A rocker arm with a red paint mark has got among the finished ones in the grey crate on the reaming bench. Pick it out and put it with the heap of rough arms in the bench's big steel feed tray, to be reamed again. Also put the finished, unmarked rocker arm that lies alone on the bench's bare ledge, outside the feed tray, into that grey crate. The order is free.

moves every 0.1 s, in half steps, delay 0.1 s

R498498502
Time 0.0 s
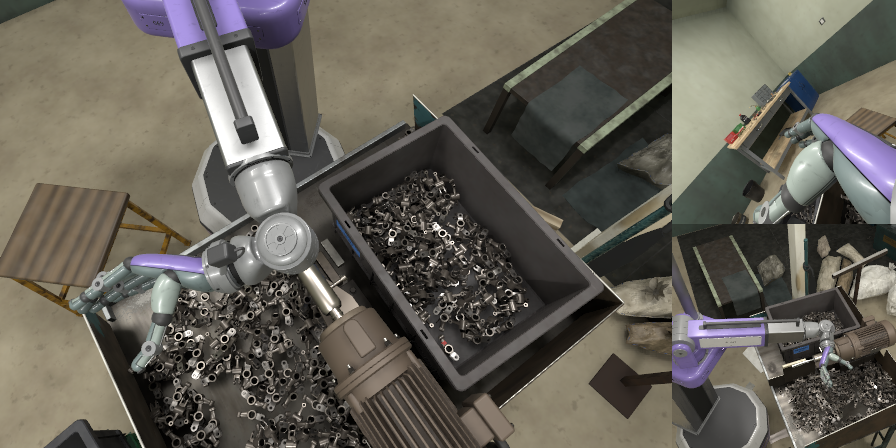C566 R432620270443514419419506558093t515490622i521603619m504605623r487605619l472601598e475611317

Rm500499500
Ri498500500m500485501r500493502l500498501
Ri496500500m500461494r500464501l501481507
Ri495500500m501443477r501442485l504457503
Rm502450466r503441464l509440481
Rm502472471r504464462l509453467
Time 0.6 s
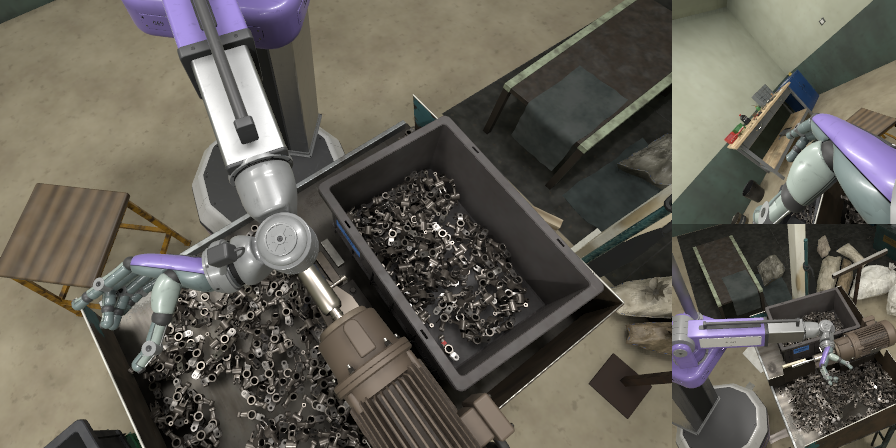C566 R432620270443514419419506558074t515490622i517603619m505554610r487556614l474569605e475611317

Rm501490485r503485473
Rm501497494l502495489
Rm500499498r500499495l501499498
R498504500l501499497
R498518500r500500498l501499498e502520498
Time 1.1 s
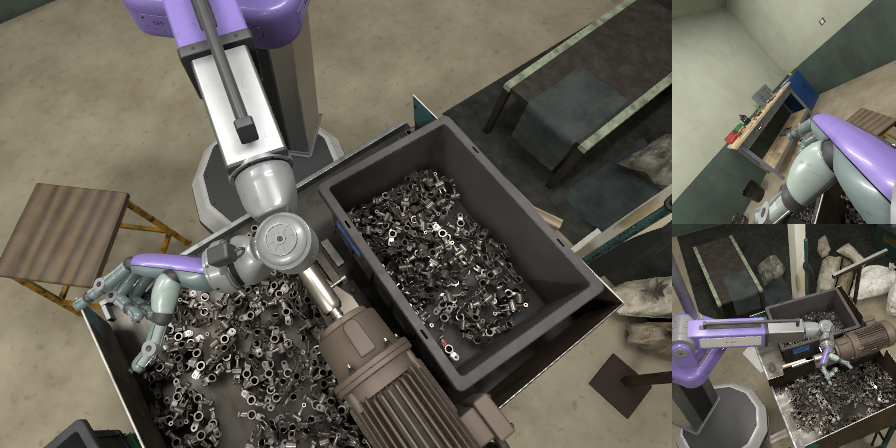C566 R432621270443514419419506558065t515490622i516603619m506536587r491532579l481533573e475611317

R498536502l501500498e500538500
R498546502l501500499e500548500
R498544502e500548500
R498538502e500540500
R498522502e500524500
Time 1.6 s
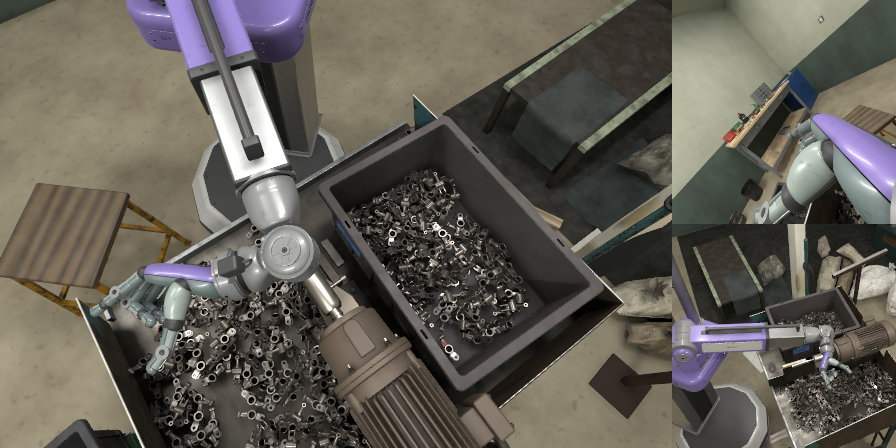C566 R432630270443514419419506558065t515490622i516603619m506536587r491532578l481532571e475620317

hold
hold
hold
hold
R508500503506496499500t500502500i500498501
R521498505514492498500t500506500i499495501
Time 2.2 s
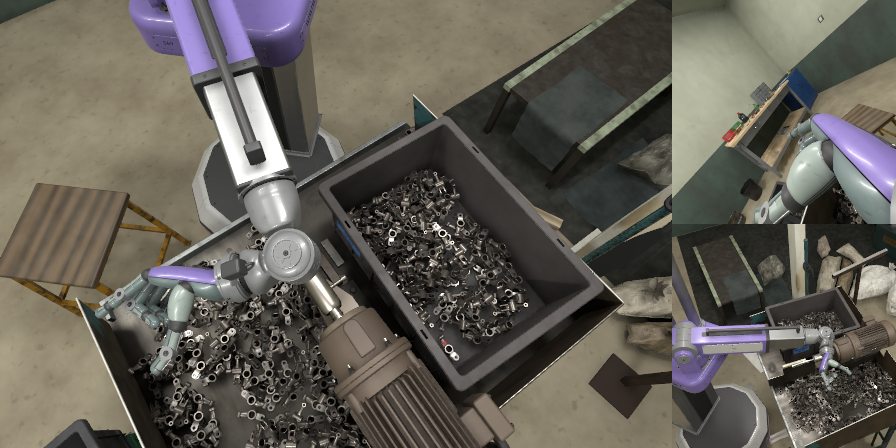C566 R432632270443514419419506558065t515490622i516603619m506536587r491532578l481532571e475623317

R538498509524486497500t500509500i499493502
R548498511530482498500t500510500i500491502
R557498514532480497500t500510500
R563498513534480497500t500511500i500493502
R569498514534480497500t500511500i500495501
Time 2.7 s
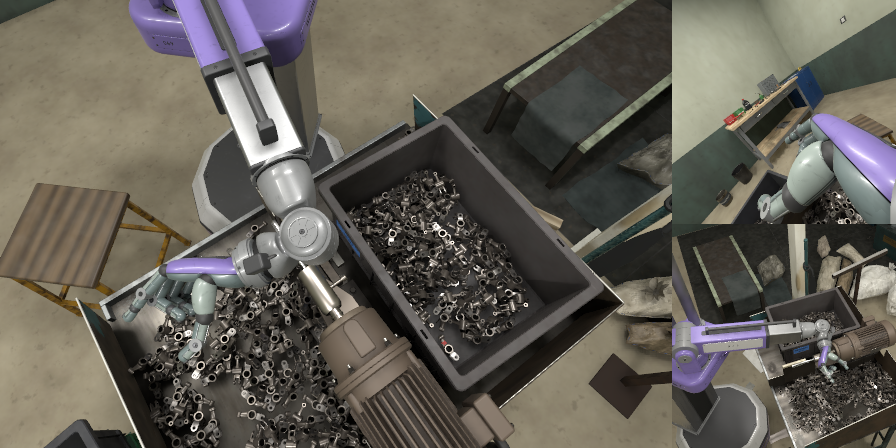C566 R443633271453532418413497548048t515502622i515593621m506536587r491532578l481532571e480618323

R575500513534478497500t500509500i500493501
R583502516532478499500t500506500i500491501
R594504519532476499500t500504500i500490501
R602504520530476500500t500504500i500489500
R604506521529476502500t500504500i500490500
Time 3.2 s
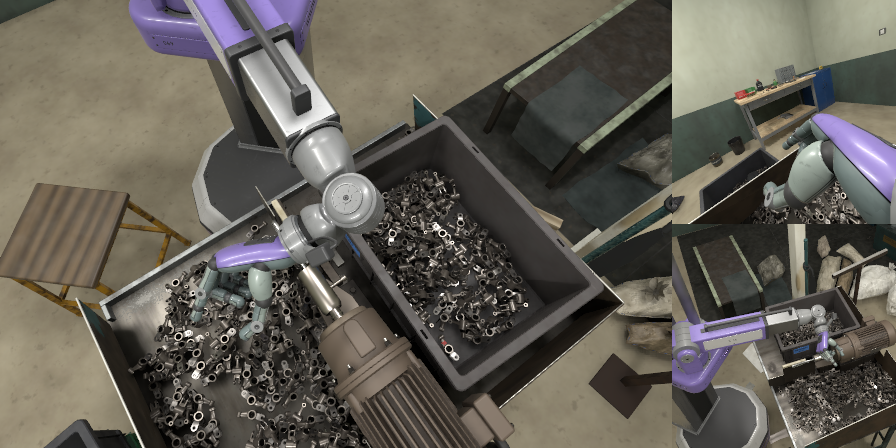C566 R466635276470558424405485526027t515515622i516580623m506536587r491532578l481532571e496611331

R606508521525476503500t500505500
R606510523521476503500t500506500i499494500
R606512523517476504500t500507500i499495500
R608514523517476504500t500503500
R606516521515478504500t500504500
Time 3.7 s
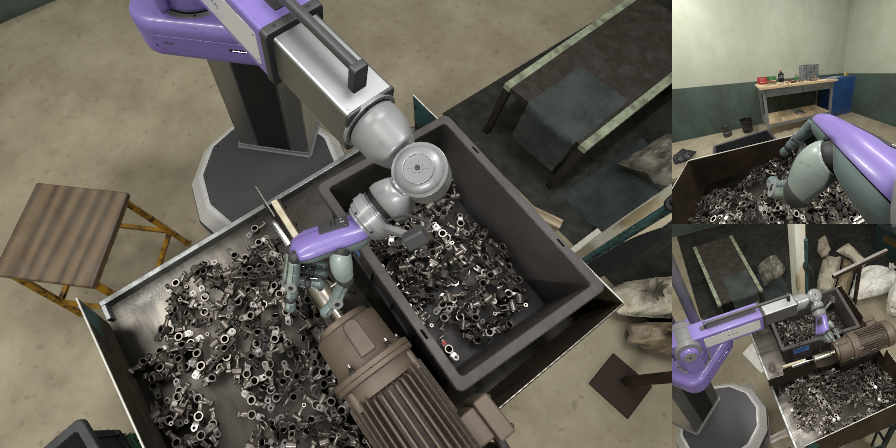C566 R491638281481570431402479506015t515523622i515569623m506536587r491532578l481532571e511609336

R606520521511478506500t500503499i500496500m500500499l501500499
R606526521509476507500t500508498i501491499m500499497r500499497l501500497
R604534519509474507500t500502500i500501500m500501500r500499500l501500500
R599542516511474505500m500500501
R597548512509474505500t500498501r500500501
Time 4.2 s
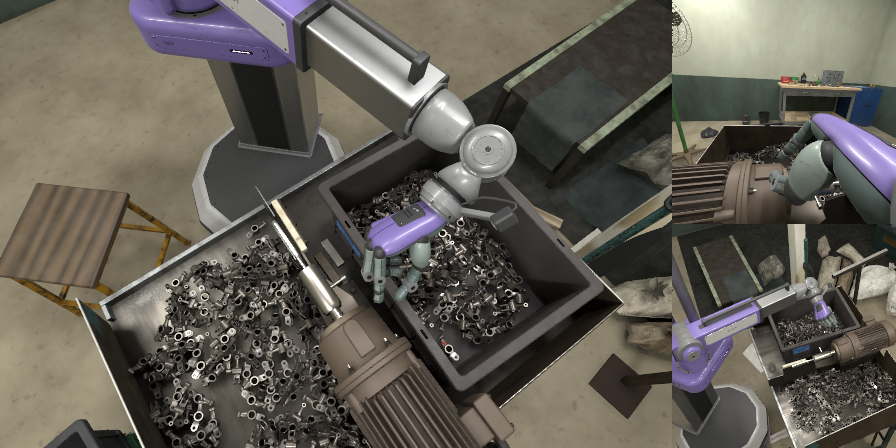C566 R519644287490576436405474484004t515530621i516562622m506536585r492531577l482532569e530613343

R592558509509474505500
R585568504509474507500
R576578497511474506500
R566586493511474505500
R557592486513474504500
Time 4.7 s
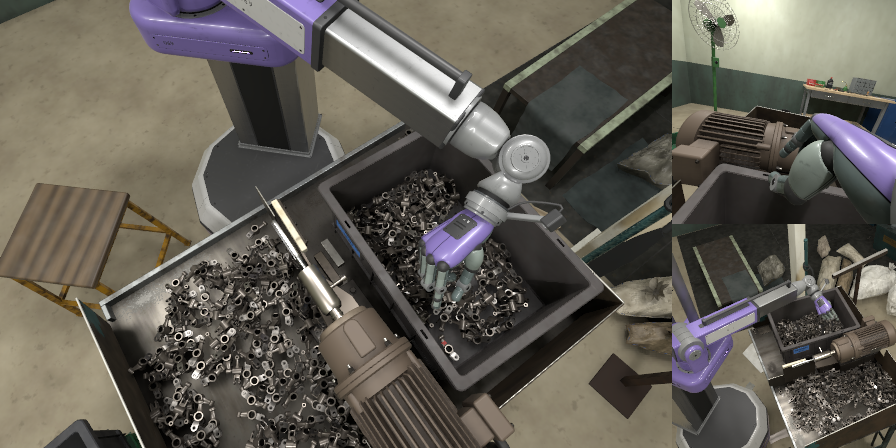C566 R544662288499581442414470459009t515528622i515567623m506536587r492531578l482532571e547629346

R544596480513476504500
R531598475513476504500
R519590475512480502500
R509570478510484503500
R502548484506490501500
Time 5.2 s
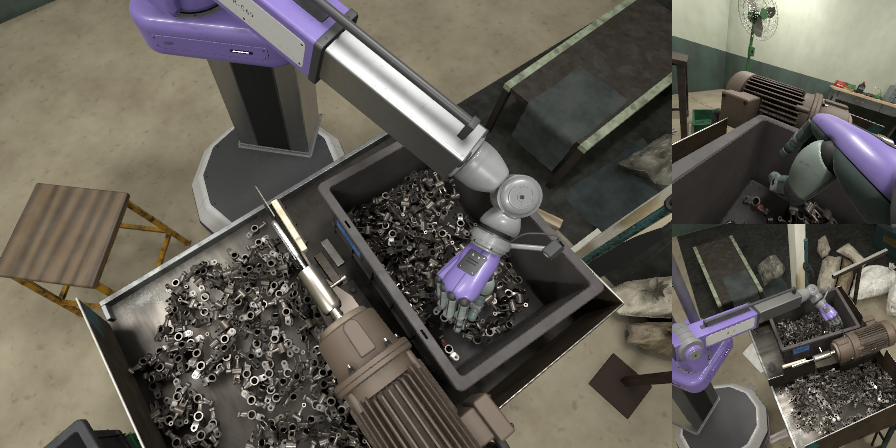C566 R554686283506587451424472441009t515528622i515567623m506536587r492531578l482532571e550646341

R499522492504494499500
hold
hold
R498498500
hold
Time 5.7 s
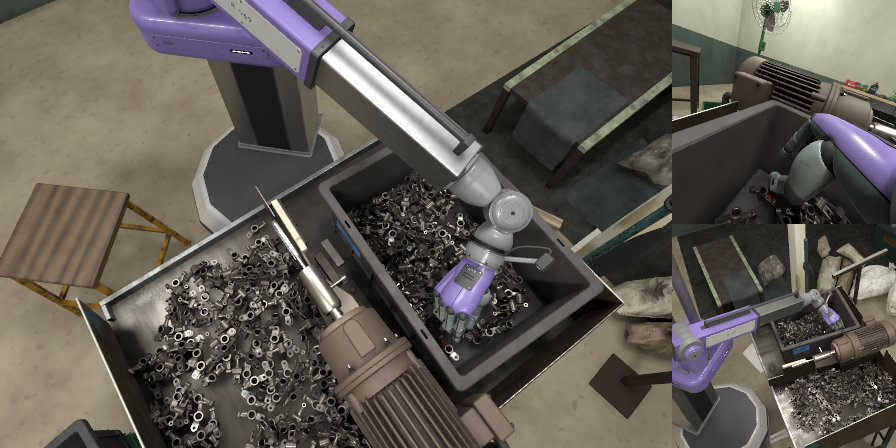C566 R554691282508588454427473437009t515528622i515567623m506536587r492531578l482532571e549648340

hold
R498498500
hold
R496496501
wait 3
R497516494502496502500
R497536490504492501500
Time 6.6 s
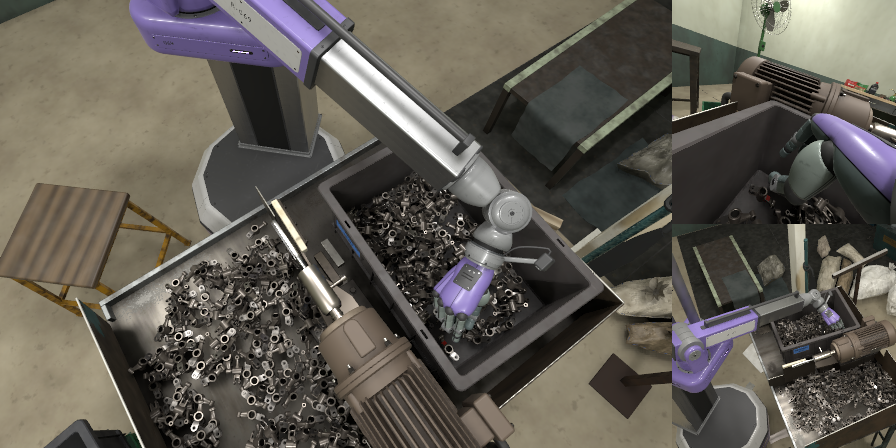C566 R554691282508588454427473437009t515528622i515567623m506536587r492531578l482532571e548648340

R494554485507490503500
R494562485508490503500
R494560487506492501500
R495552491504494499500
R495542495
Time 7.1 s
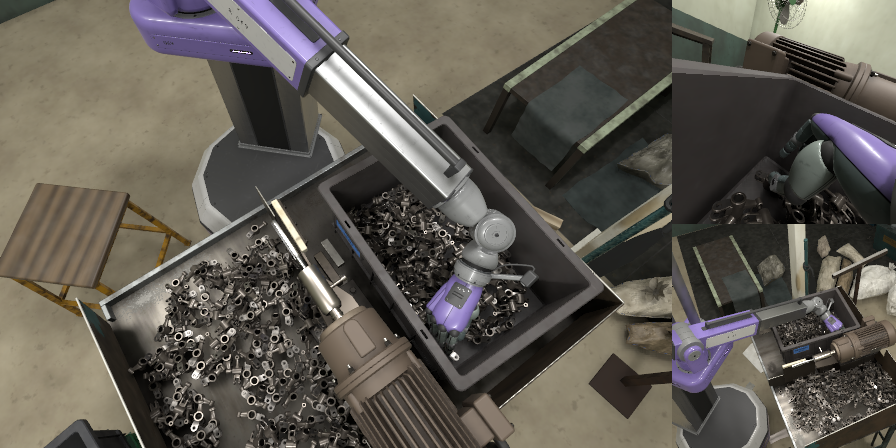C566 R553705278509591459432475431009t515528622i515567623m506536587r492531578l482532571e546658336

R496536499
R498528498
R498524498
R498518498
R498514500t500503500i500497500
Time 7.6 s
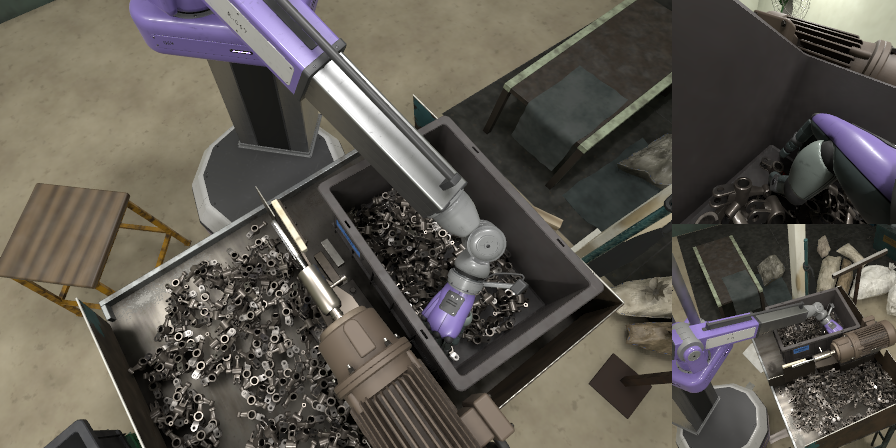C566 R552714277509591460433476430009t515528622i515567623m506536587r492531578l482532571e545667334

R498508500t500506500i501494499
R498504500t500506500
Rt499505500
Rt500507497i500495499m500500499r500500499l501501500
R500500500t502522490i503479494m500499496r500499496l501500497
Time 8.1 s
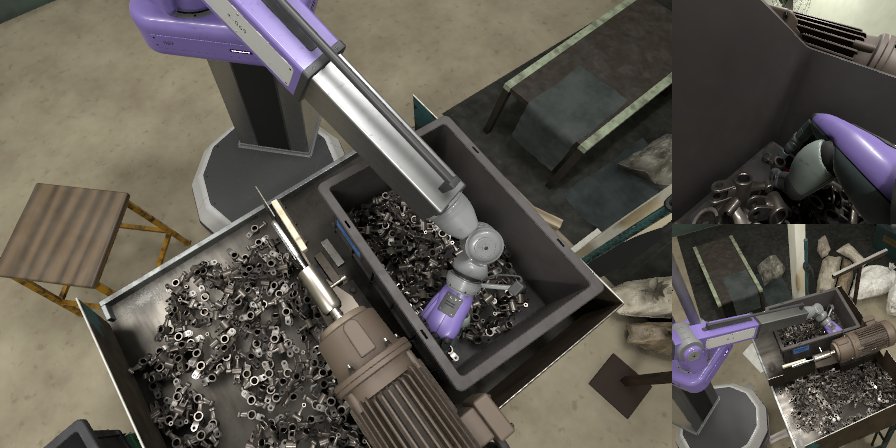C566 R552716277510591460433476430001t516533622i516564622m506536587r492531578l482532570e545668334

Rt505534480i507464484m500498496l502499496
Rt504528486i506470488m500498496r500499496l502499496
Rt502519491i504479493m500498496r500499496l502499496
Rt501515494i502484496m501498496r500499496l501499496
R498492502m501499496r500499496l501499496
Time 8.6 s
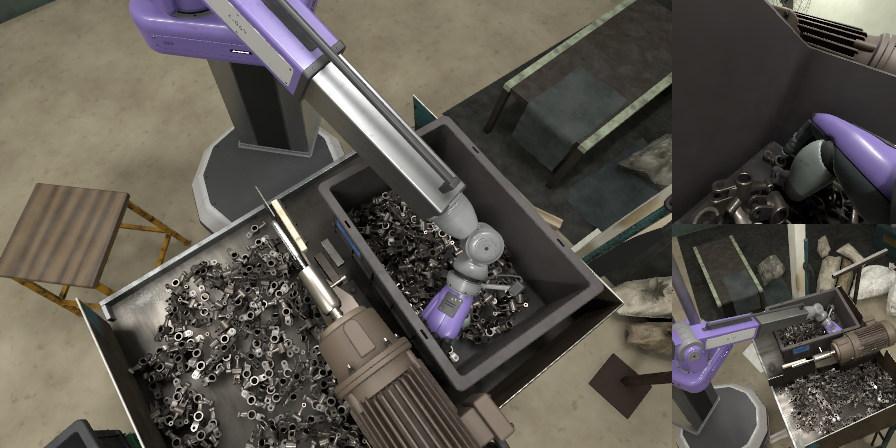C566 R552716277510591460433476430000t516535621i517562622m506533581r492530573l483531564e545668334

R498478502t502515494m500499496r500499496l501500496
R499460508m500499496r500499496
R499446518498502500500t503517493m500499496r500499496l500500498
R495434533494504499500i502486496m500499496r500499496l500500498
R488420546492504497500
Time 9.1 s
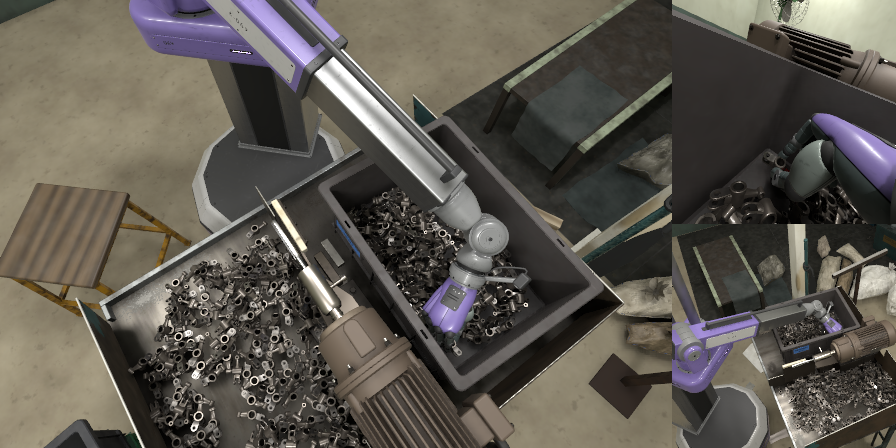C566 R552706281509590458432475431000t515534622i516561622m507532574r492528567l483530559e545660338

R482410559490506497500t503520492i503484495m500500497r500500497l500501499
R475408568488508498500t503524489i503480493m500501498l500501499
R468408571488508498500t504527486i505475490m500501498r500501498
R460414570488508498500t504530484i505471488r500501498
R447416568487508496500t505533482i507467485
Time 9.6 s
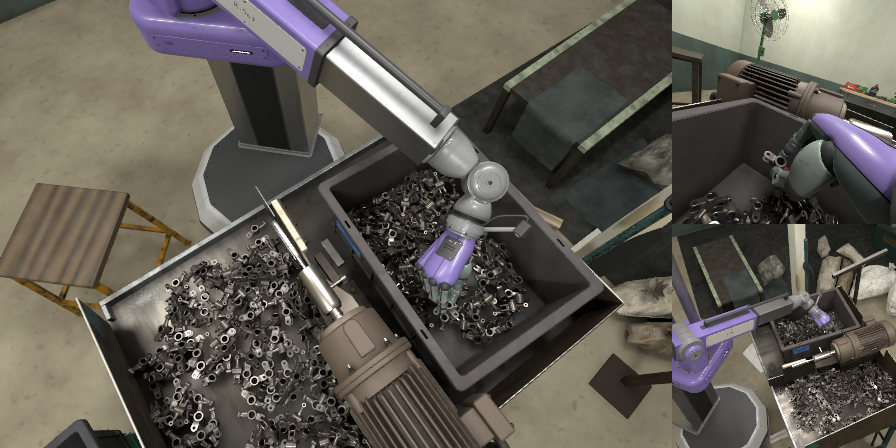C566 R545684297509586449428470438000t516535621i516562622m507532571r492528565l483531557e538643356

R436422564489508495500t506535479i508463482m500500499r499500498
R425426557491506495500
R416430547493506495500
R404436534493506497500
R396442521495508497500
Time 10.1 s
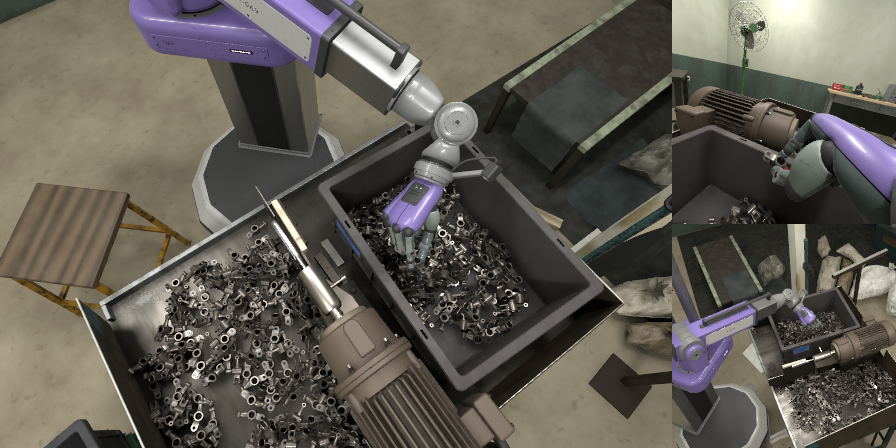C566 R526666309510581442423469444000t516536621i516561622m507532570r492528564l483531556e520629370

R392450506497508496500
R391462485499506496500
R392472467499504496500
R394482451499504496500t505532482i507465484
R396492440499504496500t505533481i507464483
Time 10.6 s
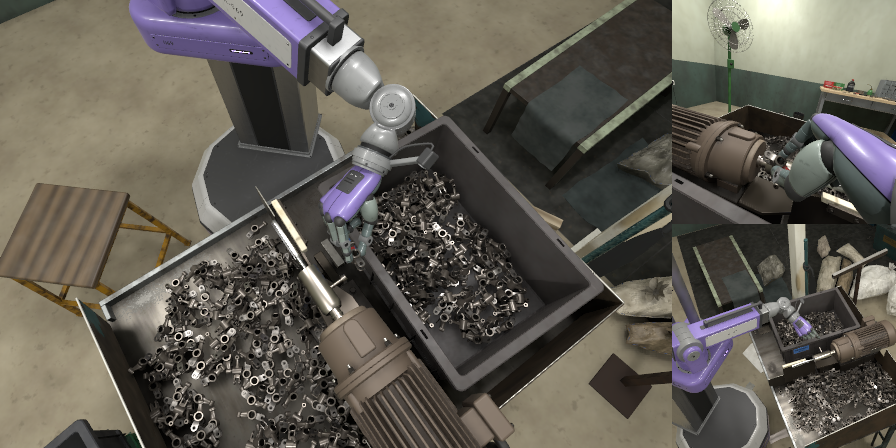C566 R500657304511580441420472447000t516536621i516562622m507532570r492528564l483531556e497621368

R399500434501504496500t506534479i508462481
R401510433501502494500
R403520433501500494500t505534479
R402534437501498494500
R405548443501496494500
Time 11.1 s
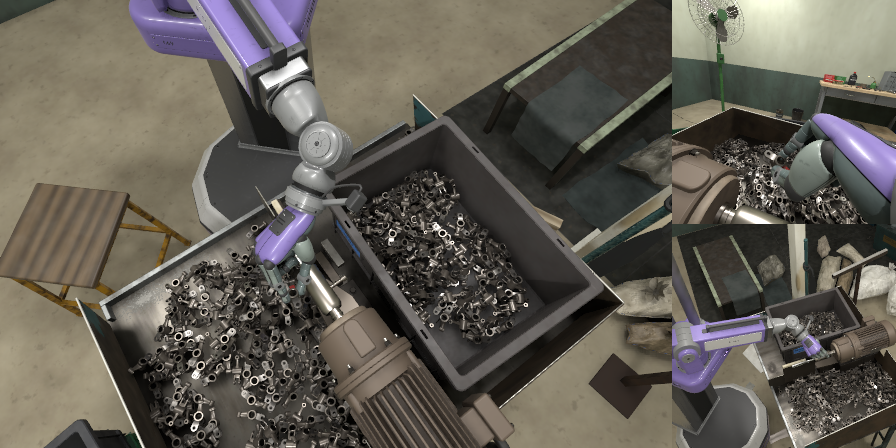C566 R478659289514581443418477447000t516536621i516562622m507532570r492528564l483531556e480622357

R412560448501494494500
R416570453501494494500
R425578458501494494500
R434582461501494494500
R449574467501494494500
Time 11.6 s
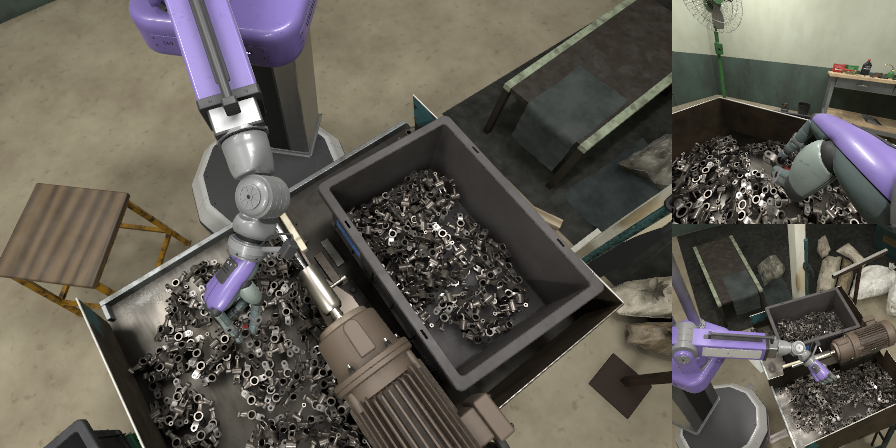C566 R456678276522581445420482442000t516536621i516562622m507532570r492528564l483531556e458636344

R466558475
R482536486500496498500
R491516495
Rt505531483i507465484
Rt504524489i505473490m500500499r500500498l501500499
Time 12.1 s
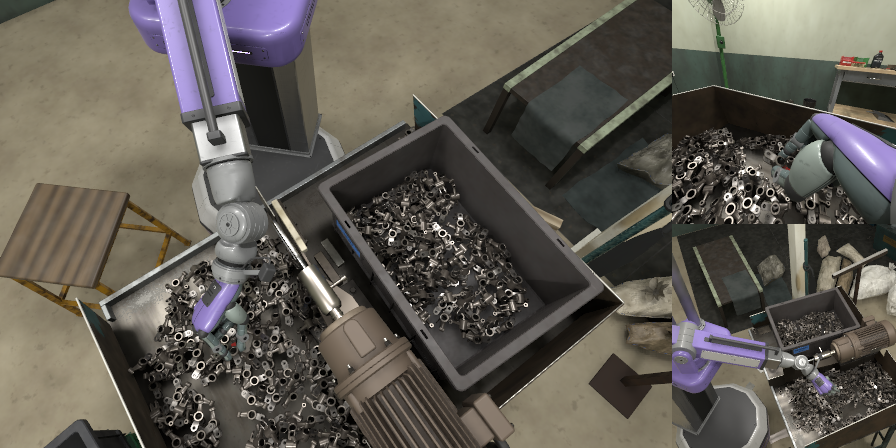C566 R452687272525580446422484440000t516536621i516562622m507532570r492528564l483531556e453644341

Rt502516494i503481494
Rt502514495i503483495
Rt502515494i503484495l501500501
hold
hold
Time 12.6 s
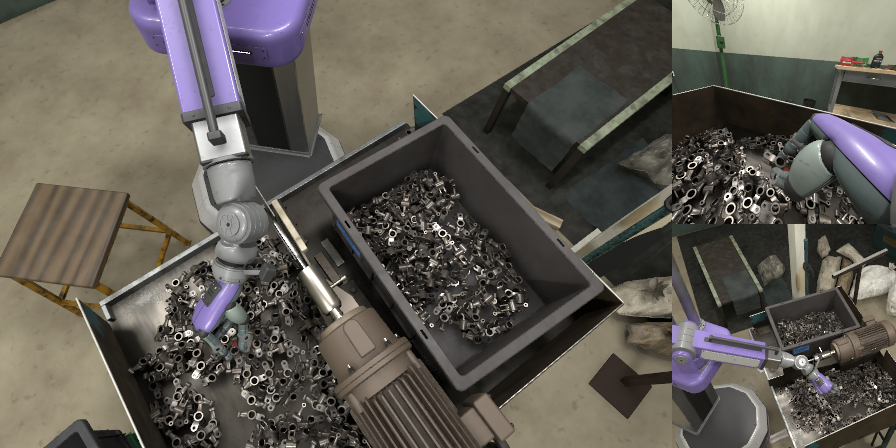C566 R452687272525580446422484440000t515534621i517561622m507532569r492528563l483531555e453644341

R497504492508500499500
R496512484516498498500
R498528472524496497500
R497544466528496496500t503518493i502482495r500501500
R499558468524496497500t504522490i503478492m500500501l500500502
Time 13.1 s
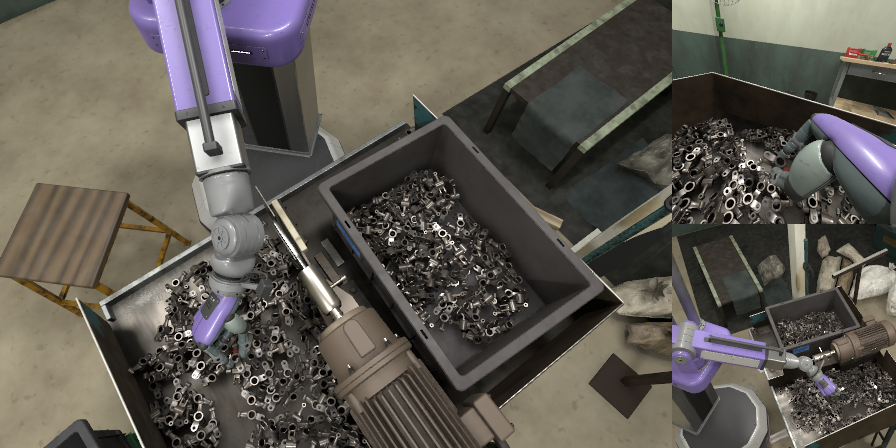C566 R452691269527586456422492437000t515534621i517561622m507532569r492528563l483531555e452643335

R503562477516498498500t504526488i504473490
R504558487t505529485i505470487
R505548493t505533482i505467484
R503536495t506536479i507464482
R502530498t505534481i506467484m500500499l501500500
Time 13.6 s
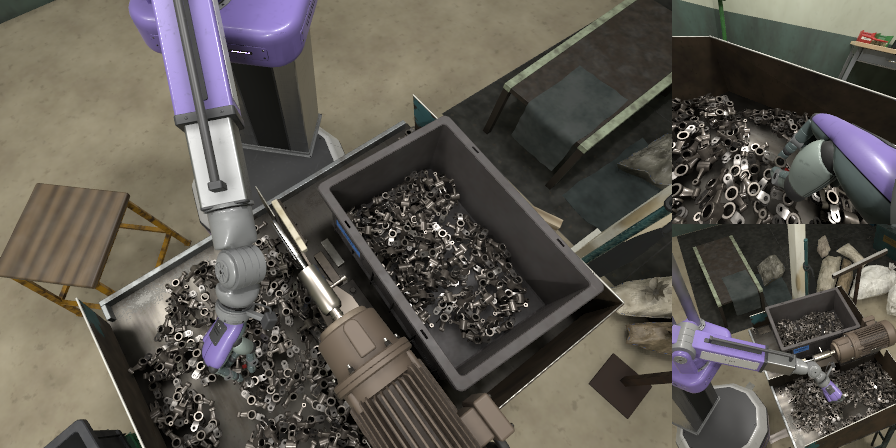C566 R453706264529589465423500436000t516534621i516560622m507532570r492529564l483531557e452652325

R502524498t504526487i505475490r500500498l501500499
R502516498t502517493i502484495
R500508500t501506498i501494499r500500499l500500501
Rt500499500i500499500m500500501r500500501l500500501
Ri500499500
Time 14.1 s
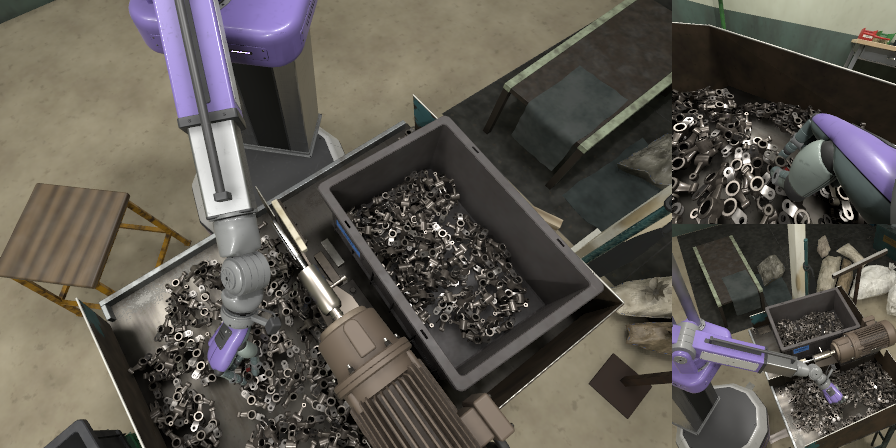C566 R454711263529589465423499436000t516534621i516563622m507532569r492529563l483531556e453657324

Rt500499500i501500500
hold
Rt500498500i500502500
Rt500492500i499508500m500501505r500500503l500500504
Ri499510500m500501509r499500503l500499506
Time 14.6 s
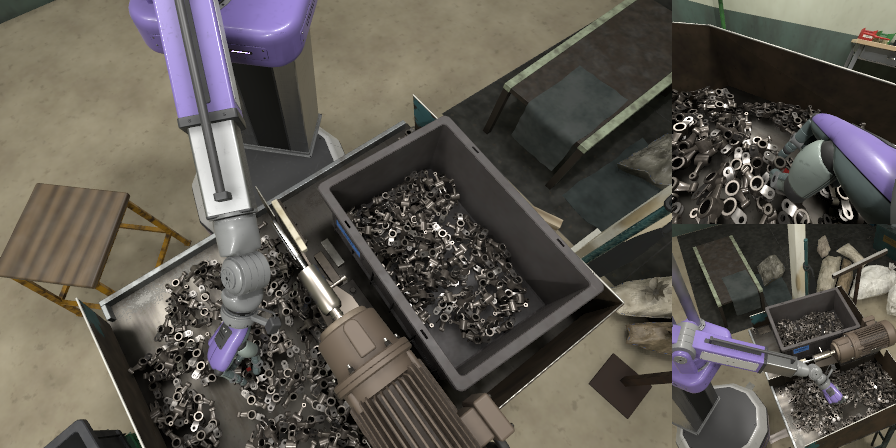C566 R454711264529589465423499436003t516531622i516564623m507532571r493529564l483531557e453657324

Ri499507500m500501506r499501509l500500506
Rt499499500i499502500m500500507l500501509
Ri500499500m500501506r500501504
Ri500498500r500501503l500501505
Rm499501503r500501503
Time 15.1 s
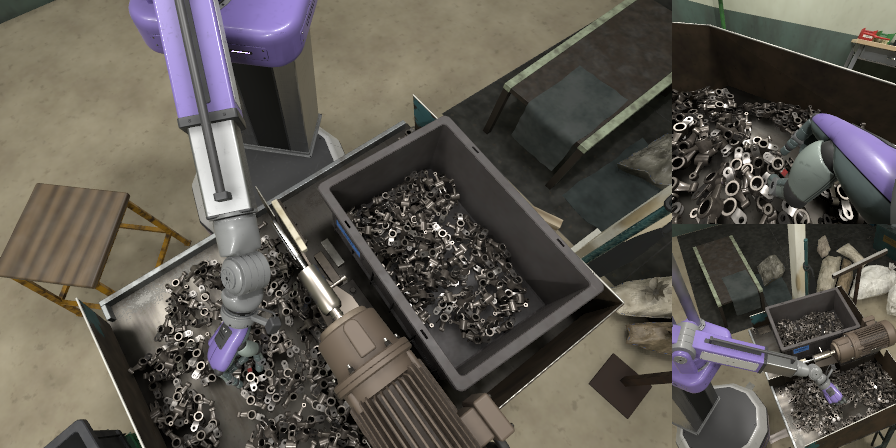C566 R454711264529589465423499436013t515525622i515571623m507534582r492530574l482531567e453657324

Rm499501503l500501502
Rm500501502r499501502l500501502
R498496500m500501502l500501502
Rm500502501
Rm500501501
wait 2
R499484504
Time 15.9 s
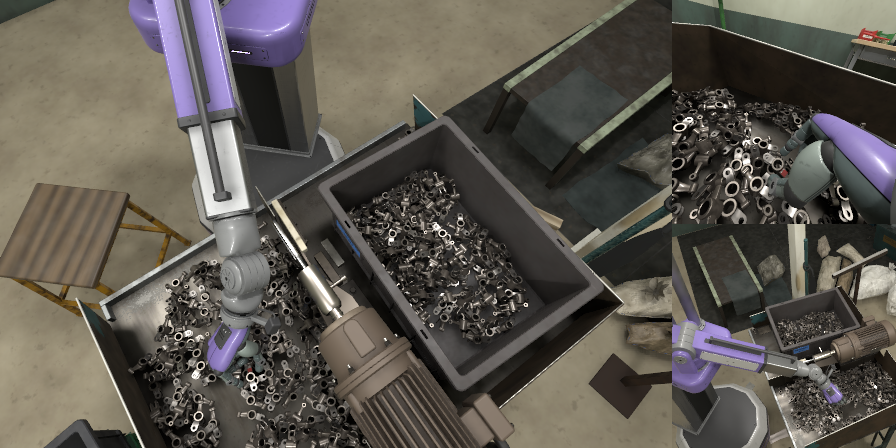C566 R453710263529589465423499436014t515525622i515570623m506536587r491532578l481532570e453657324

R497466507502500498500t500498500i500502500
R502448512501502496500t500494500i500506500
R509434517499504494500t500491500i500509500
R518418524499506494500t500489500i500511500
R522404527499508492500t500489500i500511500
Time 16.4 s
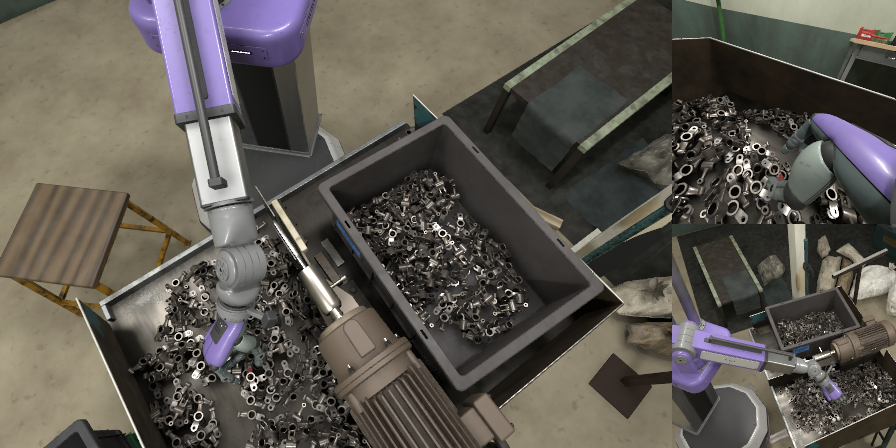C566 R454702265530589465422501437022t515519622i515576623m507536587r491532578l481532570e453649326

R529396532499508490500t500491500i500508499
R533396536498510488500
R542400540499510490500
R549404545499510490500i500501500
R558414550501510490500
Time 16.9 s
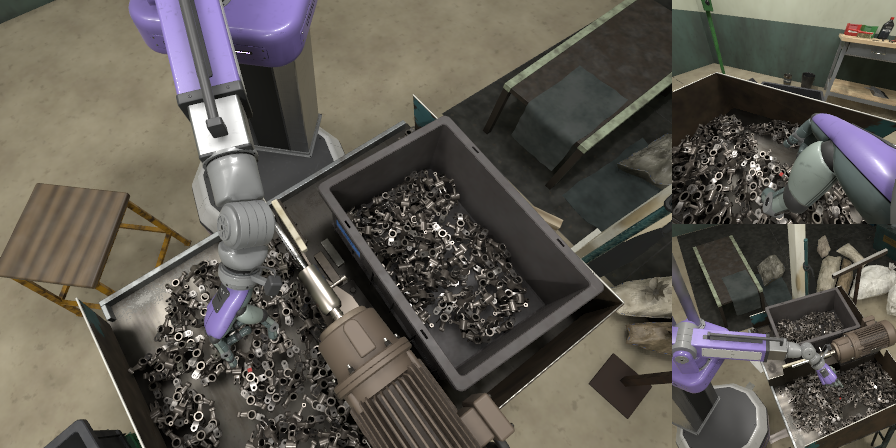C566 R464674275534585461417508444039t515507622i515587623m507536587r491532578l481532570e461624337

R565424555501510492500
R574438562501510494500
R578450567503510493500
R583464573503510493500
R584472575503508495500
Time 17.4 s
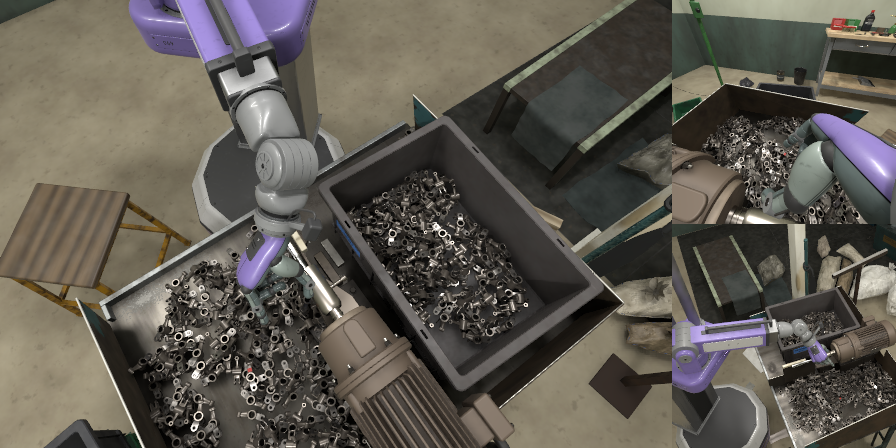C566 R479659288536584459413513452040t515507622i515588622m507536587r491532578l481532570e472613347

R584482579504508497500
R582486579504508497500
R581492583506506497500
R579496586506506499500
R575498588506504499500
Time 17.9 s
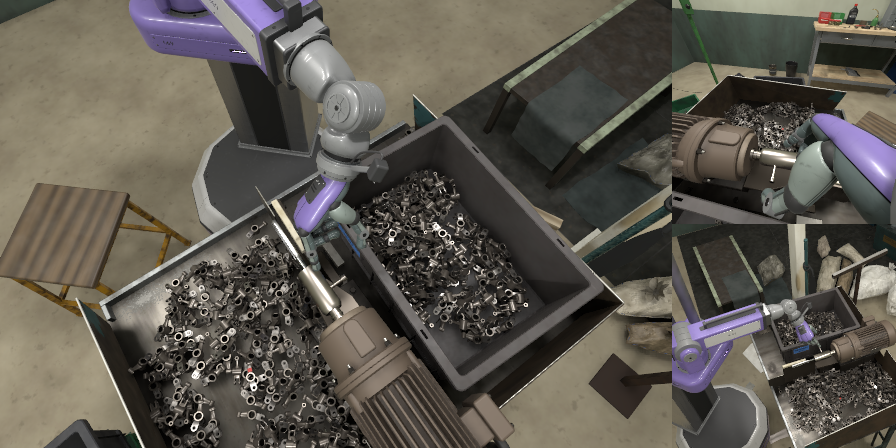C566 R500654308534584458410516459040t515507622i515588622m507536587r491532578l481532570e490608362

R572500591508504499500
R568502593508504499500
R564504596508502501500
R561506598508502501500
R557508601508502501500
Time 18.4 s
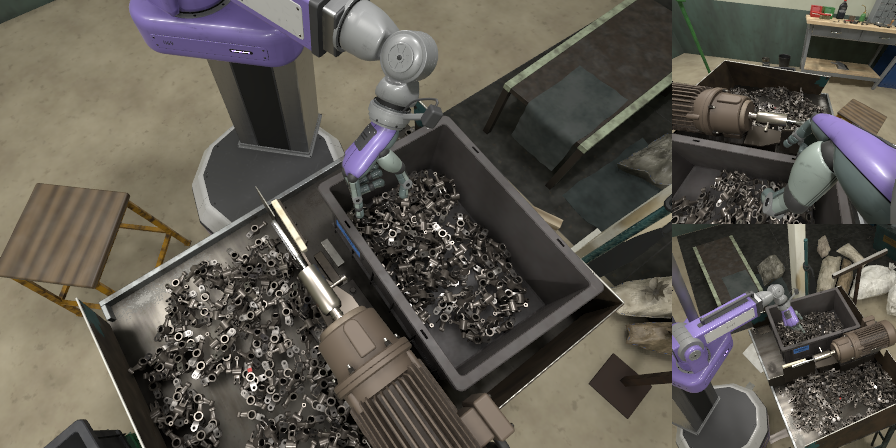C566 R519655334532586461409518463040t515507622i515588622m507536587r491532578l481532570e508607382

R551510602510500501500
R547512604510498501500
R541514605512498502500
R537514606512498502500
R534518608512496502500
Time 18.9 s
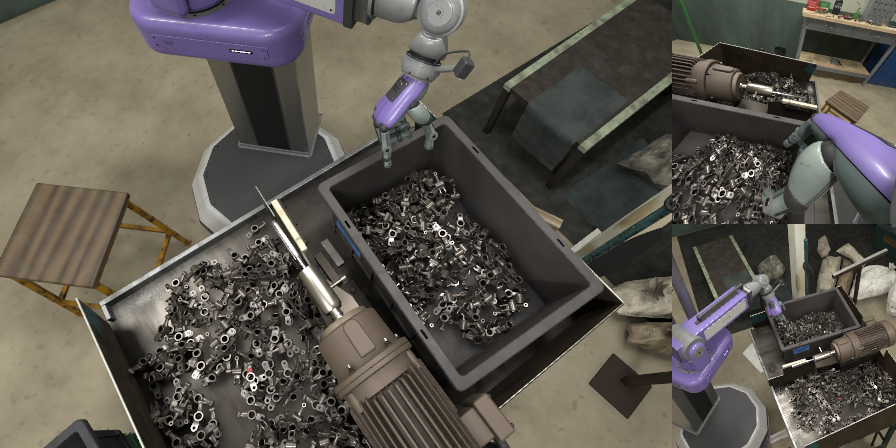C566 R530657357531589467408519465040t515507622i515588622m507536587r491532578l481532570e515608397

R530520609513496504500
R524524608515494504500
R520528608517494506500
R515534607517492506500
R511538605517490506500
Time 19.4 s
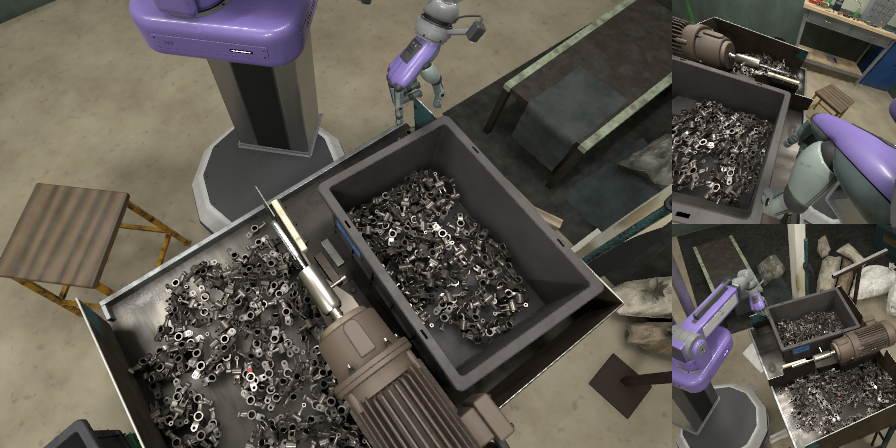C566 R537663385529593478409520463040t515507622i515588622m507536587r491532578l481532570e521610415

R504548598517488508500
R495560594520486509500
R487574579518484510500
R479588564515480508500
R477596538509478505500
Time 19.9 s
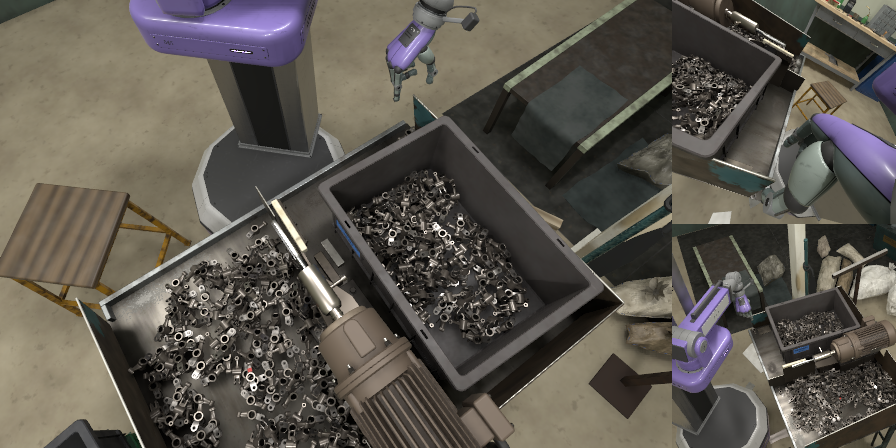C566 R536679411523597494412518455040t515507622i515588622m507536587r491532578l481532570e522622432

R478594517503478504500
R486574500498482500500
R491550495496488501500
R495524495498494500500
hold
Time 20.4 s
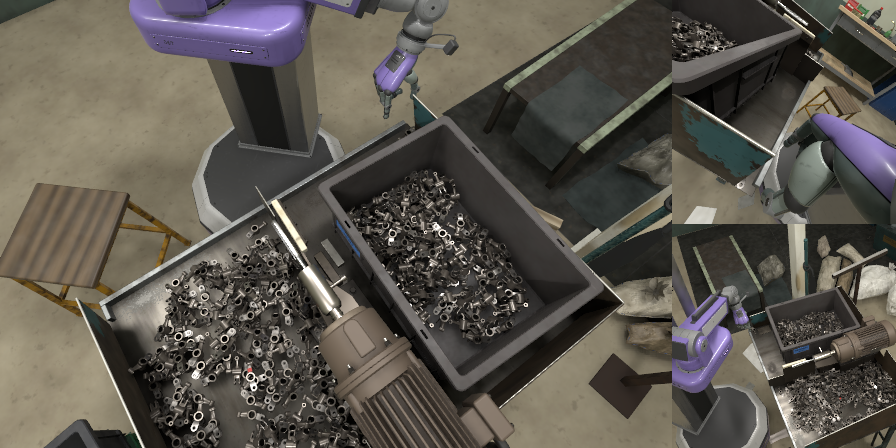C566 R533697414522598498420516443040t515507622i515588622m507536587r491532578l481532570e518636435

hold
hold
hold
R506518497496494499500
R513540492494490499500
R517552490492488499500
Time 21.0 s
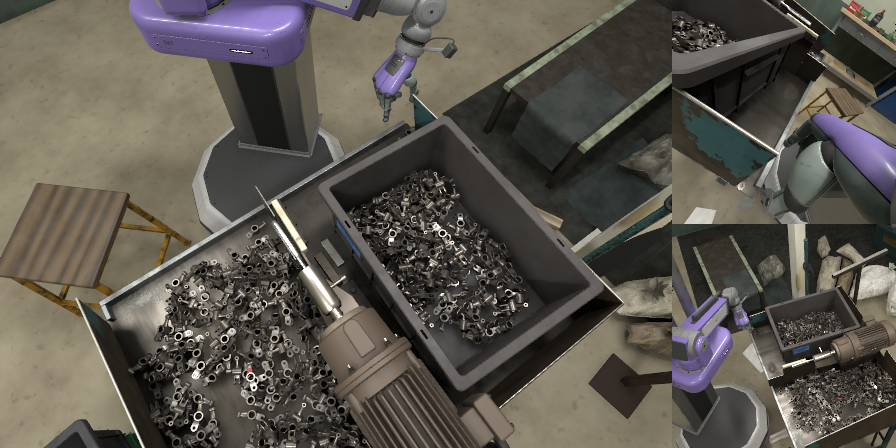C566 R534700414522597497421516440040t515507622i515588622m507536587r491532578l481532570e519640435

R517554490494488499500
R515546492494488499500
R513538492496492499500
R509530493496494499500
R509526493498496498500
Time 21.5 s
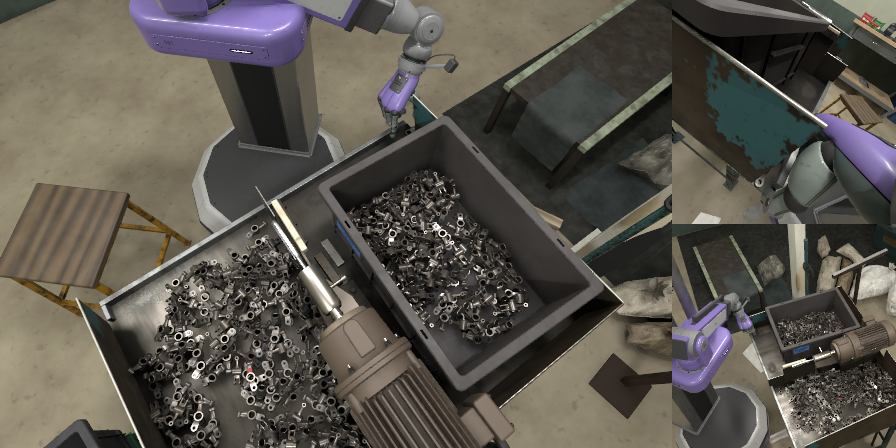C566 R538713411523597494427513433040t515507622i515588622m507536587r491532578l481532570e522650436

R505520495498496500500
R503516495
R502508498
hold
hold
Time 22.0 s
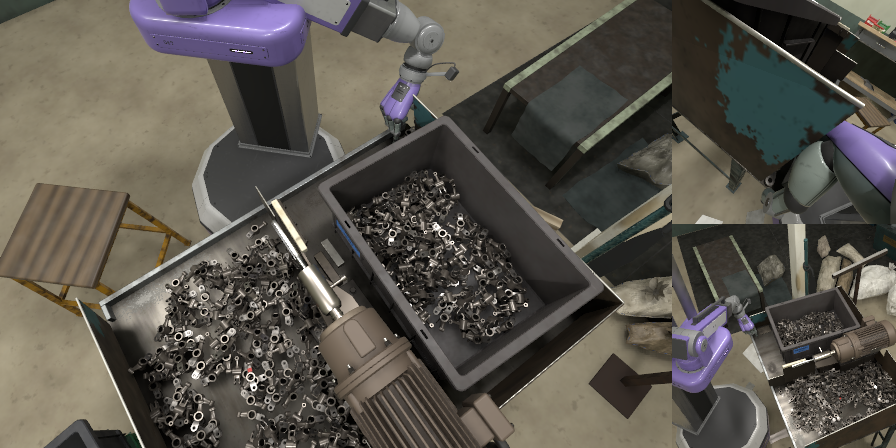C566 R539717411523597493429512431040t515507622i515588622m507536587r491532578l481532570e523654436

hold
R500500498500500498500
Rt501501500i500499500
R500500498500500498500t501505500i500495500
Rt500504500
Ri500494500
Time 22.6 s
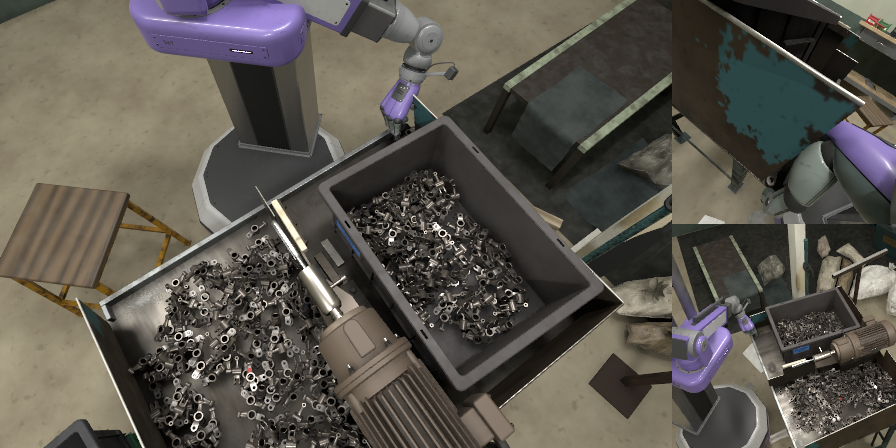C566 R540717410524597492429512431037t515508622i515586623m507536587r491532578l481532570e522654436

Ri500493500
R498500498t500501500i500492500
Rt501500500i500498500
Rt501516498i501484499m500499498r500499498l501500499
R500500498500502500500t502532493i503468494m500498496r501499496l502499496
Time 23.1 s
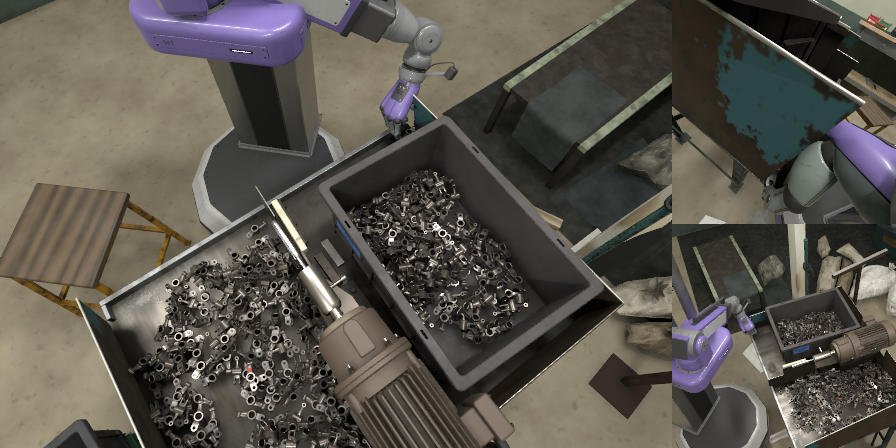C566 R539717410525597492429512431032t515510622i515579623m507536587r491532578l481532570e522654436

Rt504543486i506456486m500498496
Rm500498496r500499496l502499496
Rt503528488i505473487m500498496r500499496l502499496
Rt503526488i505475487m500499496r500499496l501499496
Ri505473486m500499496r500499496l501499496
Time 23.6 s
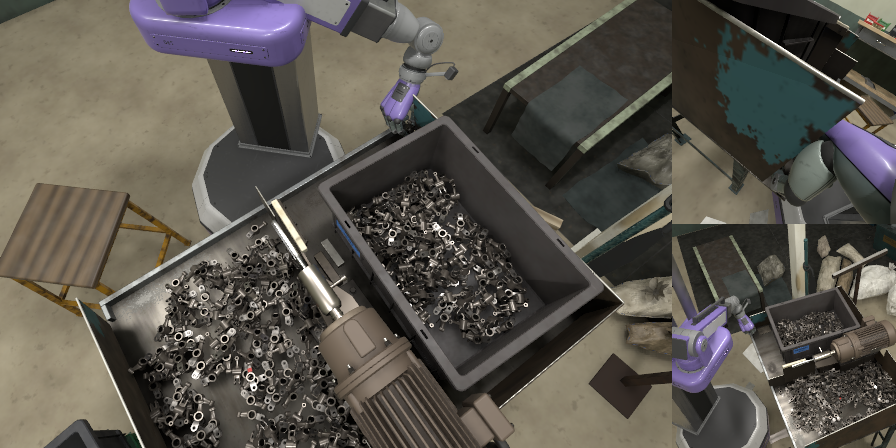C566 R540717410525596491429512431000t515533618i517555620m507533580r492530573l484531564e522654436

Rt505527487i506471485m500499496r500499496l501500497
Rt506528486i506469484m500499496r500499496l501500497
Rt506529485i506468483m500499496r500499496
hold
R496494499t507531483m500500497r500500496l500501499
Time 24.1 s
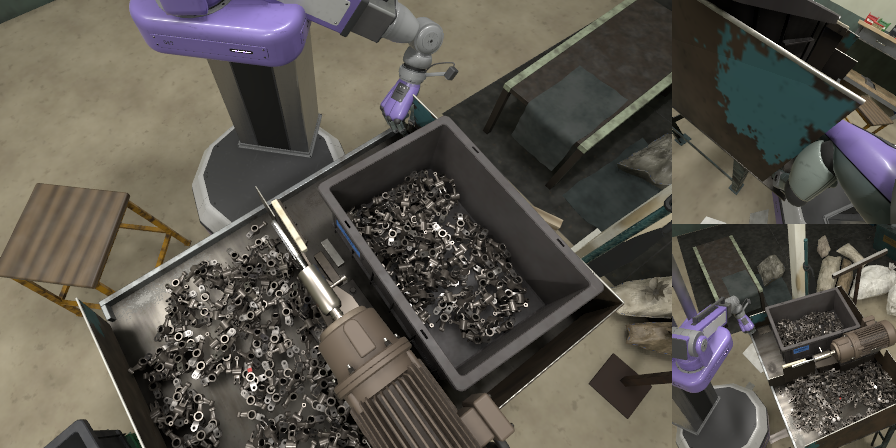C566 R540717410525596491429512431000t514533620i517554620m507531574r492528568l484530559e522654436

R494488499502500502500
R490478501
R488470502504500501500m500501498r500500497l500501500
R486468502504500501500t506528485i506471484
R488474502t505521491i504479490m500500498r500500497l500500499
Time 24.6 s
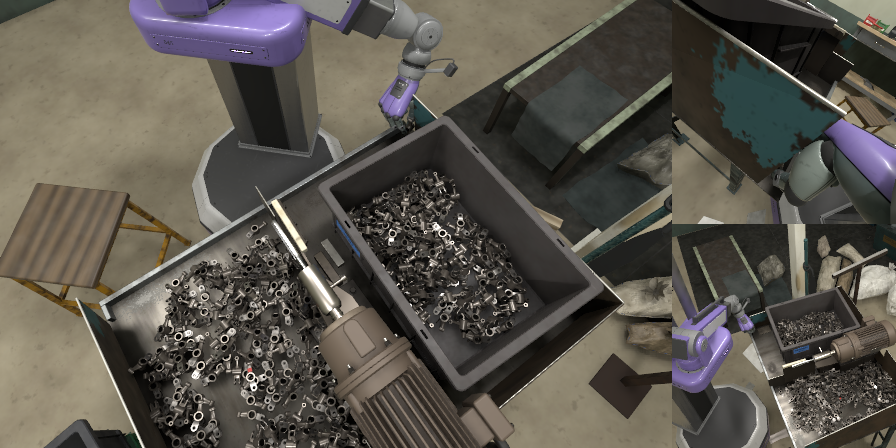C566 R538713411524597493429512431000t515533620i517554621m507532571r492529565l483531557e520649436

R490480501502498502500t504513495i502487495m500500498r500500497l500500498
Rt504511496i502490496m500500499l500500499
R498496500500500500500t503511496r499500499l501500501
hold
Rt502518495i503483493
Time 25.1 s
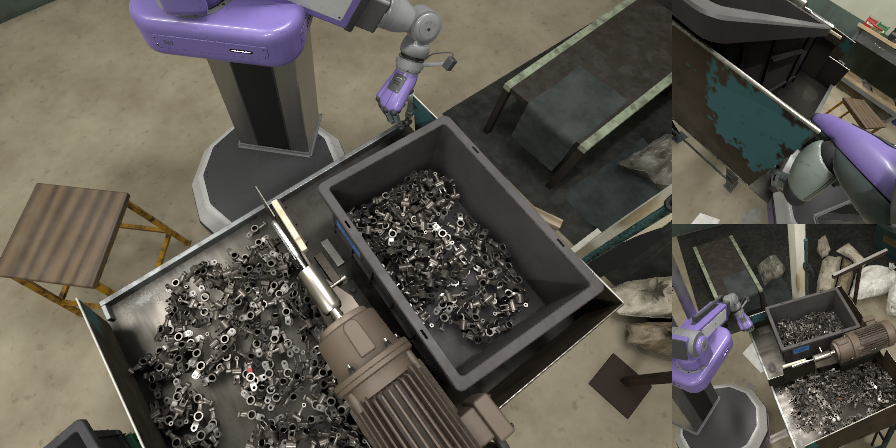C566 R536710411523597494429512431000t517532620i517555621m507532569r492528563l483531555e519647436

R498496498
R496482499
R492466499
R482458499501502504500
R473458498499506508500
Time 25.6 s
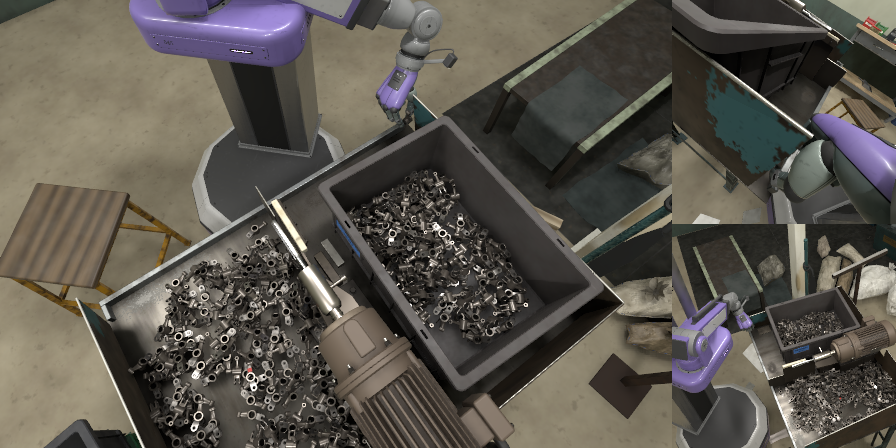C566 R536705411523597494429512431000t517533621i517555621m507532569r492528563l483531556e518643436

R465458495497510510500
R460460490496512515500t502521491i504478491m500500501
R457460482493516519500t503525488i505474488
R458458476487518522500t503529486i506471485
R465450467478518517500t504533483i507468482
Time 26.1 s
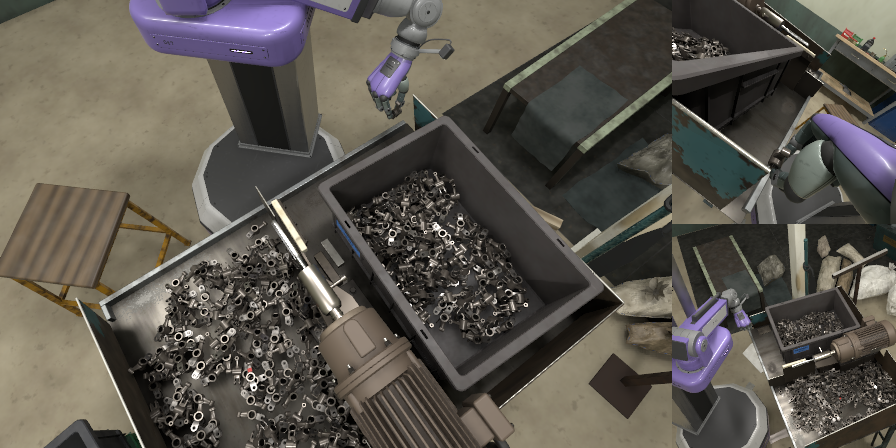C566 R527696409512599490422503437000t516533621i517555621m507532570r492528563l483531556e517637435

R476440457474516514500t505536480i508465479
R493432452471512506500t506538478i508464478
R509426452470506500500t506538477
R523420448471502496500
R528420443473498492500
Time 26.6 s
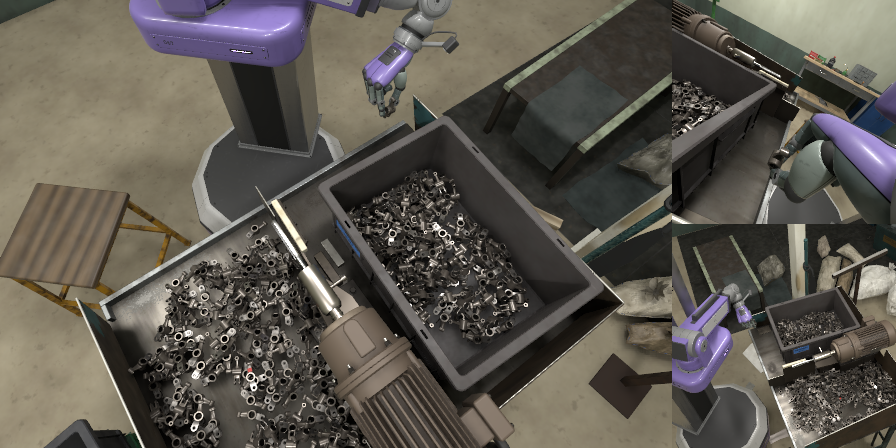C566 R523679397501594467416483449000t516534621i517554621m507532570r492528563l483531556e520629432

R534426430474494488500
R535440420478492485500
R537462408483488482500
R536484400487486482500
R535506396493484481500
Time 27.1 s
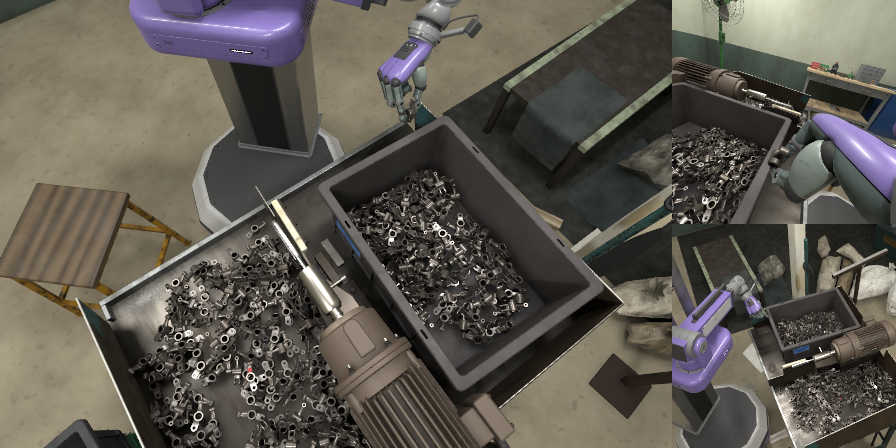C566 R533665377514587452417484447000t516534621i517555621m507532570r492528563l483531556e522622421

R535522396497484482500
R536534398500484484500
R534542402502484486500
R533550404504484485500
R533554406506484487500
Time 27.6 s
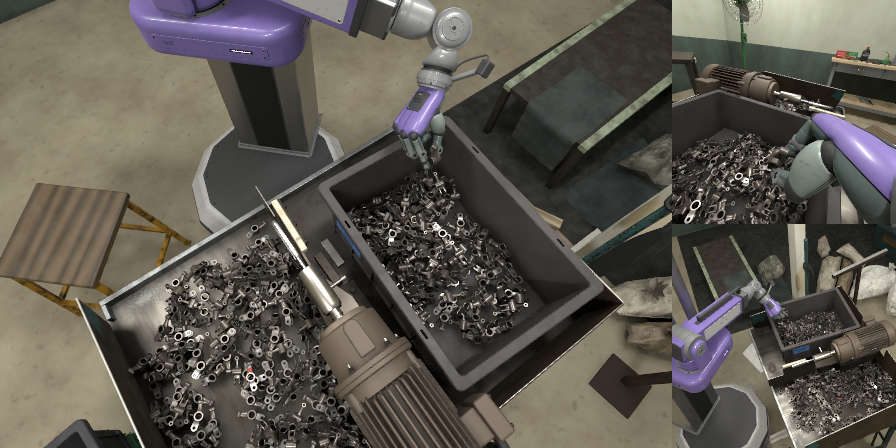C566 R543672352531584455423494437000t516534621i517555621m507532570r492528563l483531556e523628401

R530554415506486489500
R527552423507488491500
R522542442507490493500
R515530462
R507516481502496498500
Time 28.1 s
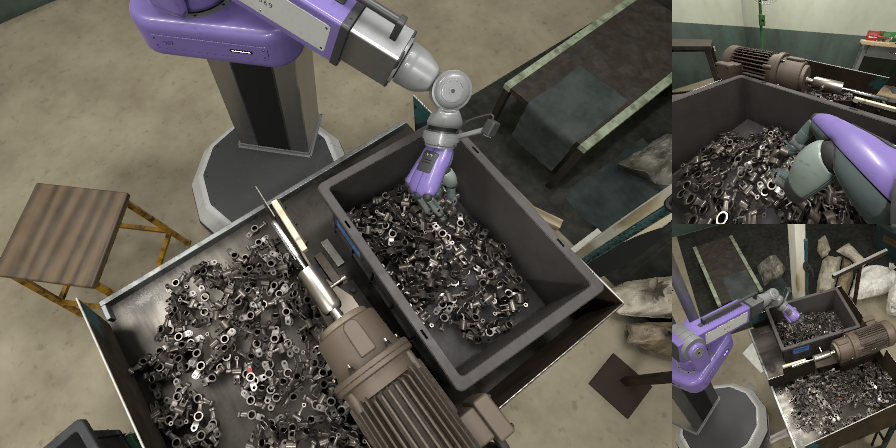C566 R550684334541584464429504429000t516534621i517555621m507532570r492528563l483531556e526636385

hold
Rt504531484i506470484m500500499
Rt503524489i504477490r500500498l500500499
Rt503517493i503484494
Ri503483493r500500499l501500501
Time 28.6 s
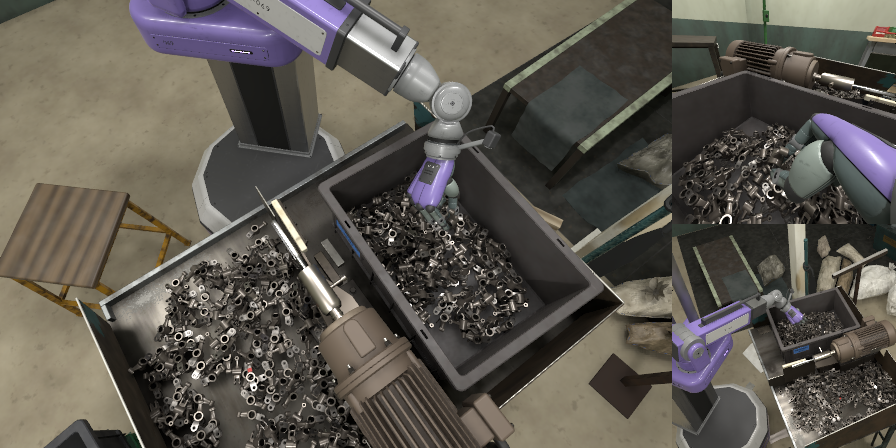C566 R551686333542584464430505429000t516534621i518555621m507532569r492528563l483531555e526637384

hold
hold
hold
R505500493504494499500
R510506484508488499500
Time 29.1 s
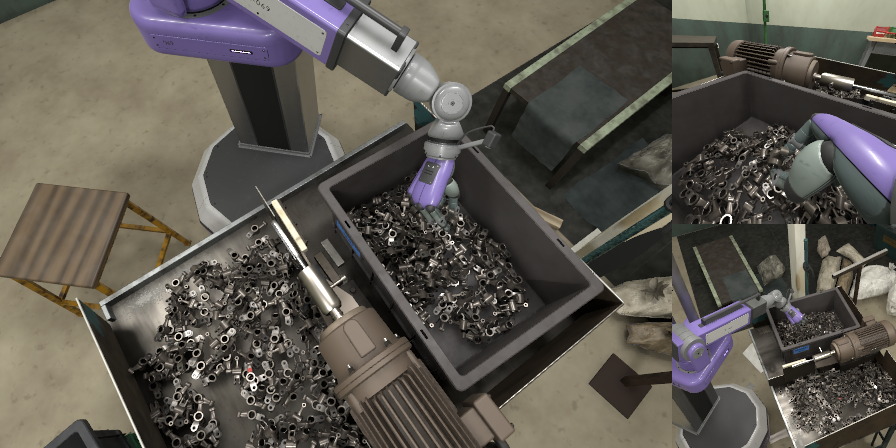C566 R551686333542584465430505428000t516534621i519555621m507532569r492528563l483531555e526637383

R518520473514480498500
R523536466516478498500
R524550470512482498500t505522491i502478491m500500501r500501500
R519558481508488499500t505526488i503475488l500500502
R513556492t506529485i505471485
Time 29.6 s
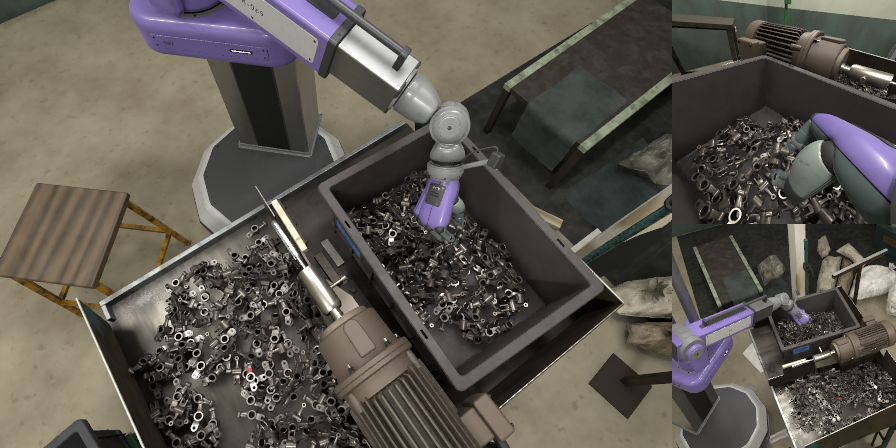C566 R557695327547586480442513420000t516533621i517555621m507532569r492529563l483531556e527643373

R507546495t506534481i507469483
R504536497t506537478i507466480
R504528497t505531484i506473486m500500499r499500498l501500500
R504522499t504523490i504481492l501500499
R502516500t502514495i502488496
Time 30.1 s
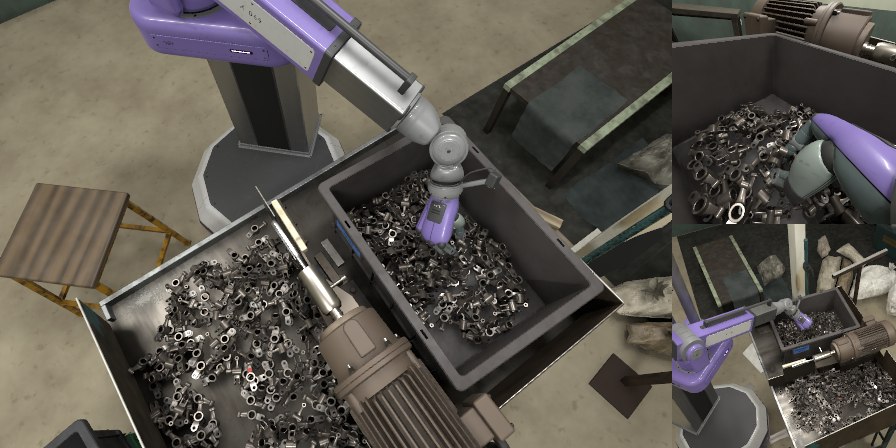C566 R559705326547586482443514419000t517533621i517554621m507532570r492529564l483531557e528650372

R500510500t501505499i501496499r501500500l500500501
Rt500499500i500499500m500500501r500500501
R500504500500500500500r500500501
Rt500500499i500501500
hold
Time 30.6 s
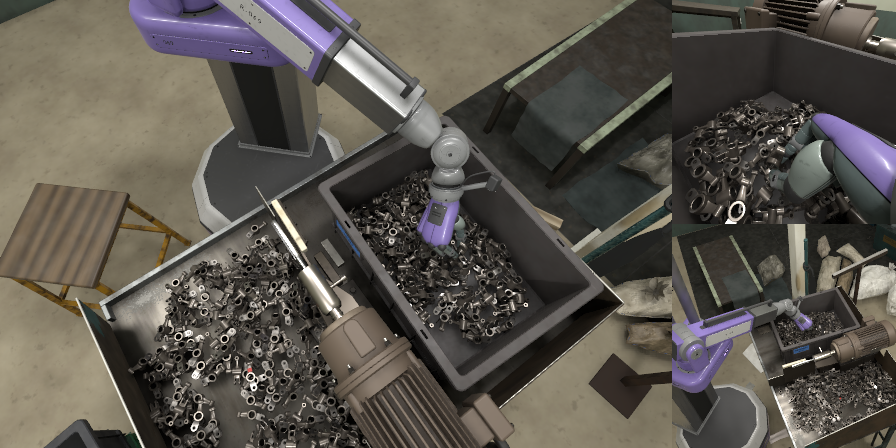C566 R559707326546587482443514419000t516531622i517556621m507532570r492529564l483531555e529652372

R498502498t500498499i499502500
Rt500495500i499508501m500501505r500500503l500500506
Rt499492501i498512502m500502510l499500507
Rt499495501m500502511r499501509l499502513
Rt499499501m500502508r499501506l499502512
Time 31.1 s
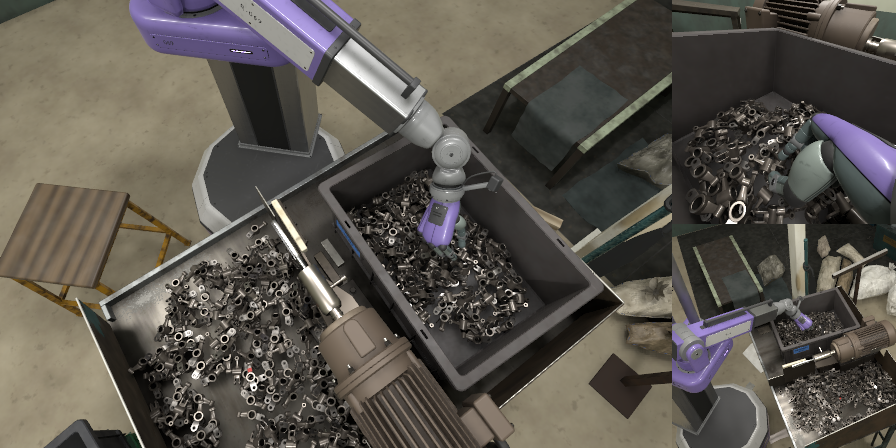C566 R559707326546587482443513419010t516525621i515566623m507533577r492529567l483530559e530651372

Rm500502504r499501504l498503511
Rm500501503r499501504l498503509
Rt500501500m499501504r499502505l498504510
Rl497505510
Rl497505509
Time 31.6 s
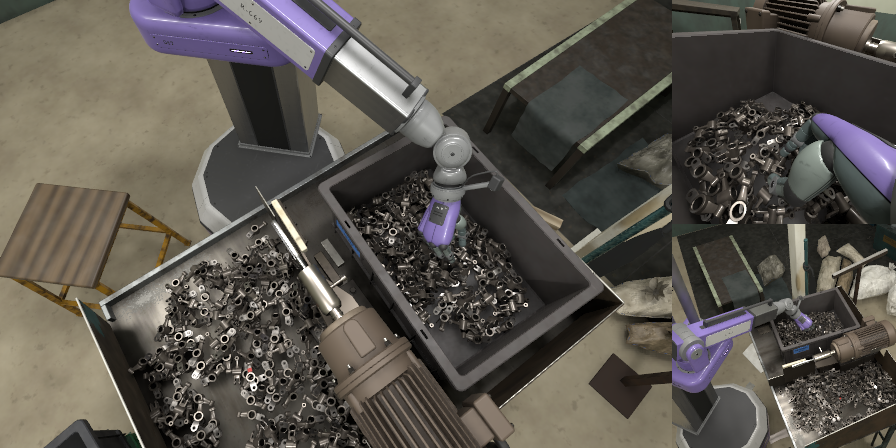C566 R559706326545587482442513419012t515525622i515569623m507535585r491531578l482531570e530651371

R498502500r500499499l499503504
Rl501500500
Rr500500499l502499498
R498500500
Rl502499497
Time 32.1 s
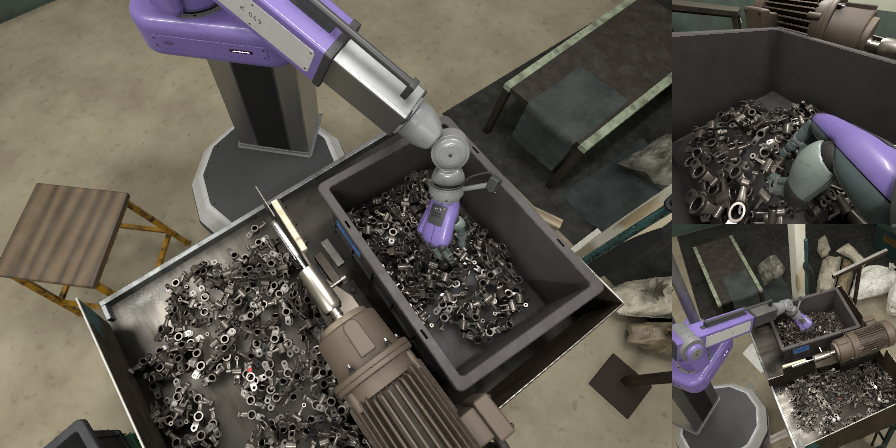C566 R559707325546587482443514419012t515526622i515569623m506536586r491531579l480534575e529652371

Rl502500498
Rl503500497
Rl503500497
Rl503499496
Rl503500497
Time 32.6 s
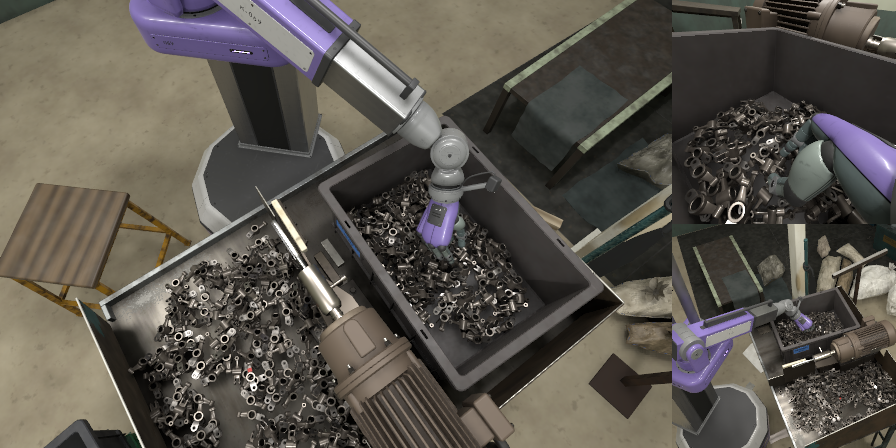C566 R559707326546587482443514419012t515526622i515569623m506536586r491532578l482533571e529652372

hold
hold
hold
Rl501500501
hold
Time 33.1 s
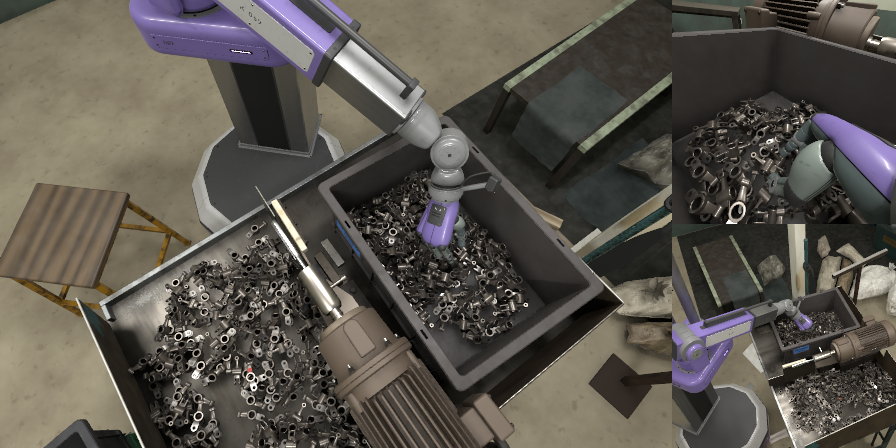C566 R559707326546587482443514419012t515526622i515569623m506536586r491532578l483533569e529652372

Rl501500502
Rl501500502
R500500500l501500503
Rl500500502
Rl499501502
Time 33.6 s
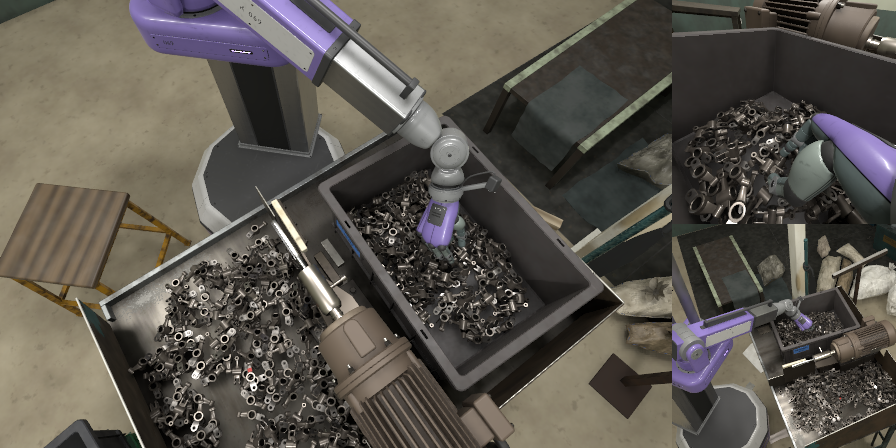C566 R559707326546587482443514419012t515526622i515569623m506536586r491532579l484532570e529652372

hold
Rl500501501
Rl500500501
R496490501
R494476503
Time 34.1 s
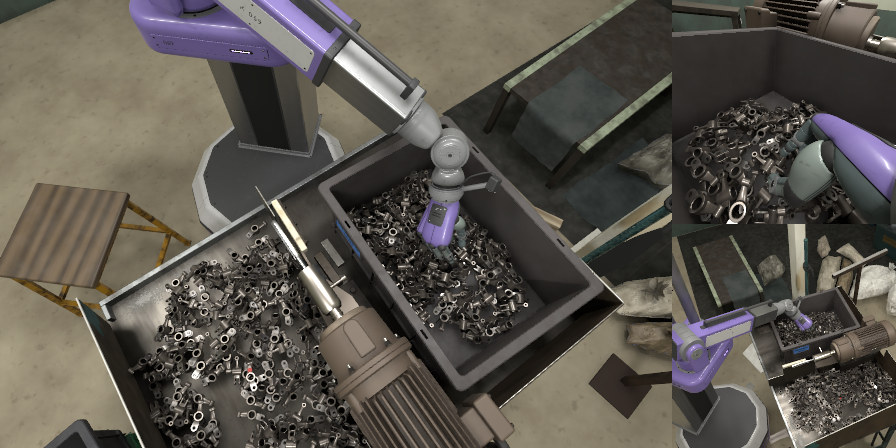C566 R559707326546587482443514419012t515526622i515569623m506536586r491532578l482532570e529651372

R490458503t500498500i500503500
R487442506t500494500i500506500
R481422509500500498500t500491500i500509500
R478404513499500496500t500490500i500511500
R474392518497500496500t500489500i500511500
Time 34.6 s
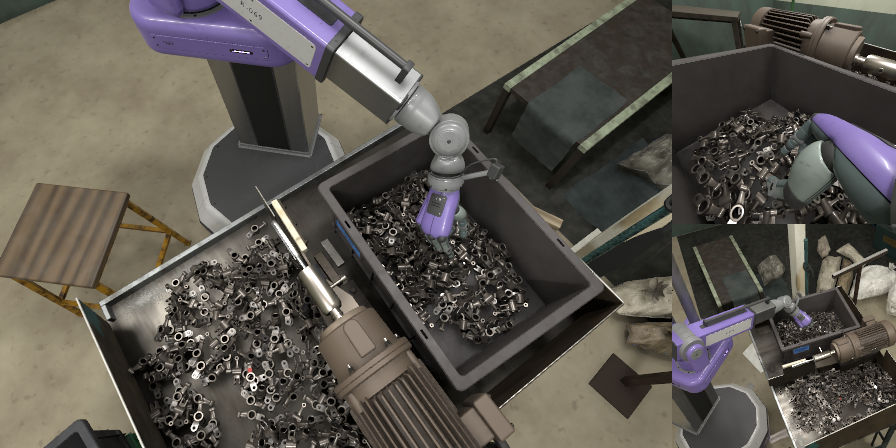C566 R556693327547586482443514419022t515519622i515576623m506536587r491532579l482532571e524638374

R473388522t500490500i500509499
R471388524
R473388526
R473390526t500499500
R475392526500500502500i500501500
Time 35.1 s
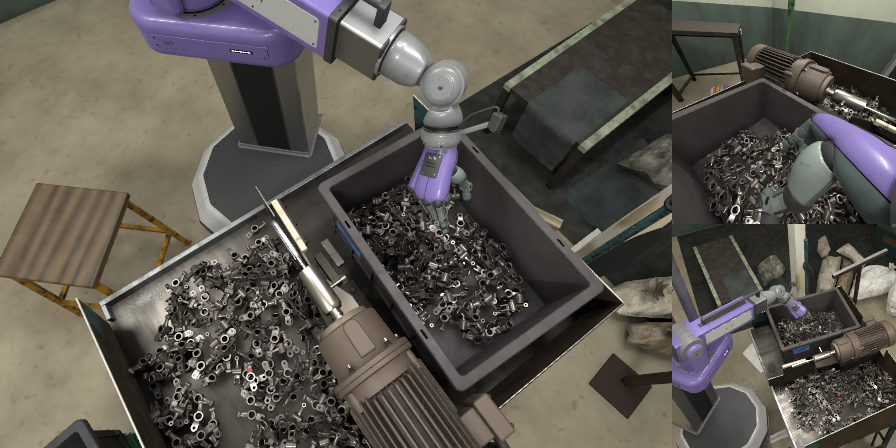C566 R550665333548586481443514419039t515508622i515587623m506536587r491532579l482532571e517615381

R479410521
R486432516502500502500
R491460509
hold
hold
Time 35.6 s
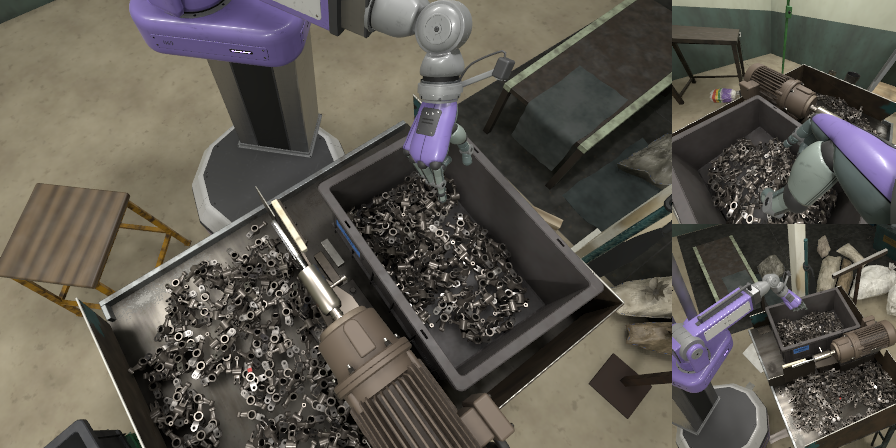C566 R546649337547586482443514419040t515507622i515587623m506536587r491532579l482532571e514603383

R498498500
hold
hold
hold
hold
hold
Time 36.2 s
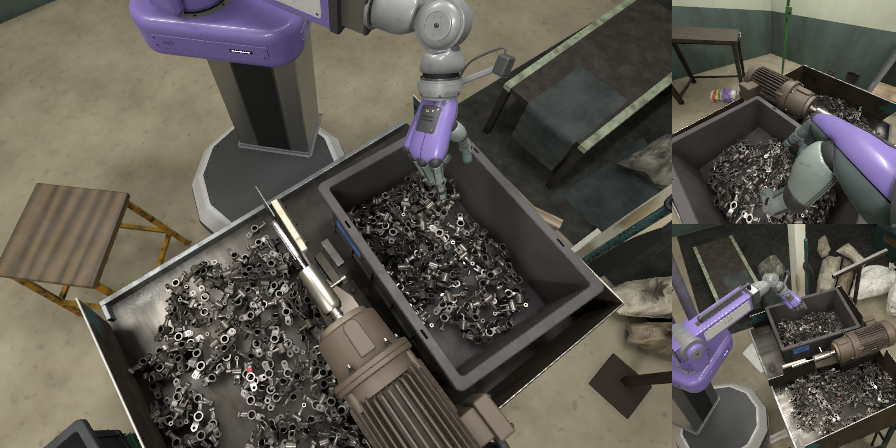C566 R546648337547586482443514419040t515507622i515587623m506536587r491532579l482532571e514602384

hold
hold
hold
hold
hold
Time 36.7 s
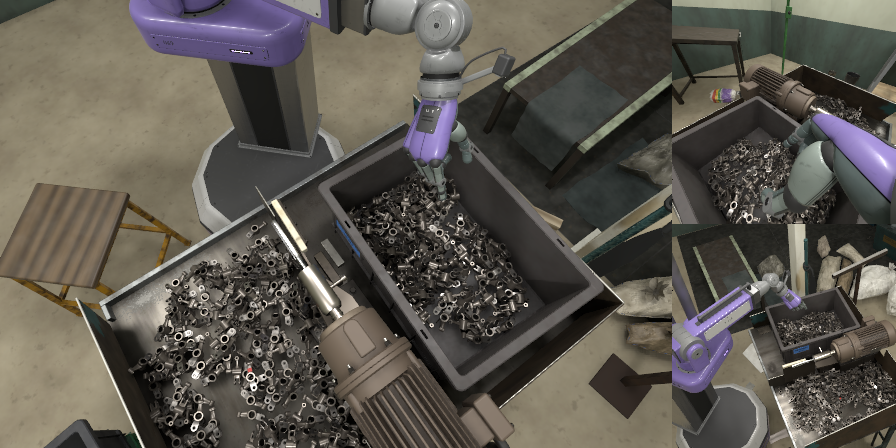C566 R546648337547586482443514419040t515507622i515587623m506536587r491532579l482532571e514602384

hold
hold
hold
hold
hold
hold
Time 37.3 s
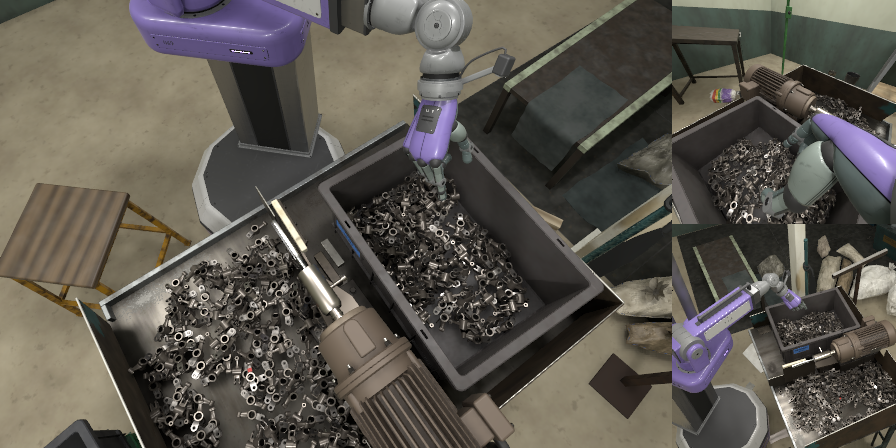C566 R546648337547586482443514419040t515507622i515587623m506536587r491532579l482532571e514602384

hold
hold
hold
hold
hold
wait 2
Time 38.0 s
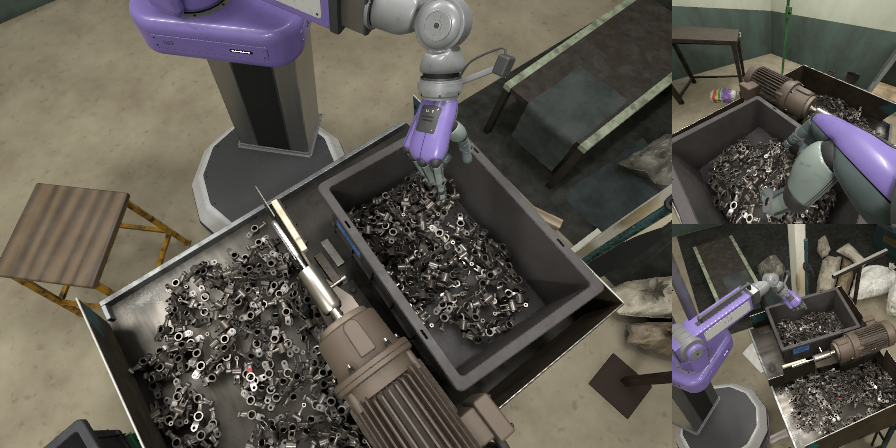C566 R546648337547586482443514419040t515507622i515587623m506536587r491532579l482532571e514602384

hold
hold
hold
hold
hold
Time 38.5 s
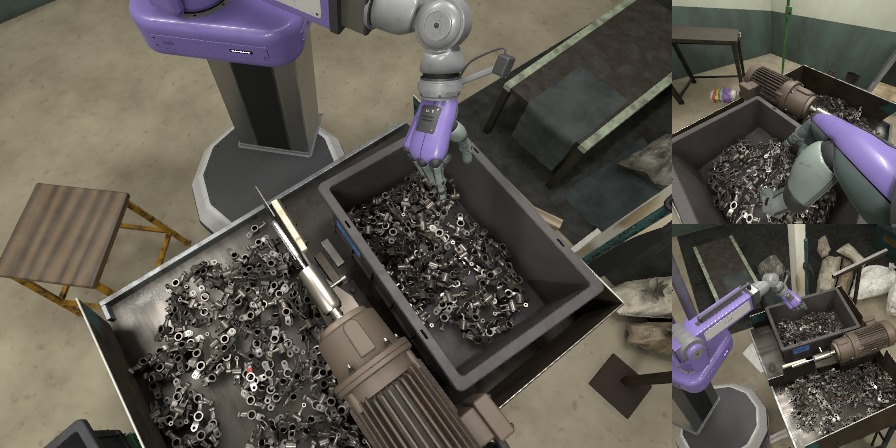C566 R546648337547586482443514419040t515507622i515587623m506536587r491532579l482532571e514602384

hold
hold
hold
hold
hold
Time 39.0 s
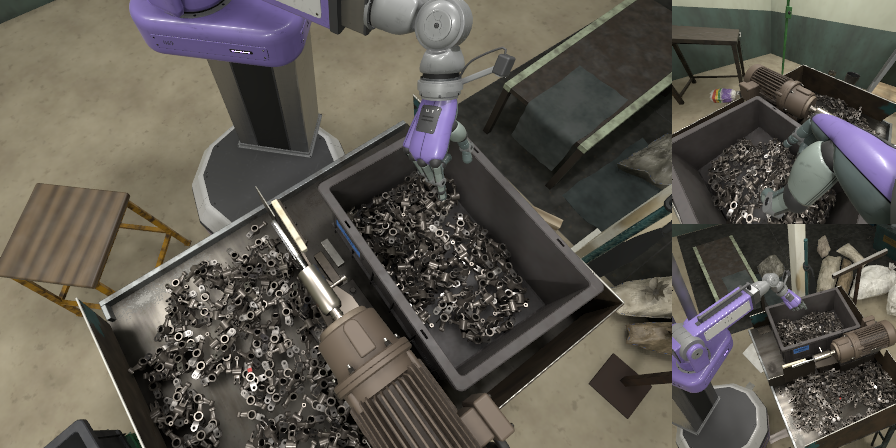C566 R546648337547586482443514419040t515507622i515587623m506536587r491532579l482532571e514602384

done
